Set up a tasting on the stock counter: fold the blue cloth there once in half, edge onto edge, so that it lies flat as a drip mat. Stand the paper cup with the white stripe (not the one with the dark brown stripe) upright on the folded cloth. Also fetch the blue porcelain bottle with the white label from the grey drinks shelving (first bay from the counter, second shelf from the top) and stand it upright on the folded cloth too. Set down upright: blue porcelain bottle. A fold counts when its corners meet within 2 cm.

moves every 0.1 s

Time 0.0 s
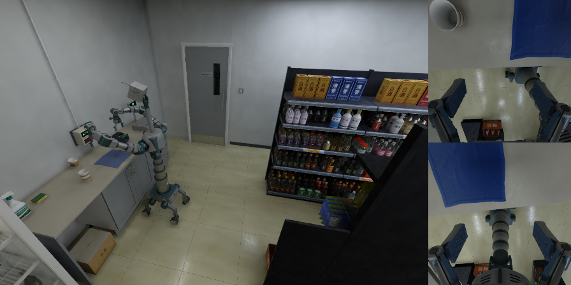C532 R221754728501600500529499596096e279713783 L201752643499600500528500596096e262710592

R502499501 L502498501
B500505505
B501517517
B501529527
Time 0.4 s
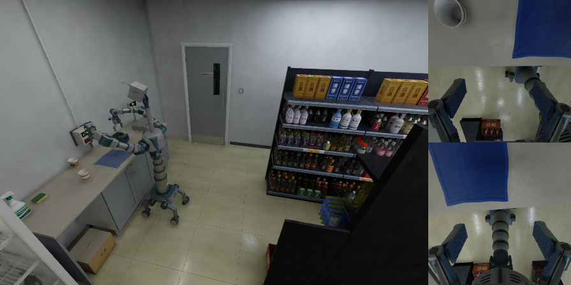C532 R220754724501600499526501597096e276713779 L203751638499600499525501597096e264710588

B501533529
B501524521
R500498492
hold
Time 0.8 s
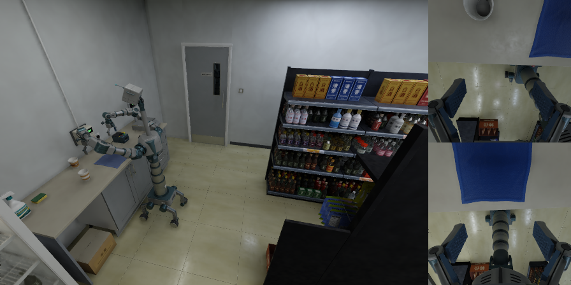C532 R214754701502600502521497598096e267713764 L201754614500600502520498598096e267710573

hold
hold
hold
hold
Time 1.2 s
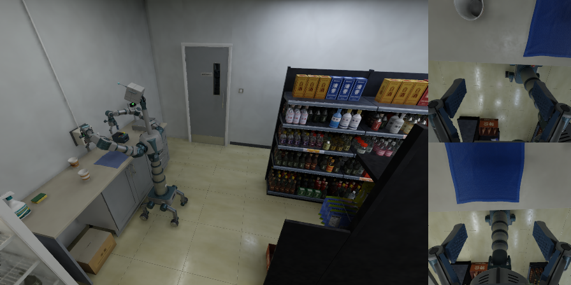C532 R216754712501600499521500598096e269714769 L203751625499600499520501598096e267709577

hold
hold
hold
L501499499
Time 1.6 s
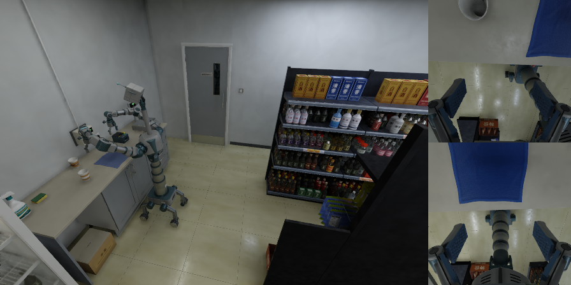C532 R215754706501600501521499598096e268713766 L202752620499600500520500598096e267710574

R502499503 L502498502
L503497502500499500500
L504497499500496501500
R502498502 L505498492500493502500
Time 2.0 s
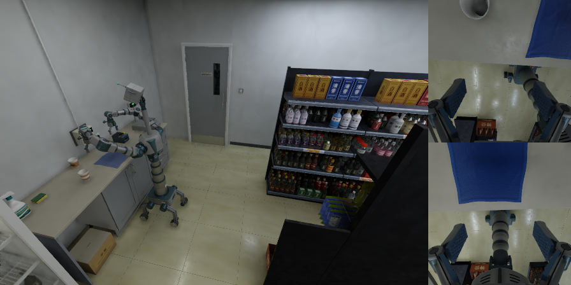C532 R215754708501600500521499598096e268714767 L203752619499600501516500599096e268710574

L506499485501490502500
L508500480502487501500e512505487
L509502478503485502500e515506485
L510503477504483502500e517509482
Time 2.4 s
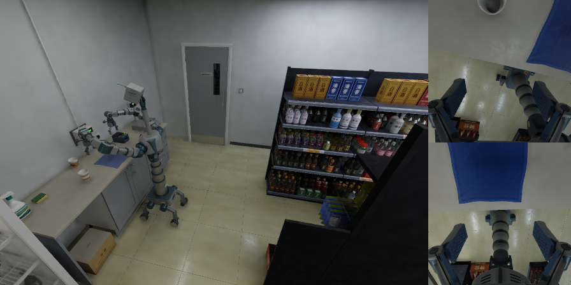C532 R215754707501600500521499598096e268713766 L206753610495600504496496600096e274713568

L512505476505481501500e518512481
L513509477506479501500e519516479
L514513478506478501500e519520478
L514516479507477500500e519524477
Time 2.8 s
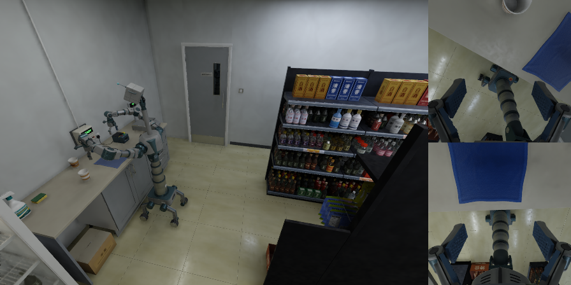C532 R215754707501600500521499598096e268713766 L211758600491599512465486592096e283720558

L513520481509476498500e516529478
L512526484510476496500e514534479
L510532488510477495500e510537481
L507536494511478493500e505541483
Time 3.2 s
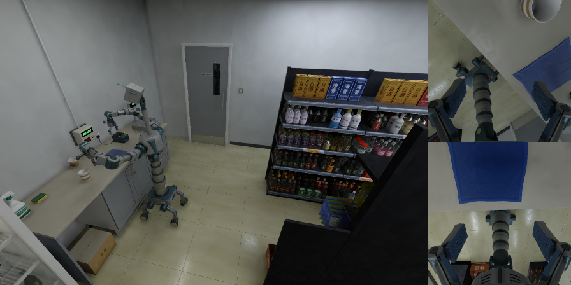C532 R215754707501600500521499598096e268714766 L215772593490596525434475571096e290735548

L505540501510479492500e499544486
L503543508509481490500e493545490
L501543518508484489500e484546495
L499542528507487489500e478546498
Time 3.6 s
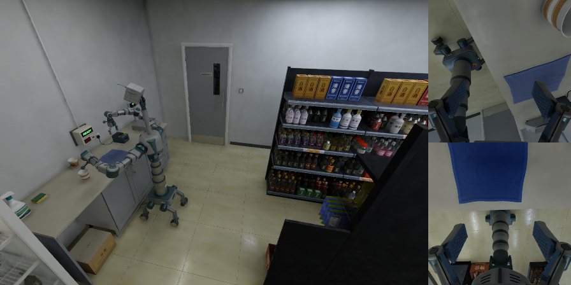C532 R215754707501600500521499598096e268714766 L215791598496593537414478546096e288754543

L499538537506489489500e472543504
Re498501497 L499533544504492489500e468537509
L501529549501494490500e464531513
L501523554499495492500e460524518
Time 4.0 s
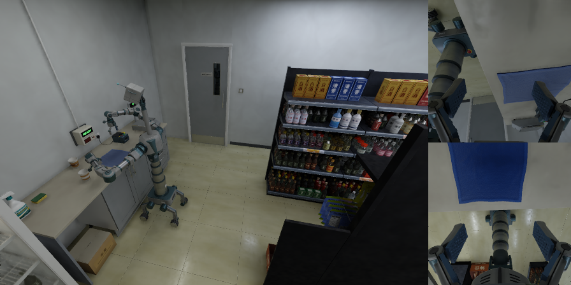C532 R215754707501600501521499598096e268714767 L214806618506591541407491535096e275770547

L504520554497497493500e461517520
L506515551495498494500e461510523
L507512548494498496500e462503525
L508509543492498498500e466496523
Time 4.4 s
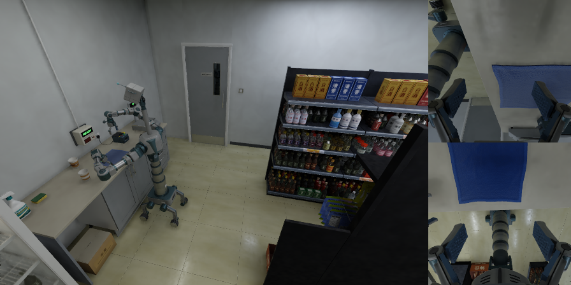C532 R215754708501600501521499598096e268713767 L216813639512593533405501532096e257775556

L509507537491498499500e467492526
L509506532490499501500e471487524
L508505526490499502500e474483524
L507504521490498503500e478482522
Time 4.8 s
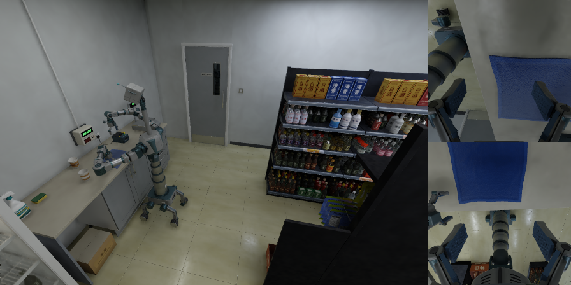C532 R215754708501600500521499598096e268714766 L218816652511598519404505529096e244769567

L506503516491498504500e482482521
L505502512491498504500e485482519
L504501508492498504500e488483516
L503501506493498504500e492484514
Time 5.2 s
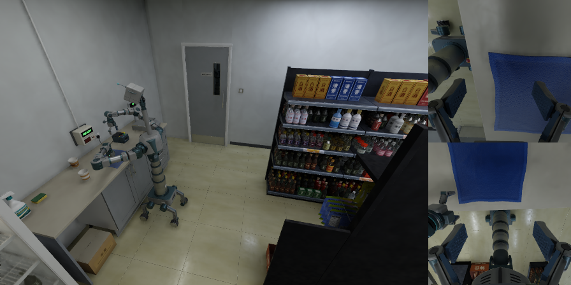C532 R215754708501600500521499598096e268713766 L220818657504600506403503526096e237761576

L502500504494499504500e493488511
L502499503496499503500e495491509
L502499501497499502500
hold
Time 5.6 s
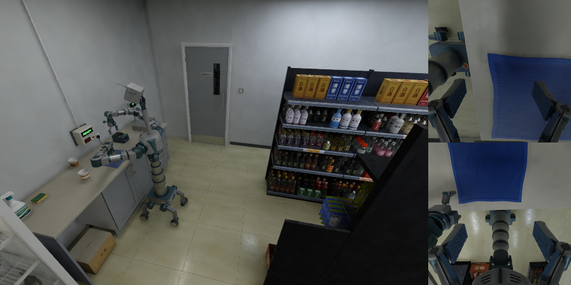C532 R215754708501600500521499598096e268713766 L220818658500600500403500524096e235757580

hold
L501499501
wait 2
L502497501
hold
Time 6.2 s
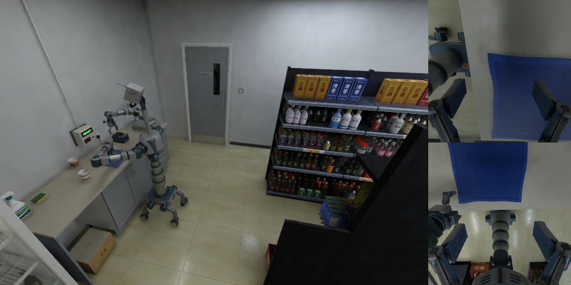C532 R215754708501600500521499598096e268713766 L220818658500600500403500524096e235757580

L502498501
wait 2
R502502502500502500500
R504506503500504500495 L502500501500500500495
R506512504500508500500 L502501501
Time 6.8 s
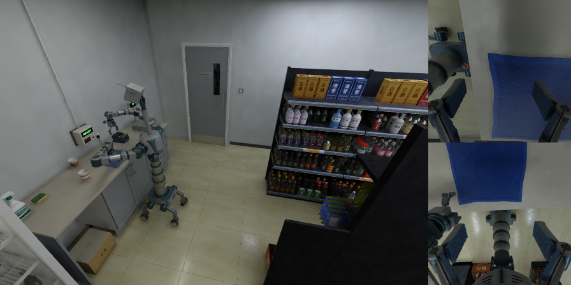C532 R215755708501600501524499597095e268714767 L220818658500600500403500524093e235757580

R507519506500512500491 L501502501500500500492
R508524507500515500500 L501503500
R509527508499517500494 L502503500500500500494
R510529508499518500500 L502503501
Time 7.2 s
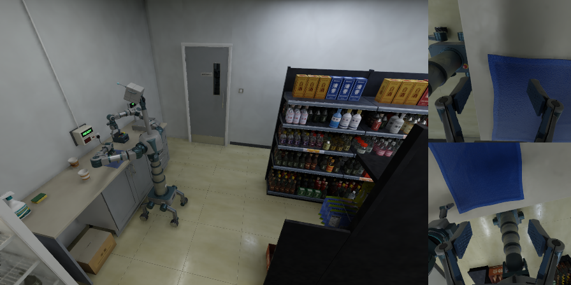C532 R218766710501600500544499590081e269716773 L220820658501600500403500524080e235758580

R510528508500518500494e503504509 L501503501500500501495
R509528508500519500500e503503507 L501503500
R509528507500519500495e502504508 L501503499500500500494
R509528507500518500500 L501503500
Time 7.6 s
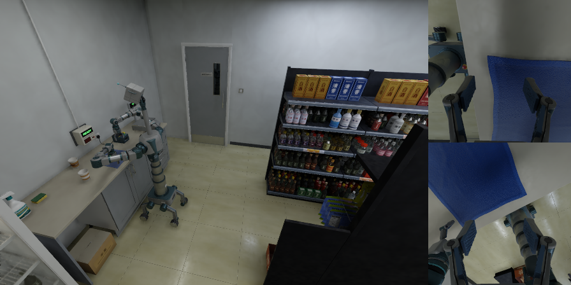C532 R222779713501600500568499574070e271717777 L220822658500600500403500524069e235759580

R509528508500517500494 L502503501500500500495
R510529508499518500500 L502503501
R510528508499518501495 L502504500499500500494
R509528508500518500500e500503504 L501504500e499499502
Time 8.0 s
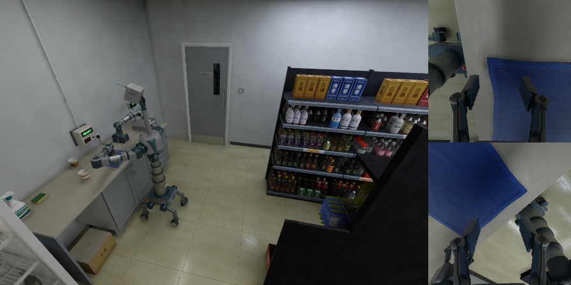C532 R225792717501600500585500553059e271719781 L221824657500600500403500524059e235760580

R509528507500518500494 L501503500500500501495
R509528507500518500500 L501503500
R509528508500518500495 L502503500500500500494
R509528508500518500500 L502503501
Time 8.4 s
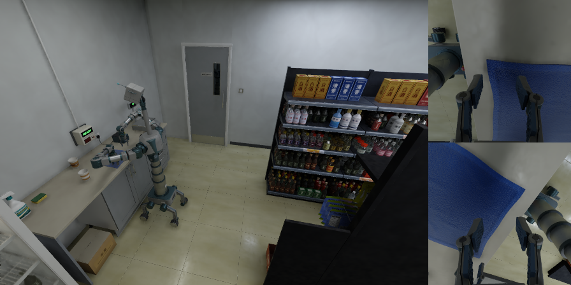C532 R229805720501600500596499528048e271721782 L221826657500600500403500524048e235760580

R509528508500518501495 L501504501500501500495
R509528507500518501500 L501504500
R510529507500518500494e495505498 L501503500500500500495
R510528508500518500500e494509500 L502503500
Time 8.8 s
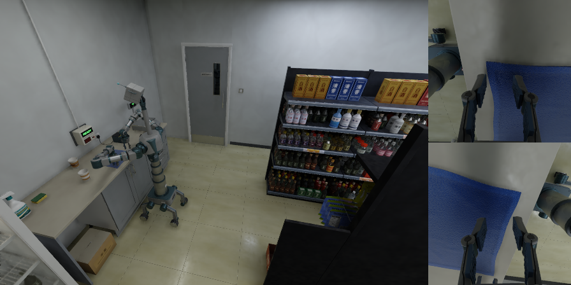C532 R232818723500600500600500500038e269723782 L221828657500600500403500525038e235761580

R509526508500517500500e493519508 L502503500500500500497
R507522506499514500500e493525512 L501502501
R506516505499511501497e495522510 L501501501
R504509504500507501500e497514506
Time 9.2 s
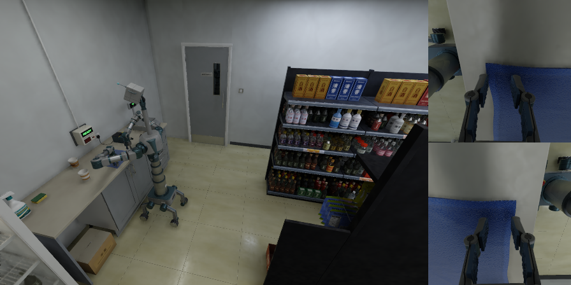C532 R235829725500600500598500479034e267731786 L221830657500600500403500525035e234762580

R503504502500503500500 L502500500
R502501501500501500500
hold
hold
R501499500
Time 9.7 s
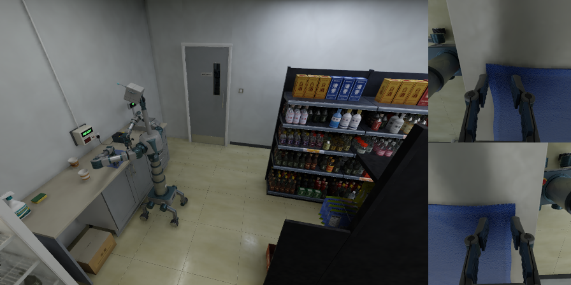C532 R236830725500600500597500476034e267733787 L221830657500600500403500525035e235762580

hold
R502498500 L501498500
hold
L501498500
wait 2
R502502501 L501501501
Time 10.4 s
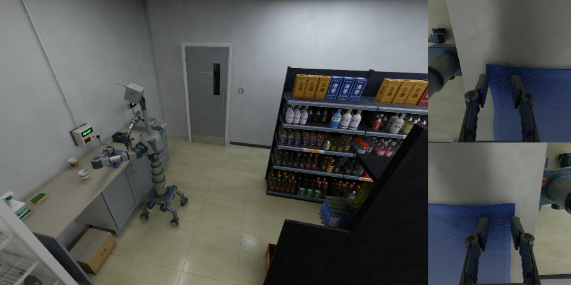C532 R236830725500600500597500476034e267733787 L221830657500600500403500525035e235762580

R502508500 L502507501
R502511500 L502511501
R502511500 L501510501
R502508500 L502507501
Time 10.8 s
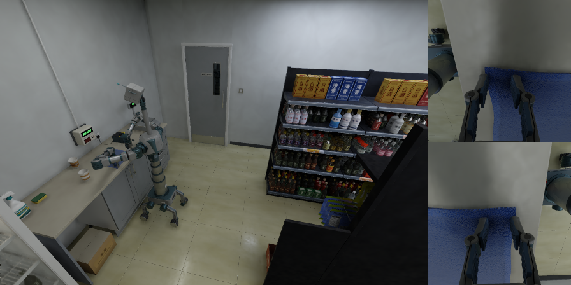C532 R236835725500600500597500476034e265735786 L221834657500600500403500525035e234764580

R501504500 L502504501
R501502501 L502503501500500500497
R501502501 L502502501
L502501501500500500490
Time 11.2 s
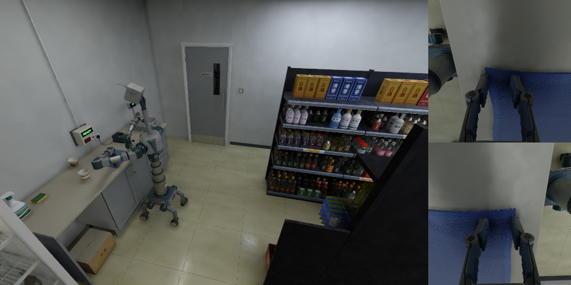C532 R236836725500600500597500476034e264736786 L221835657499600500403499525033e234765580

hold
L501502500500500499508
L501501500
R500501501500500500490 L500501500
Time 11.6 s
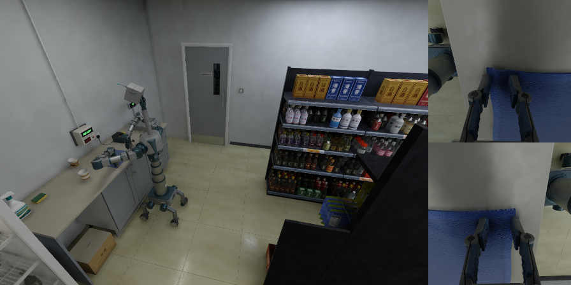C532 R236836725500600500597500476034e264736786 L221834657500600500403500524033e234765580

R498501501 L498501501500500500490
R497501501500500500490 L497501501500500500490
R497502502500500500490 L496501501500500500490
R497502502500500500490 L497501501499500500490
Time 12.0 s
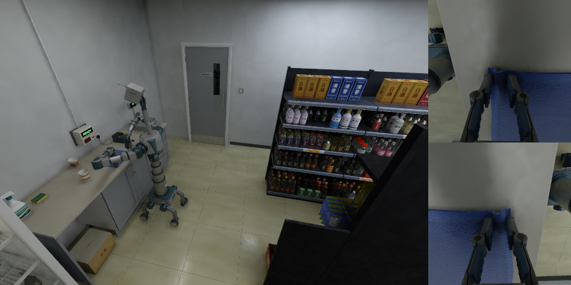C532 R235836726500600500597500476016e264736786 L220834657500600500403500525024e234765580

R497501502500500500492 L497501502499500500490
R497501502500500500494 L496501502500500500490
R497501501 L496501501500500500492
R497501501 L497501501500500500493
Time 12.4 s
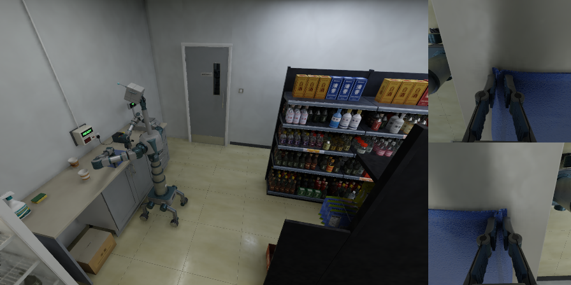C532 R234836726500600500597500476008e264737786 L218834658500600500403500524008e233765581

hold
hold
hold
hold
R496493502 L496492501
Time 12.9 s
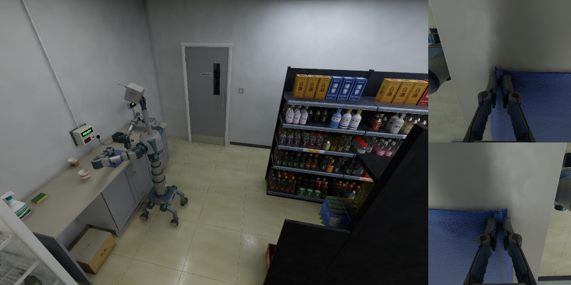C532 R233836726500600500597500476008e264737786 L218834658500600500403500524007e233765582

R491483504 L490482502
R486472505 L485472504
R482464505 L482465506
R478463506 L478463507
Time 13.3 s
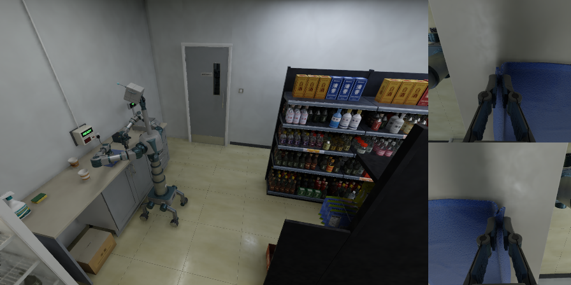C532 R225823728500600500597500476008e267733787 L210822660500600500403500524006e233760583

R475466508 L474466508
R470471509 L470471509e493487516
R466477510 L466477510e492489519
R463485510 L463486510e490496523
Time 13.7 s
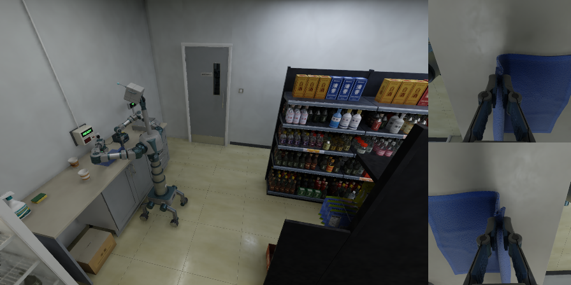C532 R211812732500600500597500476008e267732786 L196811663501600500403501524006e230755590

R461494511 L461494511e489501526
R461502511 L461503511e489502528
R462509511 L462510510
R466514509 L466515509
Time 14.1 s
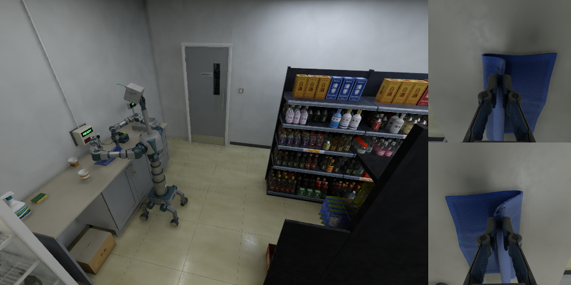C532 R194814736501600500597499476008e260738780 L179813668501600500403501524006e225755601

R471519508 L471518508
R474521507 L475520507
R477522507 L478522507
R482520505 L482521505
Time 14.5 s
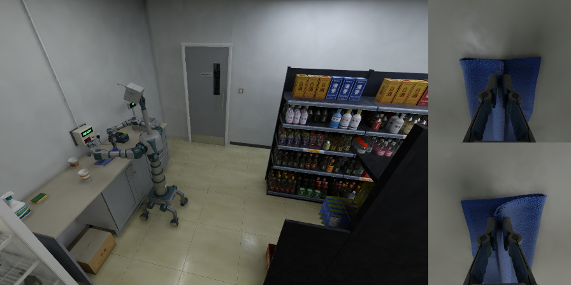C532 R182824739501600500597499476008e254747773 L167822671501600500403501524006e222761611

R488516504 L487516504
R494508502 L495509502
R499502501
hold
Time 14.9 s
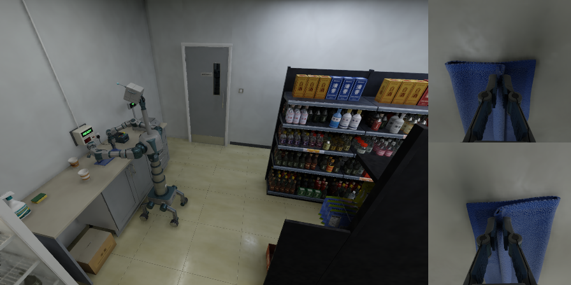C532 R179827740500600500597500476008e252752771 L165826671500600500403500525006e221764615

hold
hold
hold
R498502501 L496503501
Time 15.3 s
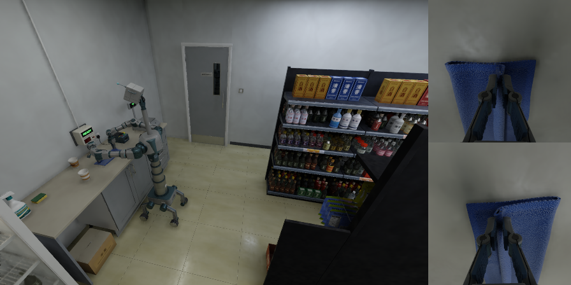C532 R179828740500600500597500476008e252752771 L164826671500600500403500524006e221764615

R494505501 L491507501
R492507501 L489508501
R493507500500500500520 L490507502500500500522
L495503501
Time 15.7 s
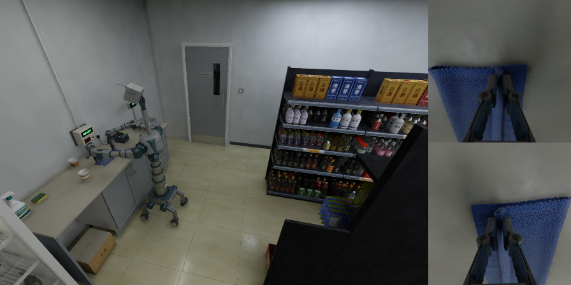C532 R176831740500600500597500476013e250756767 L159830672501600500403501524009e221767620

R501499500
L502498500500500501500
hold
hold
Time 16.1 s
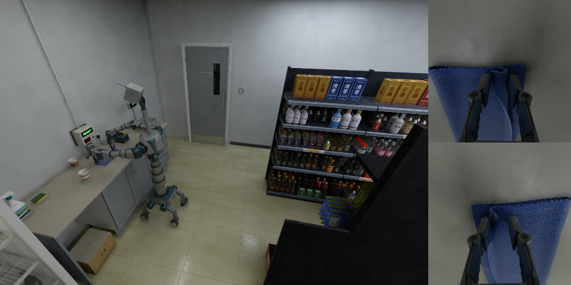C532 R176831740500600500597500476029e250756767 L159830672500600500403500524028e221767621

R500499501500500501500 L500499500500500501500
R493499503501500504500 L493499502501500504500
R485498505502500507500 L485497504502500507500
R482492505501500507500 L482491505502500507500
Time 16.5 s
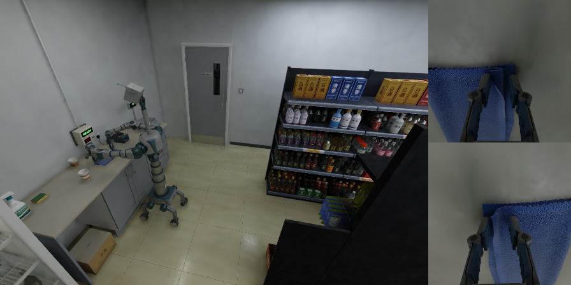C532 R171831741494600502597507476029e249756766 L154829673494600502403493524028e221767622

R484482505501500505500 L485482504501500505500
R495468502500500500500 L495468502500500500500e499485517
R507458498499500494500 L506458500498500494500
R510461498498500493500 L510461499498500493500
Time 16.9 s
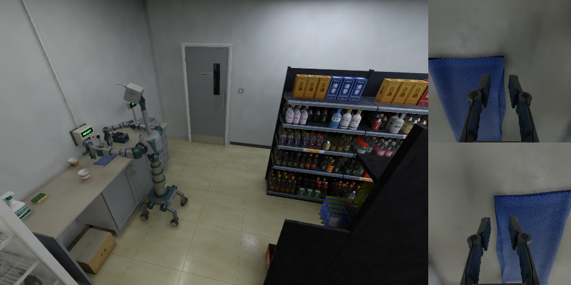C532 R169817741496600501597504476029e249753763 L152816674497600501403496524028e221761626

R508473499499500495500 L508473499499500495500
R505487500499500497500 L505487499
R503496500 L503495500
hold
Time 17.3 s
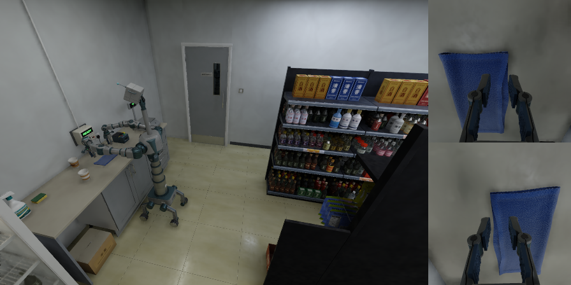C532 R170812741500600500597500476029e249751760 L153811673500600500403500524028e221758628

hold
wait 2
R503498501 L502499499
R504498501 L503499499
hold
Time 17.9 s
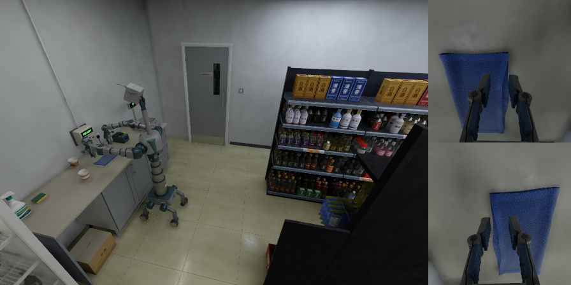C532 R170812741500600500597500476029e249751761 L154811673500600500403500524028e221758628

hold
hold
L504497495498502501503
L507496489495503502512
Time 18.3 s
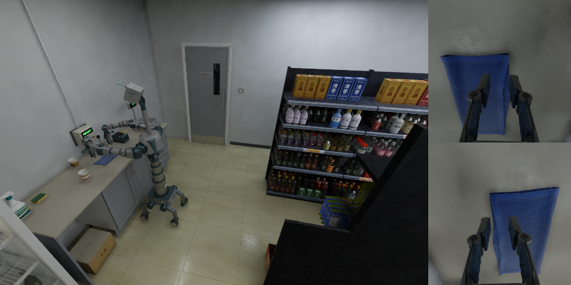C532 R170812741500600500597500476029e249751761 L154811672499600498403499526034e221758627

L511495480491504504500
L513493473488506506510
L515492468487507507500
L516492467486507507511e505486475
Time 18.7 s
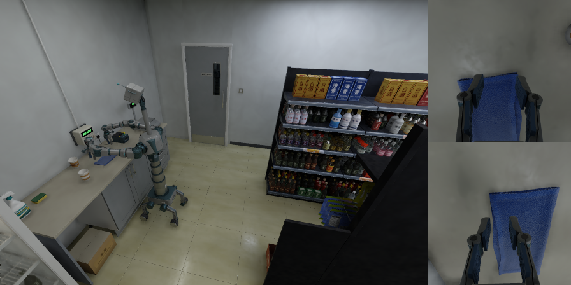C532 R170812741500600500597500476029e249751761 L160809660488597481406496535052e222754615

L516492467485508507500
L515491467484508508511
L515492467484508508500
L515492467485507507511
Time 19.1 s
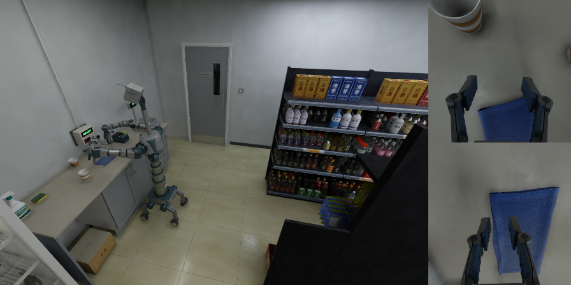C532 R170812741500600500597500476029e249751761 L166806645473588462412494547070e226748603

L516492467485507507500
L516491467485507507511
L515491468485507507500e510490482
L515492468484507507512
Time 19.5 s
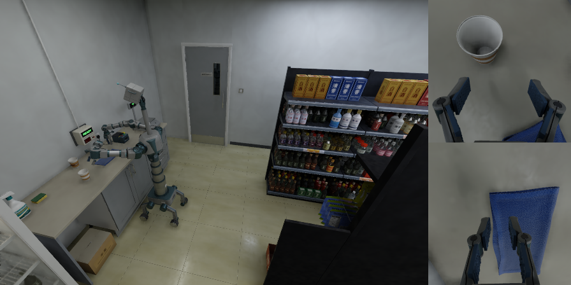C532 R170812741500600500597500476029e249751761 L172803631459574447419496558088e231744592

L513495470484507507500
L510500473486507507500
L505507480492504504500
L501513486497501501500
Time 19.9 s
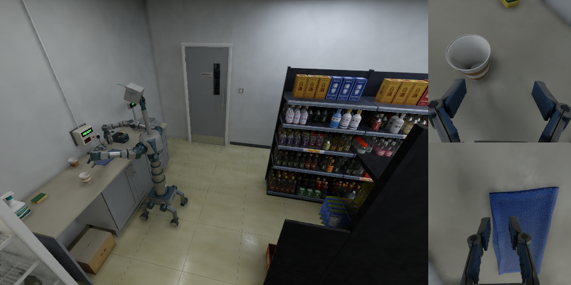C532 R170812741500600500597500476029e249751761 L175805620449562440424500565096e235744585

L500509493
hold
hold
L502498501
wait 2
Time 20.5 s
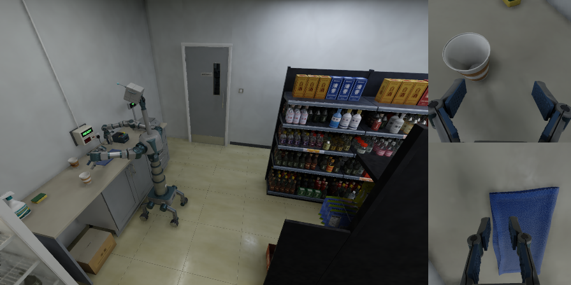C532 R170812741500600500597500476029e249751761 L175807619449562440424500565096e235746584

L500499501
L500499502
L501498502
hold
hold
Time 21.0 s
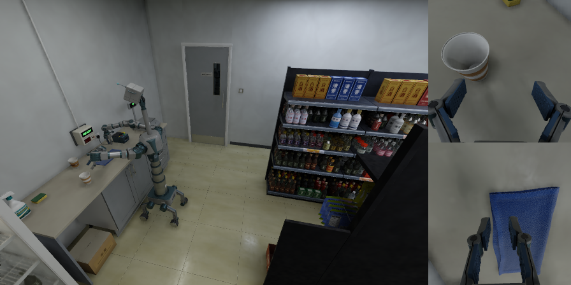C532 R170812741500600500597500476029e249751761 L175807619449562440424500565096e235746584

L508500493
L515502484
L520503476e514502478
L521505472
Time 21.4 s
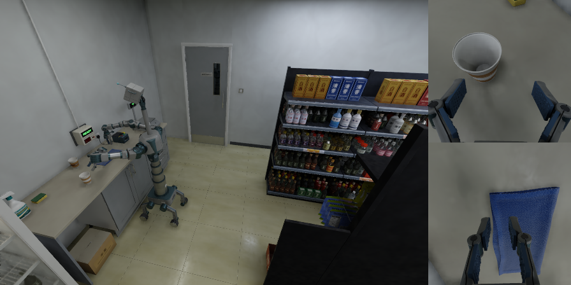C532 R170812741500600500597500476029e249751761 L180808613449562440424500565096e239747577

L514509472
L504513474
L494515479
L488516481e502516494
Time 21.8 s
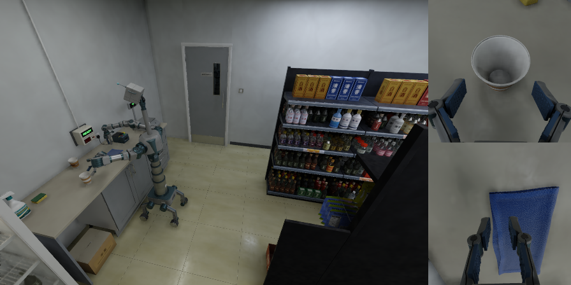C532 R170812741500600500597500476029e249751761 L182815601449562440424500565096e245751569

L486516483e501518495
L487517483e501522495
L489514486
L492510489
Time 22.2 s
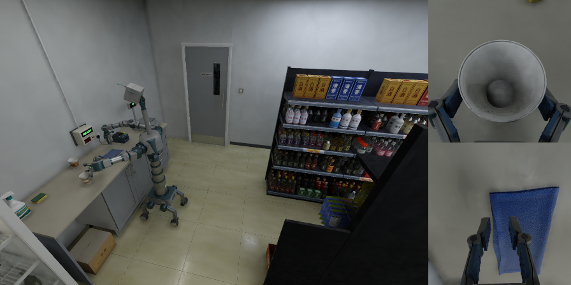C532 R170812741500600500597500476029e249750761 L176822594450562440423501564096e246758566

L496504494
hold
L501498501
L501498501500500500476
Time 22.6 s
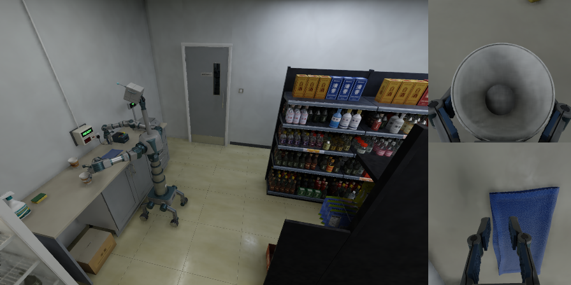C532 R170812741500600500597500476029e249750761 L174824592449562440424500565096e246759566

hold
hold
hold
L502498501
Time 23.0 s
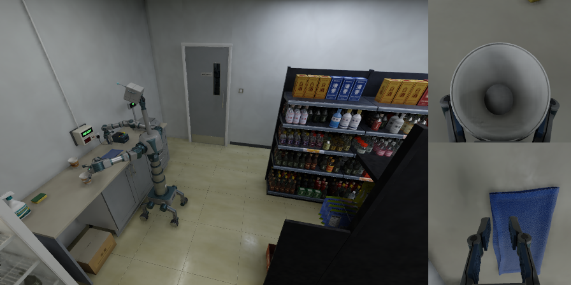C532 R170812741500600500597500476029e249750761 L174824592450562440424500564076e246759566

hold
L501497501
L501492501
L501485502499500501497
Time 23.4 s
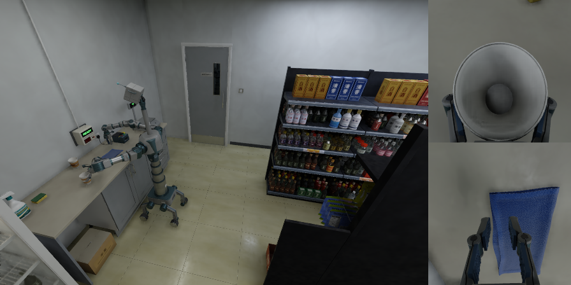C532 R170812741500600500597500476029e249751761 L174823592450562440424501565074e246759566

L501480505
L501478509500500500500
L501482512
L500487512
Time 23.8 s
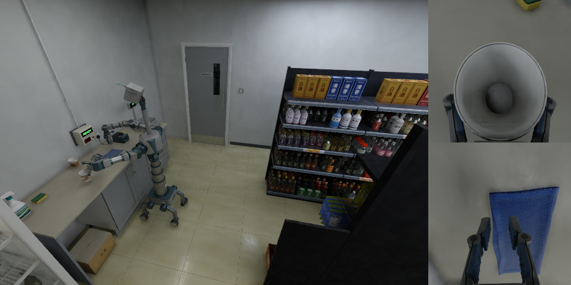C532 R170812741500600500597500476029e249750761 L174815595449562440424500565073e246756566

L500493508
hold
hold
hold
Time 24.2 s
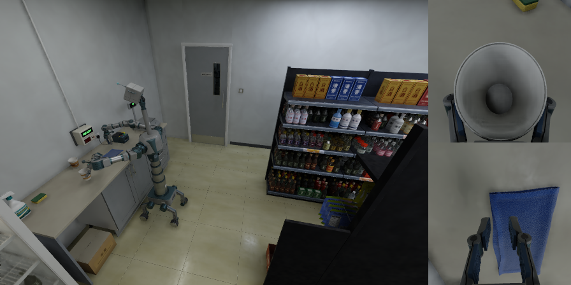C532 R170812741500600500597500476029e249750761 L174814597449561439424501564073e245756567

R506495502501499501500 L501498504500501500500
R510491505503498501506 L501498510500502500500
R518482511505495502500e510478515 L500497519500504500500e490496511
R526474515507492503512 L500497526500505500500e488495515
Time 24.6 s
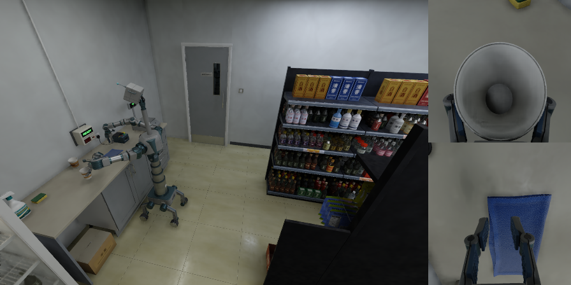C532 R175807744498600506598503481037e252745766 L173814603447562442426501568073e243755569

R533468518510490504500 L499497533500507501500e486496518
R536465519511488504506 L499497537500508501500
R536463520511488503500 L498497539500508500500
R536463520511488503506 L498497540500508500500
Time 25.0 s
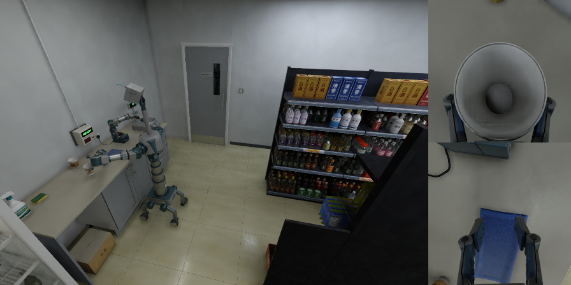C532 R190793752489597520599511500049e264728779 L172813619440561448435500576073e237754577

R536463520512488503500 L497497540501509500500
R536463520512488503505 L497497539501509500500e486498525
R536463520512488503500 L498497539500508500500e486495527
R536464520511488503506 L499497540500508500500
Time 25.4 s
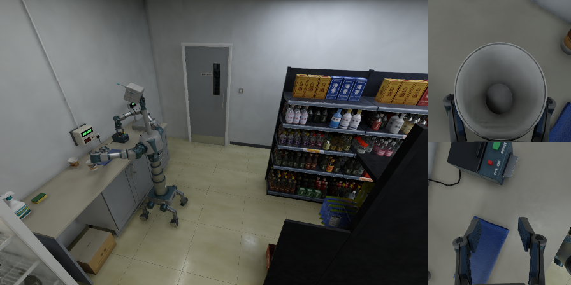C532 R205777761478592534597516521060e280717788 L170813636434561456445501583073e231752587

R536463521512489503500 L498498541501509500500
R535463521512489503506 L498498540500509500500
R536463520512488503500 L498497539500509500500e490500527
R536463519512488503506e536502522 L498497539501509501500e491498526
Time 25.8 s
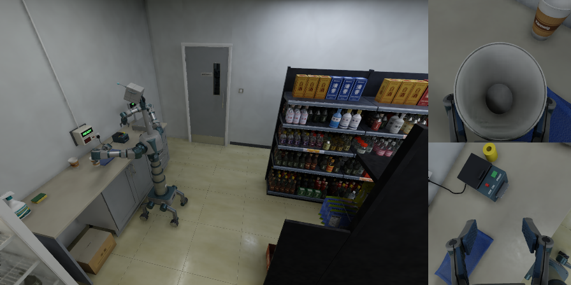C532 R220762769466583543590516540071e297711797 L168812653429562465456500590073e227752598

R536463519512488504500e535505522 L498497539501509501500e492499526
R535463520512489504506e535508521 L498497539500509500500e493501526
R535462520512489503500 L498497540500509500500e494501526
R535463519512489503506e534515520 L498498539501508500500e494503526
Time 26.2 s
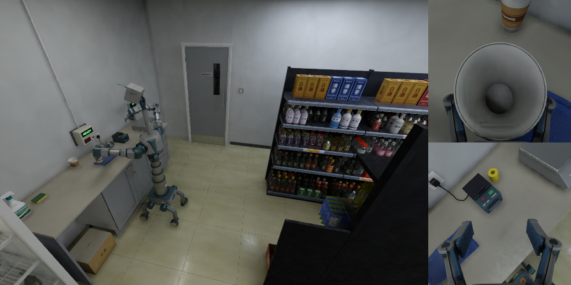C532 R234747778453573549580512558083e314715807 L167812671425561475468500595073e224752610

R535462518512489504500e529520521 L498499535501508500500e496504523
R535462518512489504506e526524520 L498503530500508500500e497505520
R535463518512489503500e524527518 L499508520500506500500e497507515
R533464517511489503504e519527516 L500510512501503501500
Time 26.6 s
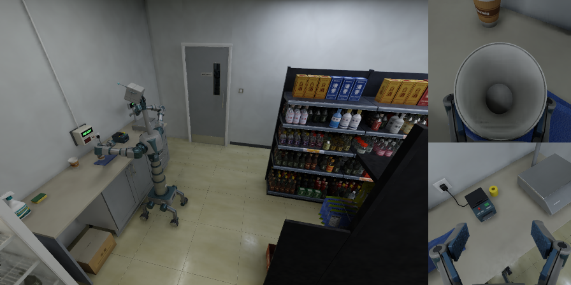C532 R249731786439561551568506573094e327725816 L166814683423562481477500597073e222754618

R528469514510491503500e515522512 L501512506
R521477510508494502500e510515507 L500512502
R514484505505497501500e504510504 L500512499
R507490502503498501500e500506502 L501511499500500500523
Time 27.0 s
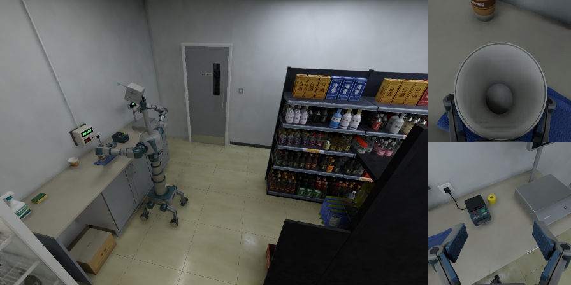C532 R257723790433555550560501580096e332733819 L166820684423561482477500597073e221757621

R503494500 L501505499
L501500499
hold
L502498499
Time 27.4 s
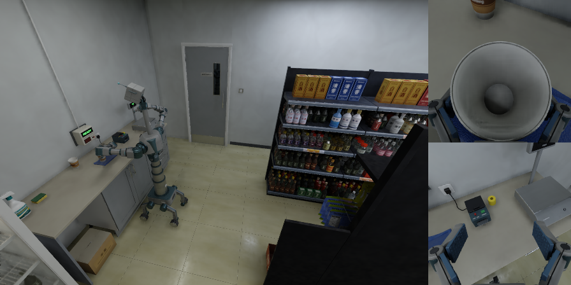C532 R257722791433554550560500580096e332733820 L166821685423561482477500597096e221758621

L509492500
L518484502
L527477505
L533473506500500500500
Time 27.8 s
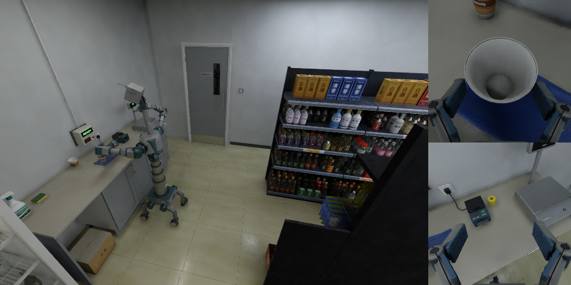C532 R257722791433554550560500580096e332733820 L175814687423561482478500597096e222755621

L535471504e503481504
L534471500499501499500
L532473494498505496500
R501498498 L529476487497509492500
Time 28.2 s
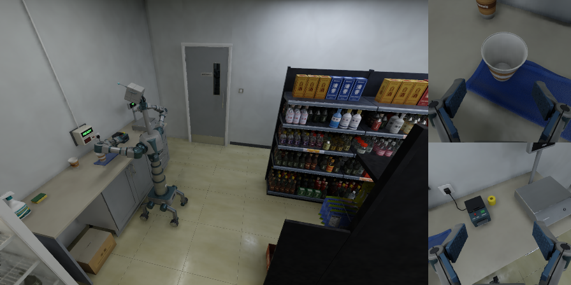C532 R257723791433554550560500580096e332734820 L189803686424564486483502599096e223747619

L526479480497512490500
L525481476496514489500
L525482475496515488500e514486460
L524482474496515488500e517486461
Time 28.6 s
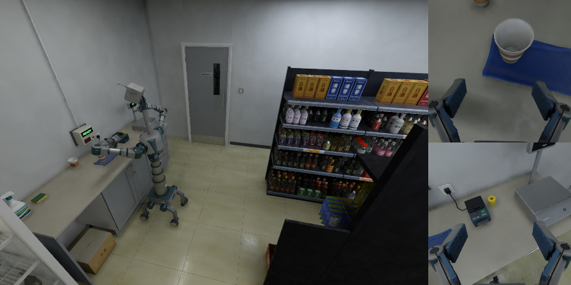C532 R257722791433554550560500580096e332733820 L200795677434575497505509599096e228741602

L525481474496514489500
L525481474496514488500
L525481475496515488500
L525481474496515488500
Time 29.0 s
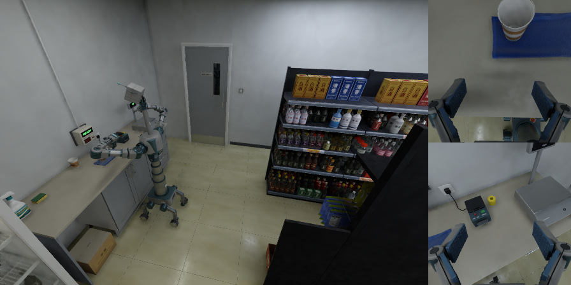C532 R257723791433554550560500580096e332734820 L211788666447585506529512595096e237738585

L525481474496514488500
L525482474496514488500
L525481474495515488500
L525481474495515488500
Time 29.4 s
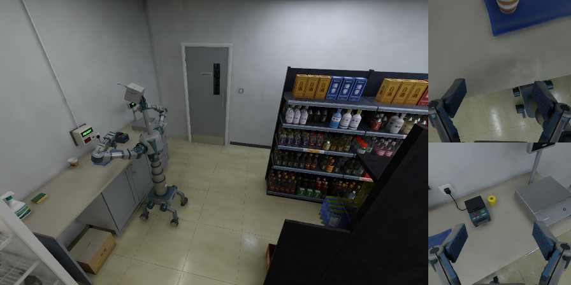C532 R257723791433554550560500580096e332734820 L221780655464593509551511586096e246738572

L525481474496515489500
L526481474496514489500e518501482
L526481474496514488500e517500485
L525482475496514488500
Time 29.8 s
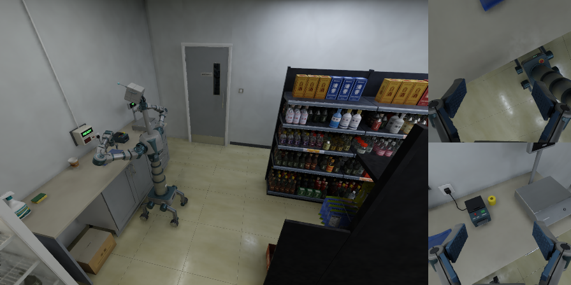C532 R257723790433554550560500580096e332734820 L232772645482598510569505572096e254739564

L522483477496513489500
L517486481496511491500
L512491488498507494500
L507494494499503497500
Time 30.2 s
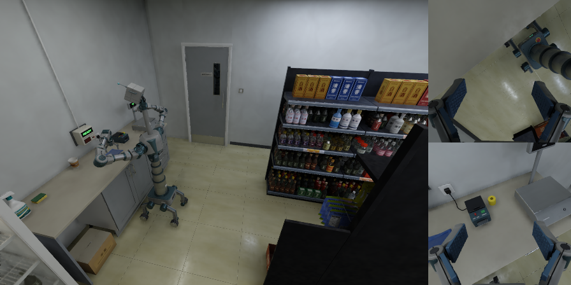C532 R257722790433554550560500580096e332734820 L239768638494599508579500562096e258741560

L503497497
hold
L501499499
hold
L502498499500501500500
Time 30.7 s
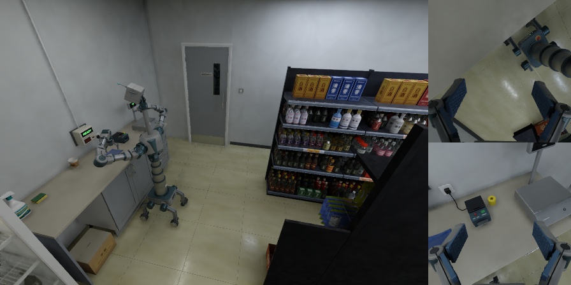C532 R257722790433554550560500580096e332734820 L239768637494600507579500562096e258741560

hold
L501499500500500500500
R500498499
hold
R501499499
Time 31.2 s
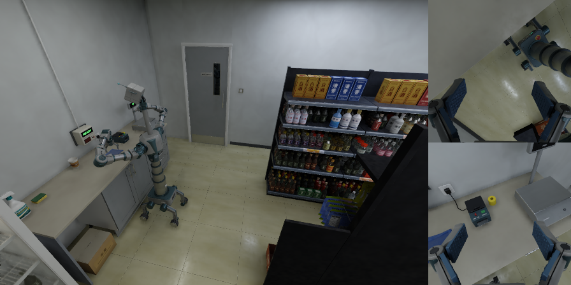C532 R257722790433554550560500580096e332733820 L239767637495600507579500561096e258741560

hold
hold
B499499499
B497496495
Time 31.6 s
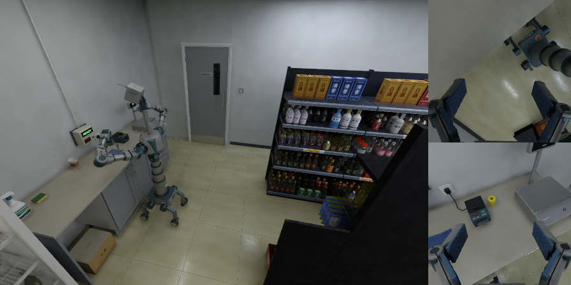C532 R257722790433554551560500580096e332734820 L239768638495600507579500561096e258741560

B493493490
B489489485
B486484479
B482480473
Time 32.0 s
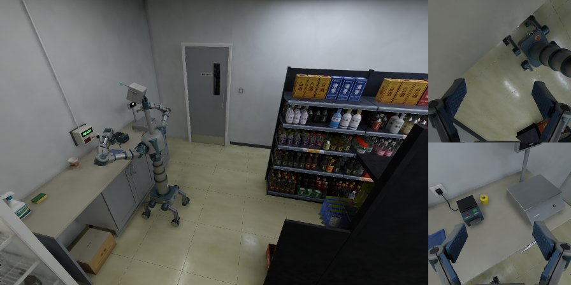C532 R269722797436554554565500576096e344734823 L243768646495600508582499557096e258740567

B478477468
B475474464
B472471460
B468468455
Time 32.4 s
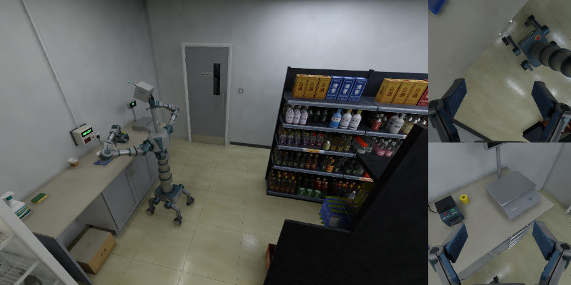C532 R297723813442554561573500568096e372734829 L253768665496600508588500547096e259740584

B465466450
B463463446
B460460443
B457458439
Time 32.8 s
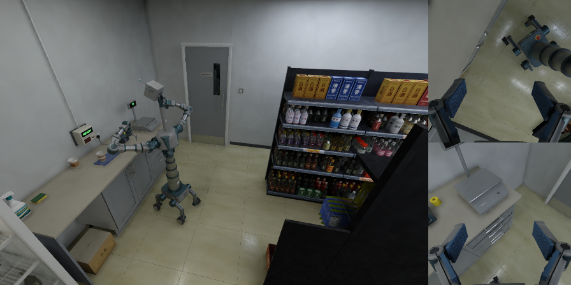C532 R339722828453554570583500555096e415734831 L271768690498600509595500532096e263740608

B455456436
B453454433
B451452431
B449451429
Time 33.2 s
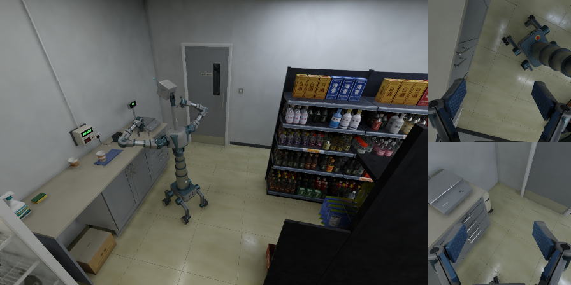C532 R394723837469554578593500537096e467734824 L300768715499600509599500511096e274741636

B448451428
B448450426
B448449426
B446448425
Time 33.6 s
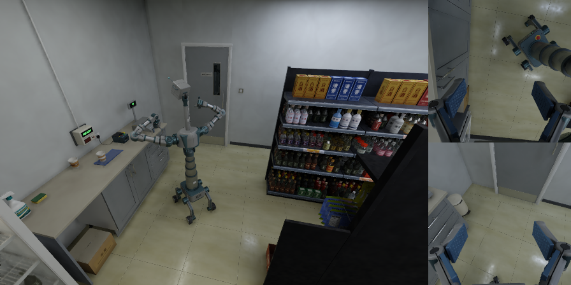C532 R456723833487554583599500515096e523734805 L336768736501600509599500489096e293741664

B446449426
B447449426
B448450426
B449451427
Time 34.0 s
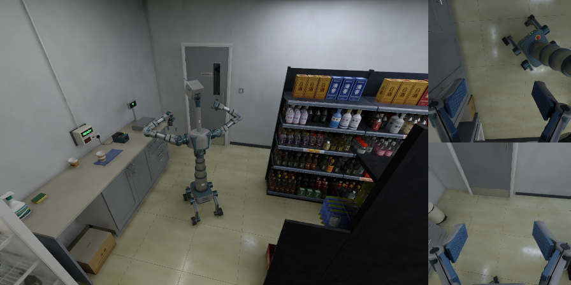C532 R515723816506554584600501493096e574734773 L377767748503600508594500467096e318741687

B449452429
B451453432
B453454434
B455456436
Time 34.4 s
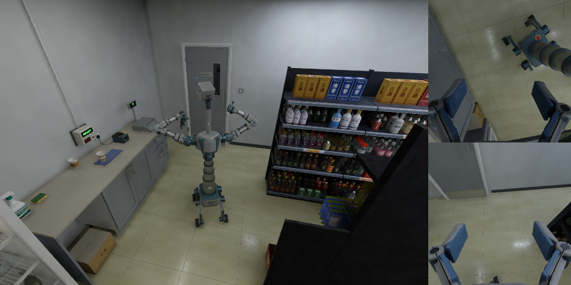C532 R564723788523554581596501472096e613733733 L414767750505600508585500448096e345741703

B457458439
B459459442
B463462446
B466465450
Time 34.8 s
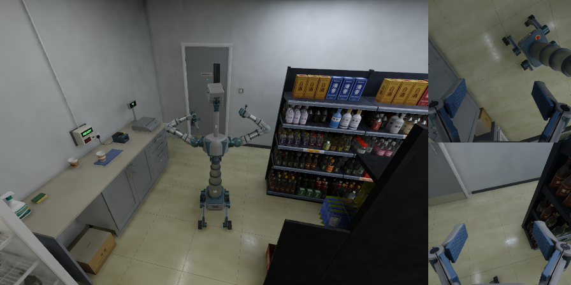C532 R600723758537554576590501456096e640733694 L446767746506600507575500434096e370741712

B468468454
B471471459
B475474464
B478477468
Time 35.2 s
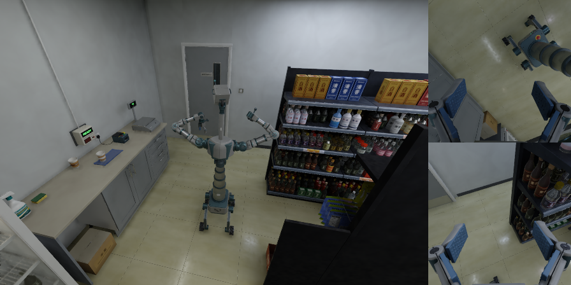C532 R621722733545554571584500446096e654733664 L467767740507600506567500425096e389741716

B481481473
B485485478
B489489484
B493492489
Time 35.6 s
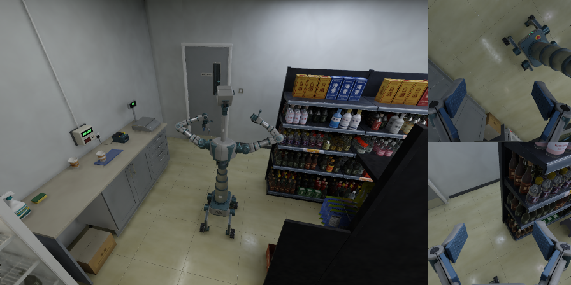C532 R631723720550554568580501441096e660733646 L478767736507600506562500422096e399741717

B497496494
B500497498
B502493499
B504485498
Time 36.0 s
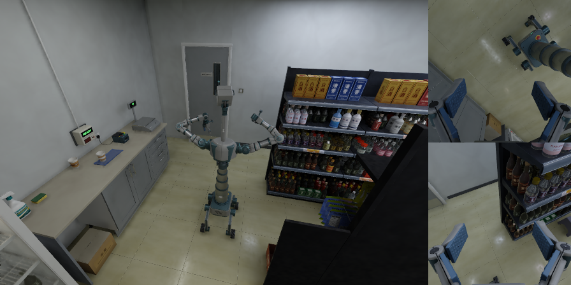C532 R632722719551554567580500440096e662733644 L479768737508600505561499421096e402741717

B507477496
B509469495
B510462494
B512456493
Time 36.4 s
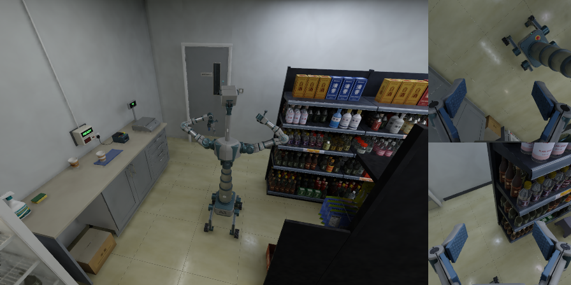C532 R649722718552554566579500438096e676735642 L496768739508600505560500420096e418740721

B514451491
B515446490
B516443490
B517439490
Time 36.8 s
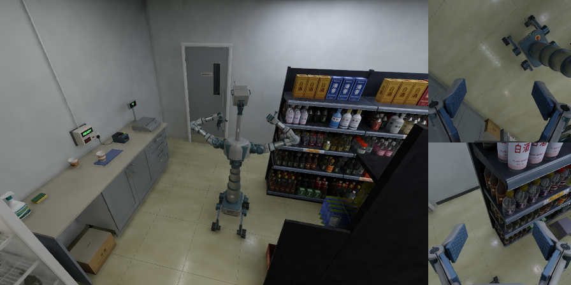C532 R676722715554554565577500436096e699735639 L525768741508600505558500418096e444740725

B518436489
B518433488
B519432488
B519431488
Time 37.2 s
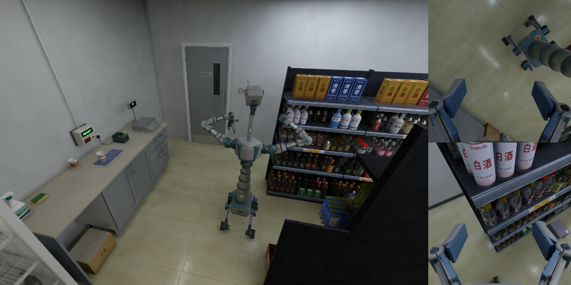C532 R709722712556554563575500433096e729734634 L558768742508600505555500416096e476740729

B519432488
B518434488
B518436489
B517439489
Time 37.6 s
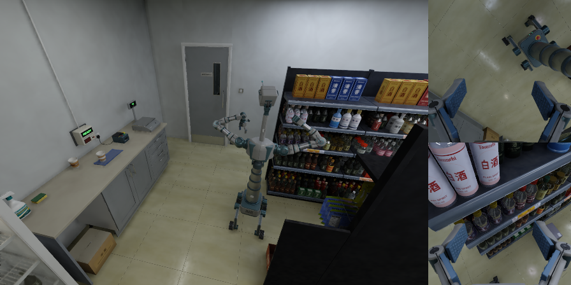C532 R741723707558554561572500431096e758734629 L592767742508600505552500414096e509741732

B515443490
B514447491
B513453492
B512459493
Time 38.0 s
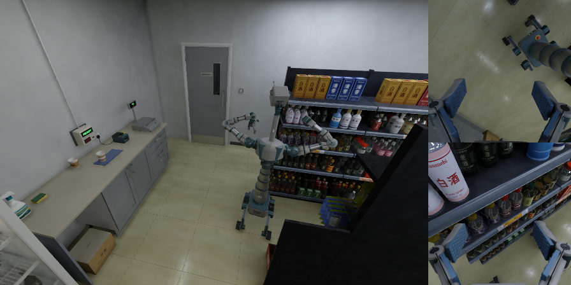C532 R766723702559554559570501429096e781733624 L618767741508600504549500413096e535741734

B510465494
B508473495
B506480496
B503487498
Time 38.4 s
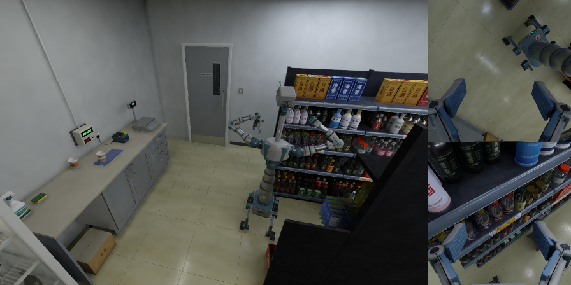C532 R779723699560554559569501428096e794733621 L630767741508600504548500412096e549741734

hold
hold
hold
hold
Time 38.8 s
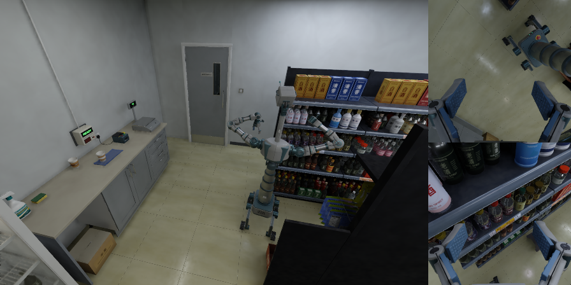C532 R777722699561554559569500428096e795732621 L629768741508600504548500412096e550741734

hold
hold
hold
hold
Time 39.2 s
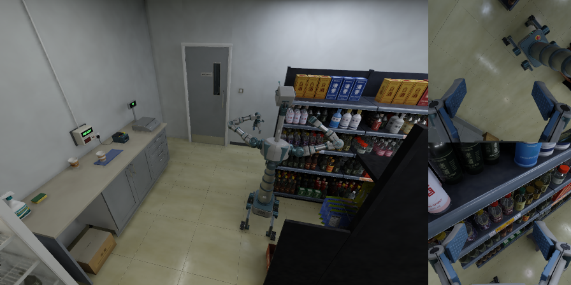C532 R778723699560554558569500428096e795734620 L630767741508600504548500412096e551741734

hold
hold
R507498502
R517498505
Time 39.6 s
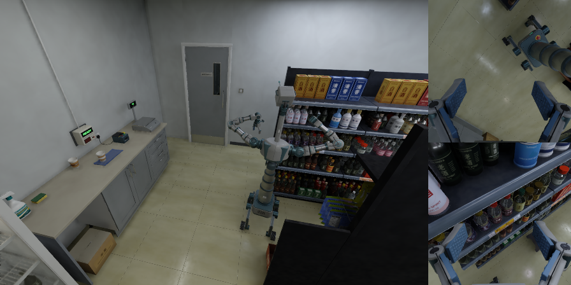C532 R781722700560554558569500428096e796734620 L630767741508600504548500412096e551741734

R531498510
R542498514
R547498516
R550497517
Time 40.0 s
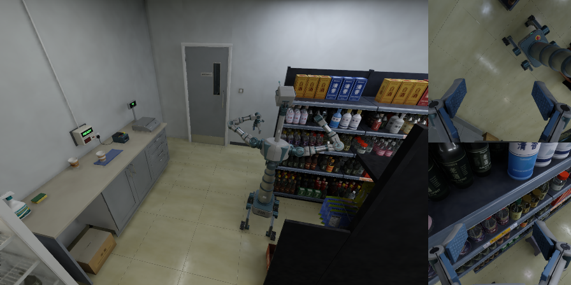C532 R799722707560555558570500428096e798740620 L630768741508600504548500412096e551741734

R550497518
R550497517
R550497517501501499500e501500505
R549497517e500496507
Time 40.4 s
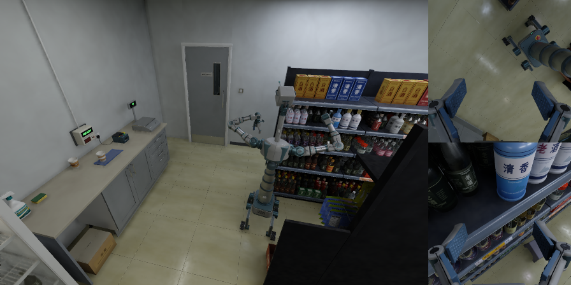C532 R822722715560555558569500428096e799742622 L630767741508600504548500412096e551740734

R546496516
R542497515
R529497511
R517497506
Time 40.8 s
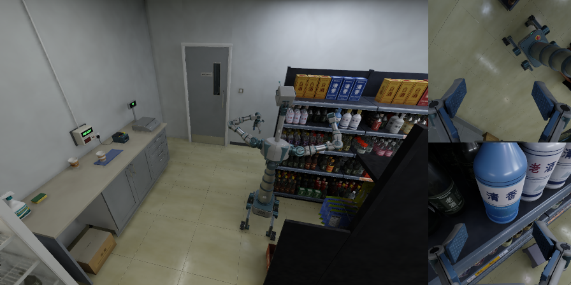C532 R838722721560555558569500428096e799741626 L630768741508600504548500412096e551740734

R506496502
hold
hold
hold
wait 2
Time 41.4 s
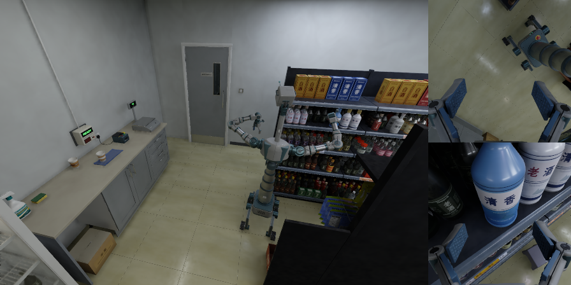C532 R839722722561554558569500428096e799740626 L630767741508600504548500412096e551740734

hold
R498497499
hold
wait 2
R504498505
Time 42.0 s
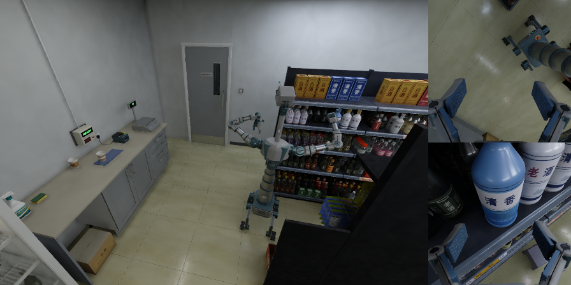C532 R839721722561554558569500428096e799740626 L630767741508600504548500412096e551740734

R511499512
R516499517
R518498518
R518498517
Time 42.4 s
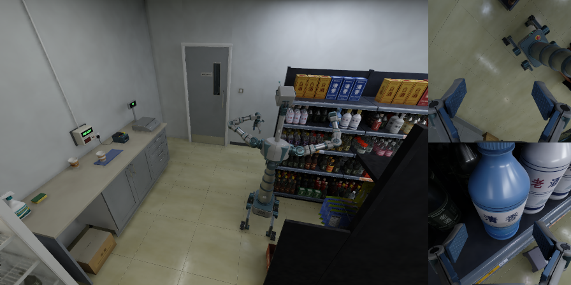C532 R846722728561554558569500428096e798738632 L630767741508600504548500412096e551740734

R517498516
R516497516
R515498516
R513498514
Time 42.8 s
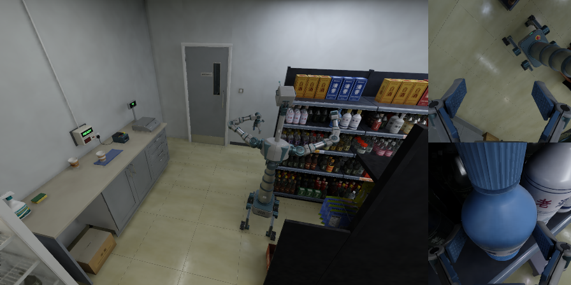C532 R854722736561555558569500428096e797735640 L630767741508600504548500412096e551740734

R511497511
R505497505
hold
hold
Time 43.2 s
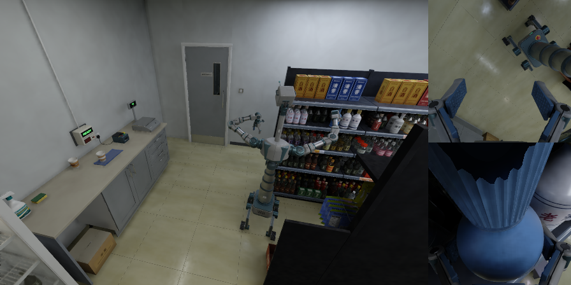C532 R857722739561554558569500428096e796734644 L630767741508600504548500412096e551740734

R498497499500500500460
R498497500500500500460
R498498500500500500460
hold
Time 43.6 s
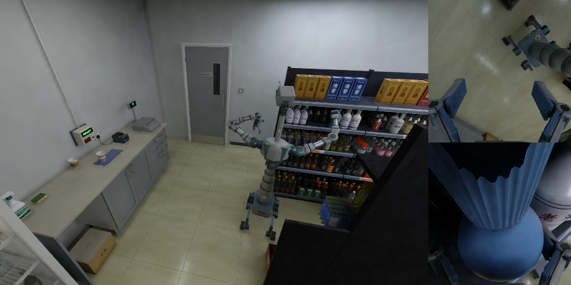C532 R857722739561554558569500428096e796733645 L630767741508600504548500412096e551740734

hold
hold
R498498499500500500460
R498498500500500500460
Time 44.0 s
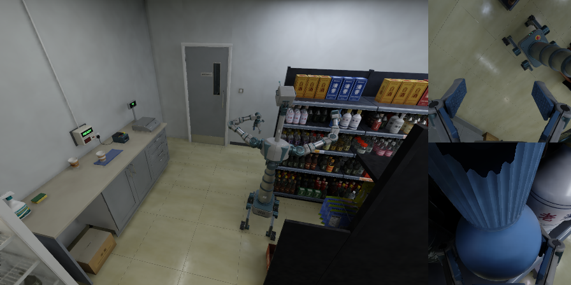C532 R857722739561554558569500428085e796733645 L630767741508600504548500412096e551740734

R498497500500500500490
R498491500500500500490
R498485499500500500490
R496484499
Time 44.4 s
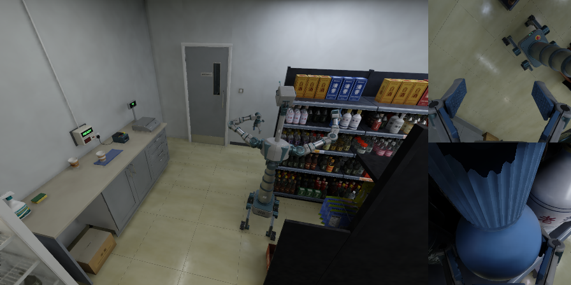C532 R858720739560555558569500428085e795732646 L631768741508600504548500412096e551741734

hold
R494491497
hold
hold
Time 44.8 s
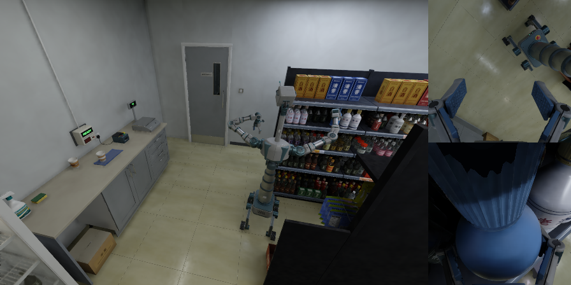C532 R857718739561555558569500428085e795731646 L631767741508600504548500412096e551741734

hold
hold
hold
R495494497
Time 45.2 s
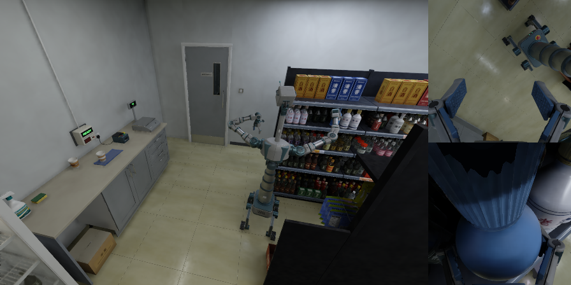C532 R857718739561555558569500428085e795731646 L631767741508600504548500412096e551741734

hold
R496495498
hold
hold
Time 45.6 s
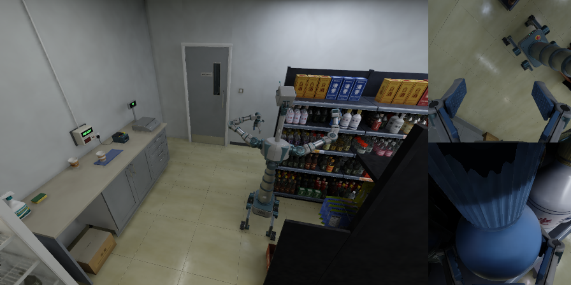C532 R857718739561555558569500428085e795731646 L631767741508600504548500412096e551741734

R489496492e500499492
R482495484
R475494476
R470495472
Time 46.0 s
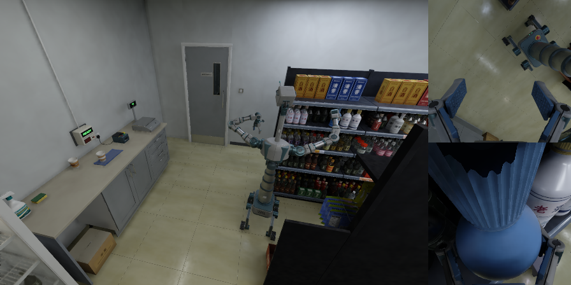C532 R852718734561554558569500427085e796733639 L631767741508600504548500412096e551741734

R469496472
R469496473
R469497474
R467497474
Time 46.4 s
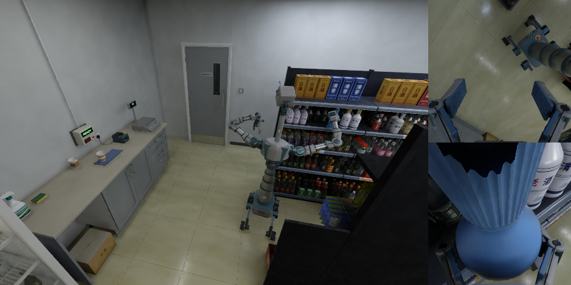C532 R839718722561554558569500427085e798738628 L631767741508600504548500412096e551741734

R463498475499499500500
R458499478499497500500
R454501481500496500500
R450503483500495500500
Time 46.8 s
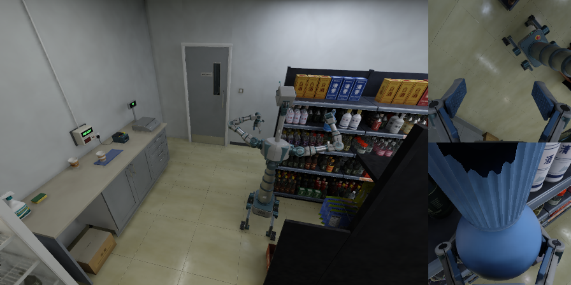C532 R823719713559554560571500430085e799743621 L631767741508600504548500412096e551741734

R449504484499495500500e499503489
R448504484499495500500e500504492
R449504483500495500500
R450504484499495500500
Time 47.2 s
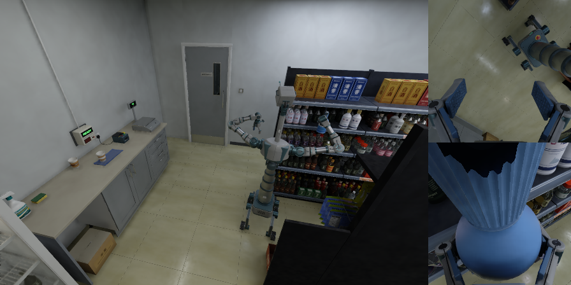C532 R801723706555554564576500435085e799745617 L630768741508600504548500412096e551741734

R452503485499495500500
R457502486499496500500
R468501489500497500500
R480499493500498500500
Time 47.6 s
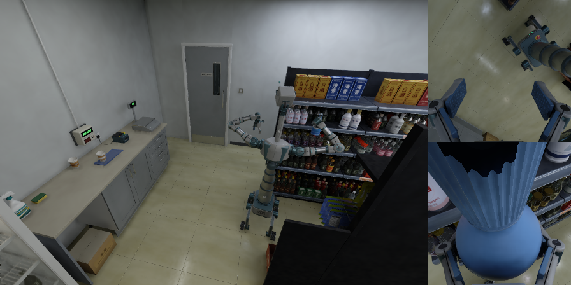C532 R784725701551554567580499440085e798743617 L630767741508600504548500412096e551741734

R490498496
hold
hold
hold
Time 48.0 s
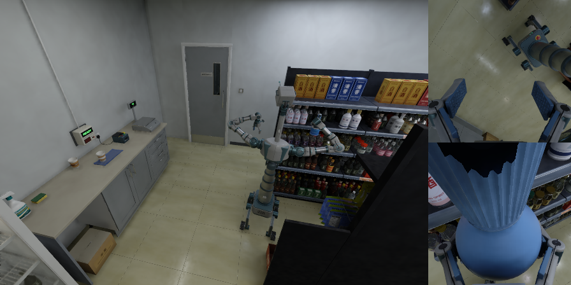C532 R782725700550554567580499441085e798743617 L631767741508600504548500412096e551741734

hold
hold
R498497498
hold
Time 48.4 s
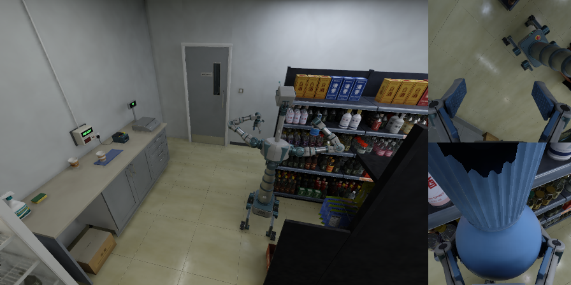C532 R782725700550554567580499441085e798743617 L630767741508600504548500412096e551741734

hold
R498496499
hold
hold
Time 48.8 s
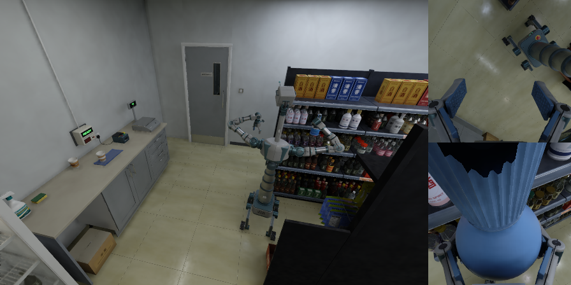C532 R782725701550554567580499441085e798743617 L630767741508600504548500412096e551741734

B499502501
B497508502
B494518505
B491529508
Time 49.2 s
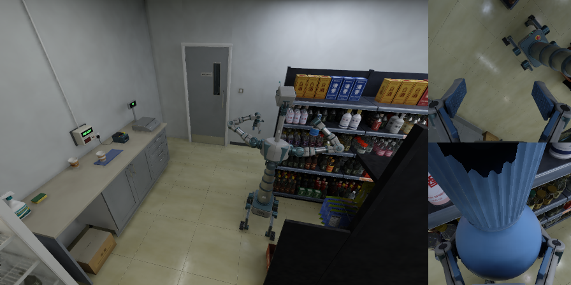C532 R781726701549555568581500441085e795743618 L628767741507600504549500413096e546741733

B488538510
B485546512
B482552514
B480556515
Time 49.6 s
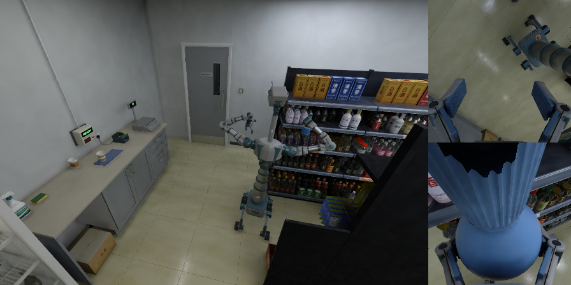C532 R756725707547554570583499444085e775741625 L602768741508600505552500415096e521742729

B479559516
B478562517
B478563518
B478563518
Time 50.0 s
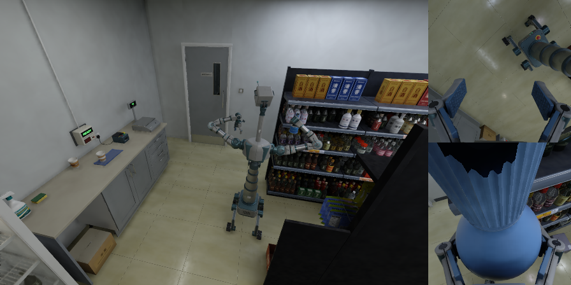C532 R724725712544554572586499448085e748742630 L569768738508600505556500417096e490741723

B479561517
B480557516
B482553515
B484546513
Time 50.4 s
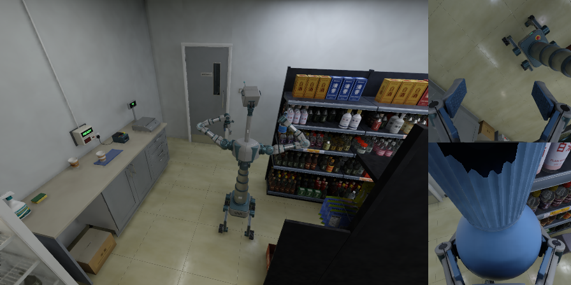C532 R693725716540554574588499453085e722743635 L537768734508600505560500420096e461741716

B487539510
R504498497500499501500 B490531508
B493521506
B496511504
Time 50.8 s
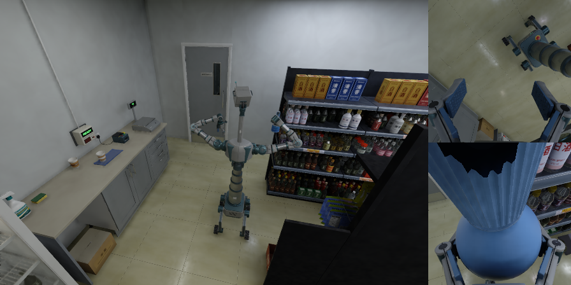C532 R676725717538554575590499456085e708744637 L519768732508600506562499422096e445740712

R506499497 B499504502
B502503503
B505507507
B507512511
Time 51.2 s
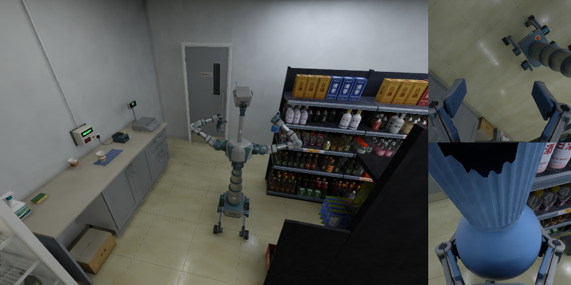C532 R677726719536555576590501457085e706744639 L520767731507600506563500423096e442740711

B509517516
B512522520
B514525524
B516528527
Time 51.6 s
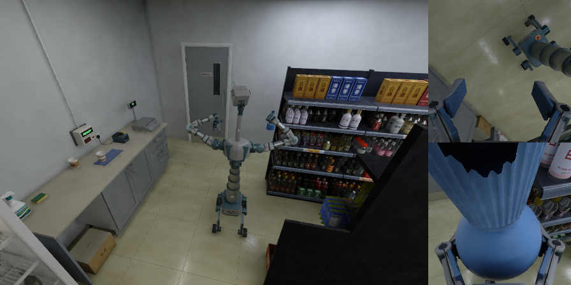C532 R663725732532554578593500462085e698742655 L506767735507600506568500426096e429742709

B518531531
B521534535
B522537538
B523541541
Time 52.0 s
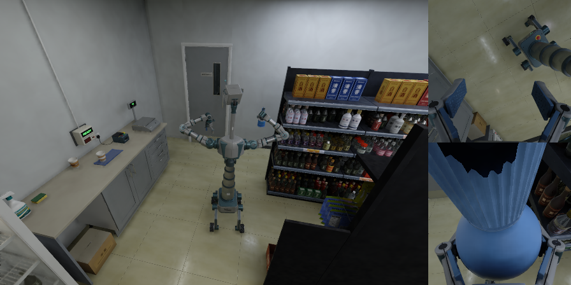C532 R640725753523554581596500472085e683743680 L483767740506600507575500434096e410741706

B525545545
B527548548
B529551551
B530554554
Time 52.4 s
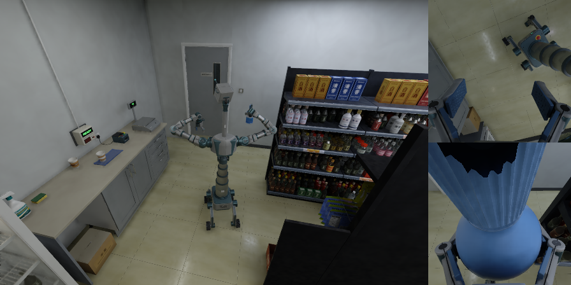C532 R606725778512554583599500486085e658742712 L452767742505600508584500445096e384741697

B531557555
B531558556
B533560559
B533561561
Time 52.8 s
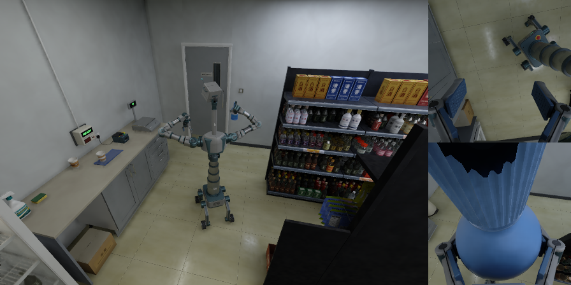C532 R559725800497554584600500504085e622743744 L414767738504600508592500461096e355741683

B534563562
B535564563
B535565564
B535565565
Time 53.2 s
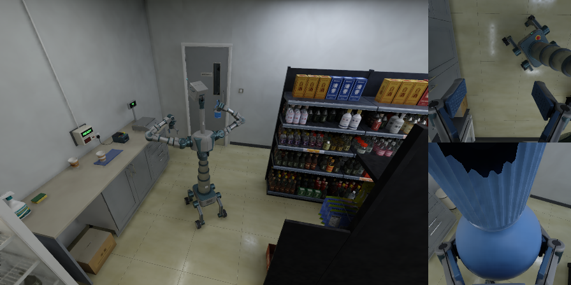C532 R504726816481555582597500523085e577743773 L374767727502600509598500479096e327741661

B535565565
B535565564
B535566564
B535565563
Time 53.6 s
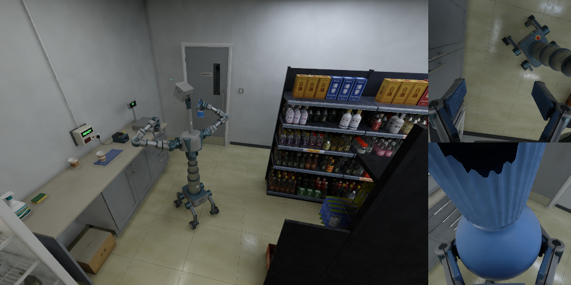C532 R446725820465554576591500541085e526743792 L335768708500600509600500499096e302741634

B535565564
B534563562
B533561561
B532559559
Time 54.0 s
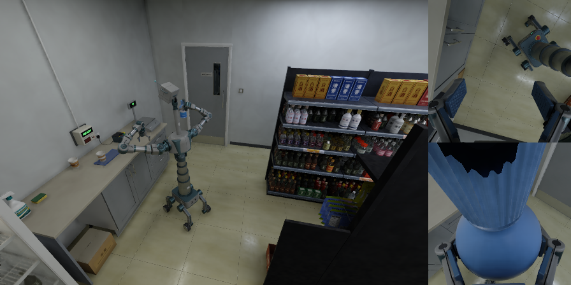C532 R389725813452554568582500558085e474743801 L302768682499600509598500518096e284741604

B532558557
B531556554
B529553553
B528550550
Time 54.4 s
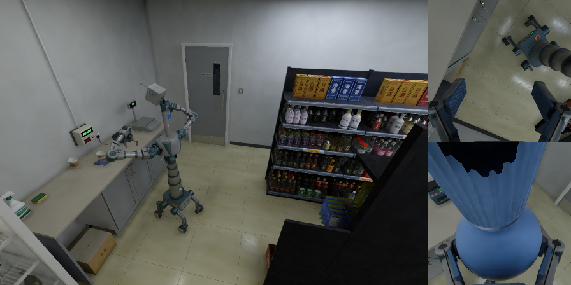C532 R341725798441555559571500571085e427743801 L278768654497600509594500534096e273741574

B527548548
B525546545
B523542542
B522538538
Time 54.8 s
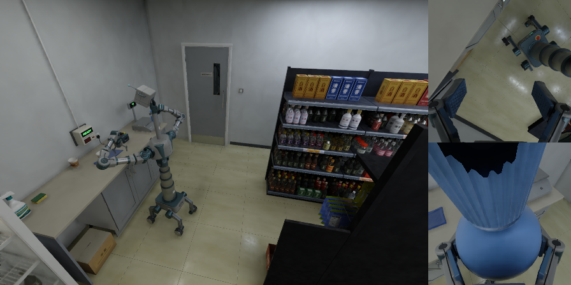C532 R305725780433554551560500580085e389744795 L262768629496600508588500547096e268741549

B520534534
B518531531
B516527527
B513523523
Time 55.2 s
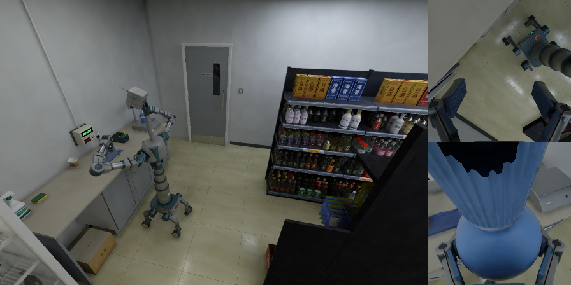C532 R280725764429554544552500585085e363744787 L252768609495600508584500555096e266741531

B511519520
B509515516
B507511511
B504507507
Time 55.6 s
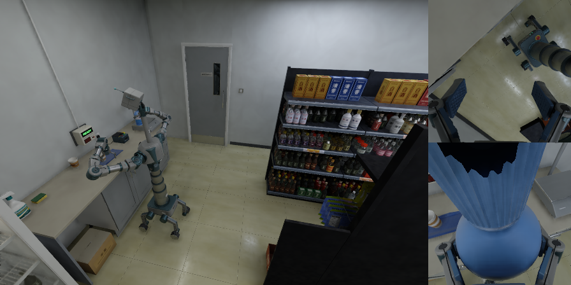C532 R269725755426554540548500588085e351744782 L248768599495600508581500559096e266741522

hold
hold
hold
hold
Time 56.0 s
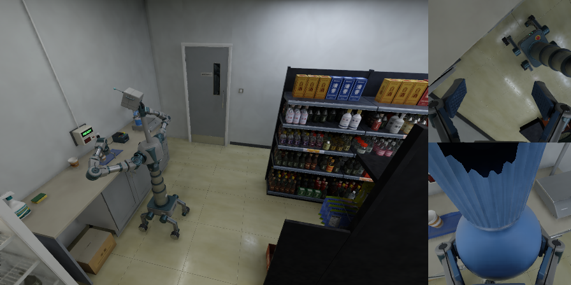C532 R268725755426554540547500588085e350744782 L249767599495600507580500559096e266740521

hold
hold
hold
hold
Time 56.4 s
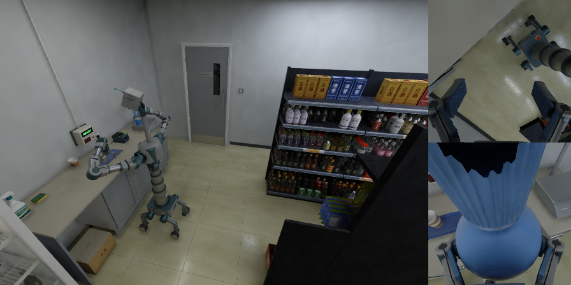C532 R268725755426554540547500588085e349744782 L248767599495600507580500560096e266741521

hold
hold
R498499496
R492504494
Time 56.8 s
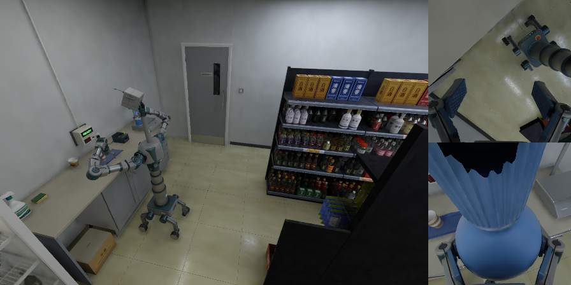C532 R268726755426554540547500588085e349743782 L249767599495600507580500560096e266741521

R482511491500499500500
R473517489
R467522487500499500500
R463525485500498500500
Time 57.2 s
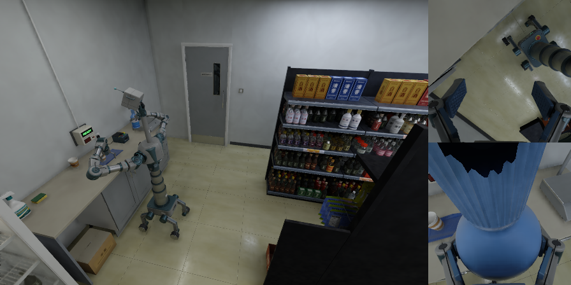C532 R256734751426554539547500588085e344742782 L248767599495600507580500560096e266741521

R462526485
R462526485500498499500e475491496
R463526484
R463525485500498500500
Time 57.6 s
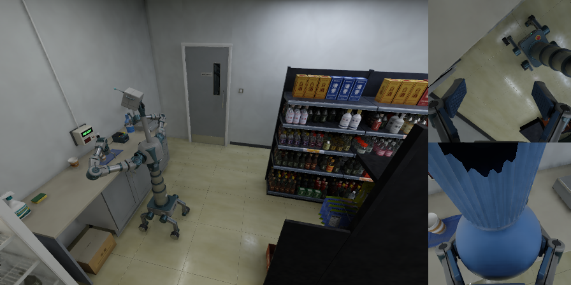C532 R239748746425554538545500589085e333740780 L248768599495600507580500559096e266741521

R462526485
R463525485500498500500
R463526485
R463526486500498499500e465498488
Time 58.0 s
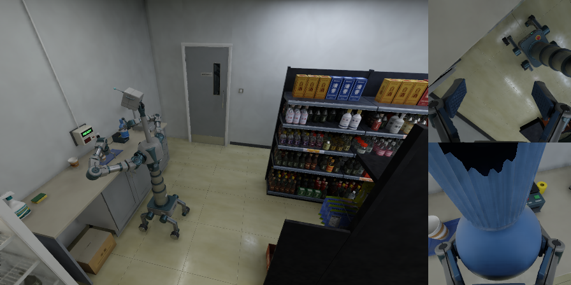C532 R221761740424554536543500590085e319739777 L248768599495600507580500559096e266741521

R462525486e465499487
R462525486500498500500e464503486
R462525486e464506485
R463525486500498500500e465507483
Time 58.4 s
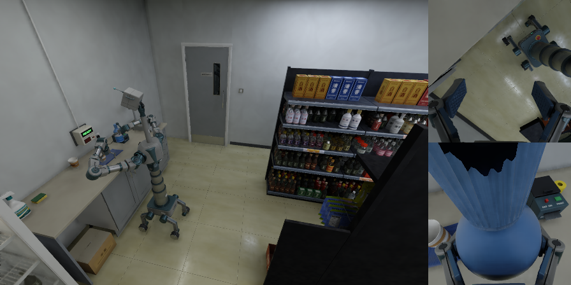C532 R203775734424554534541500591085e303740771 L248768599495600507580500559096e266740521

R463525486e465509481
R463525486e465510479
R464526487500498500500
R466528488
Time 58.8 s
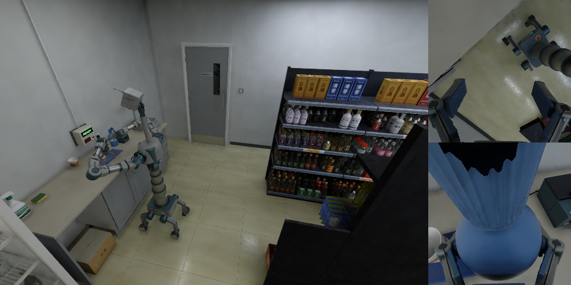C532 R186788728423555533539499592085e289745763 L248768599495600507580500559096e266741521

R474528491
R482527493500499501500
R490525496
R495524498
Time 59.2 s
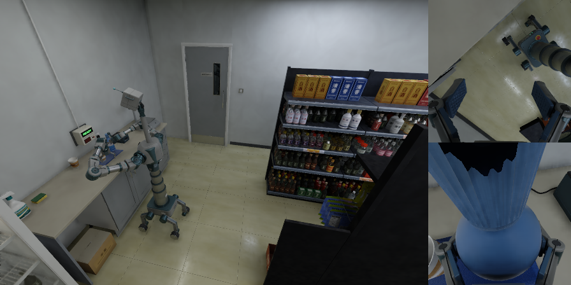C532 R176802725422554531537500593085e280753757 L248768598495600507580500559096e266741521

R499520499
R501516500
R502507500
hold
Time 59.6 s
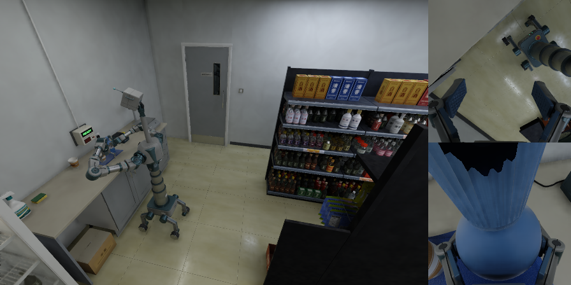C532 R175811725422554531537500593085e279758756 L248768599495600507580500559096e266741521

hold
hold
hold
R502496502
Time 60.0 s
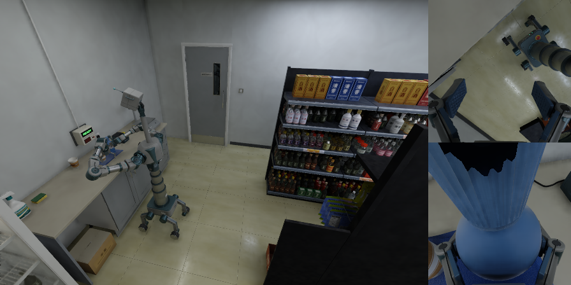C532 R175811725422554531537500593085e279757756 L248768599495600507580500559096e266741521

hold
hold
hold
R503497500
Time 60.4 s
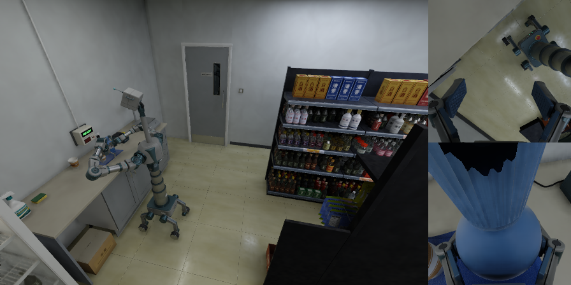C532 R175811725422554531537500593085e279757756 L248768599495600507580500560096e266741521

R503499500
R502501500
R502501500
R503501500
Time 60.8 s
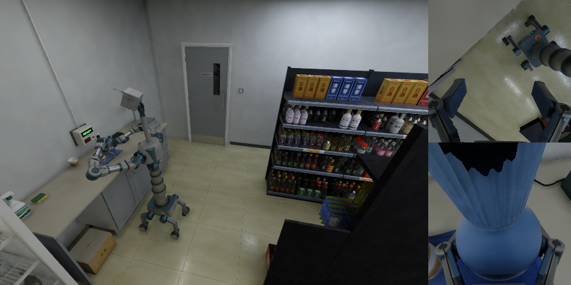C532 R175813725422554532537500593085e278758756 L248768599495600507580500559096e266741521

R503501500
R502501500
R502501500
R503502500
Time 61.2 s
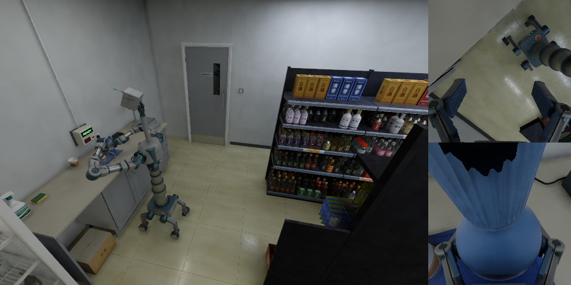C532 R175814725422554531537500593085e278759756 L248768598495600507580500559096e266741521

R502496500
hold
hold
hold
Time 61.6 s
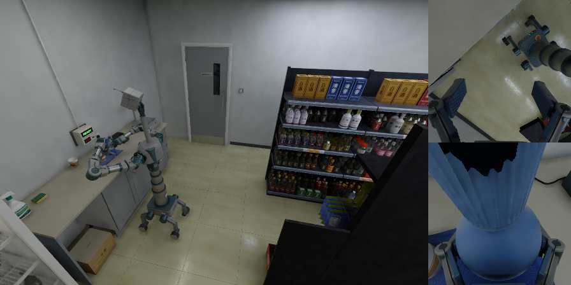C532 R175814725422554531537500593085e278759756 L248768598495600507580500559096e266741521

hold
hold
R502499500500500500512
hold
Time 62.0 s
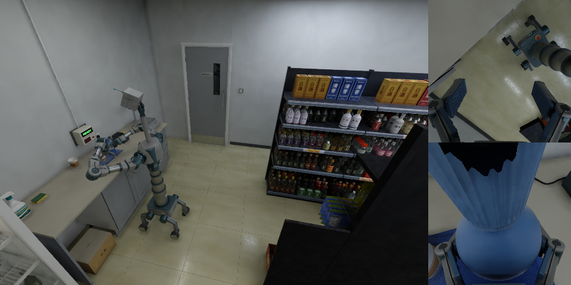C532 R175814725422554532537500593085e278759756 L248768598495600507580500559096e266741521

R502498500
hold
R504499500
R513497496
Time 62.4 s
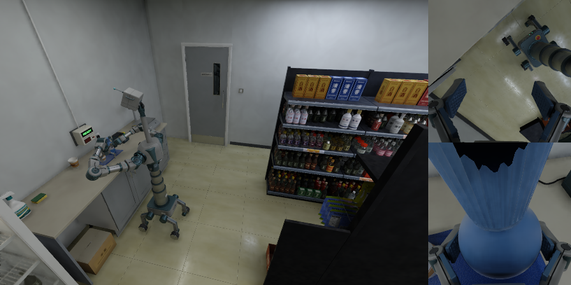C532 R176814725422554531537500593096e278759756 L248768598495600508580500560096e266741521

R523494492
R530492489
R535490487
R536488486
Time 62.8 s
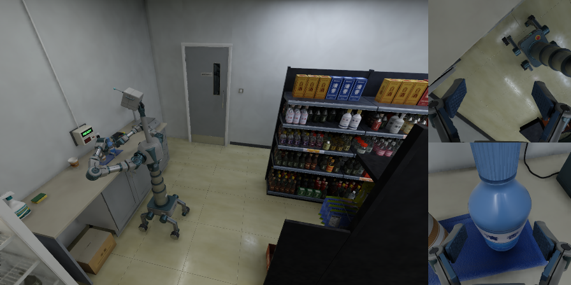C532 R188811720422554531537500593096e282757760 L248768598495600508580500559096e266741521

R536483486
R538476486
R539471485
R538468486
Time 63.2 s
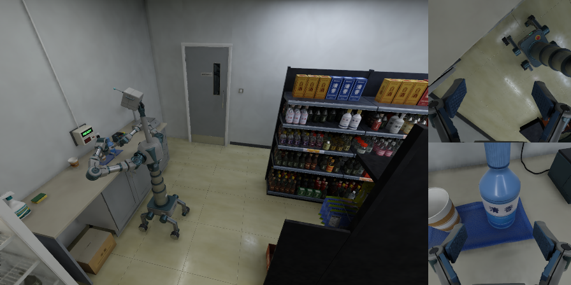C532 R203802714422554531537500593096e287752763 L248768598495600508580500559096e266741521

R534470487e507481501
R525478491e505484500
R516485494
R508492498
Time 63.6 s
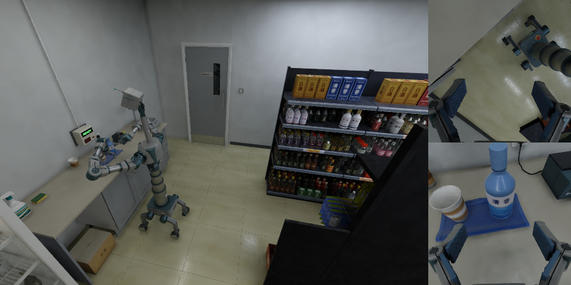C532 R214792709422554531537500593096e290746764 L249768598495600508580500560096e266741521

R503497500
hold
hold
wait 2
R501499501
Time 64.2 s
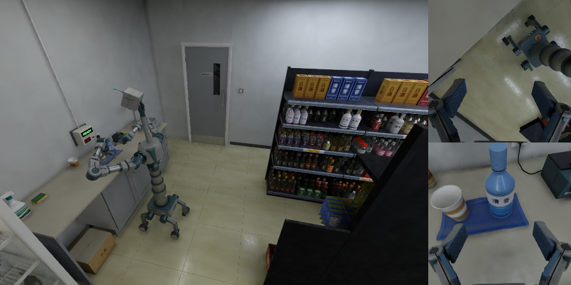C532 R215792709422554532537500593096e290745764 L248768598495600508580500559096e266741521

R500500501
hold
hold
hold
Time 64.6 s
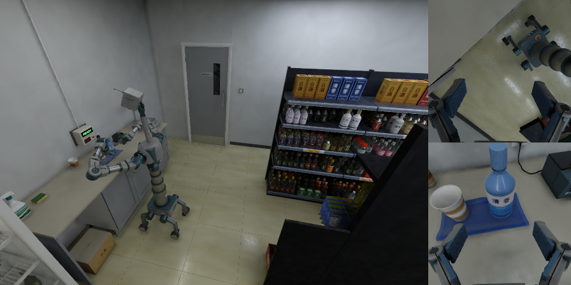C532 R214792709422554532537500593096e290746764 L248768598495600508580500559096e266741521

R502498501
hold
hold
hold
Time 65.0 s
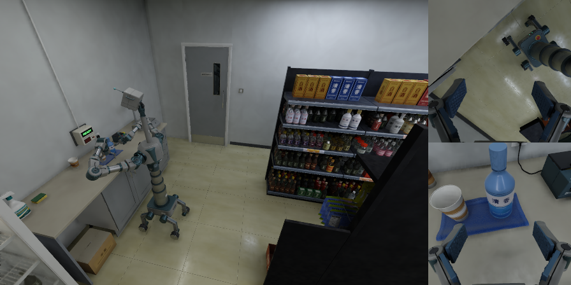C532 R215792709422554532537500593096e290746764 L248768598495600508580500559096e266741521

hold
hold
hold
hold
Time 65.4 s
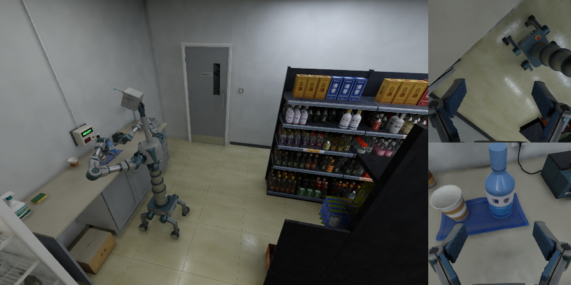C532 R215792709422554532537500593096e290746764 L248768598495600508580500559096e266741521

done
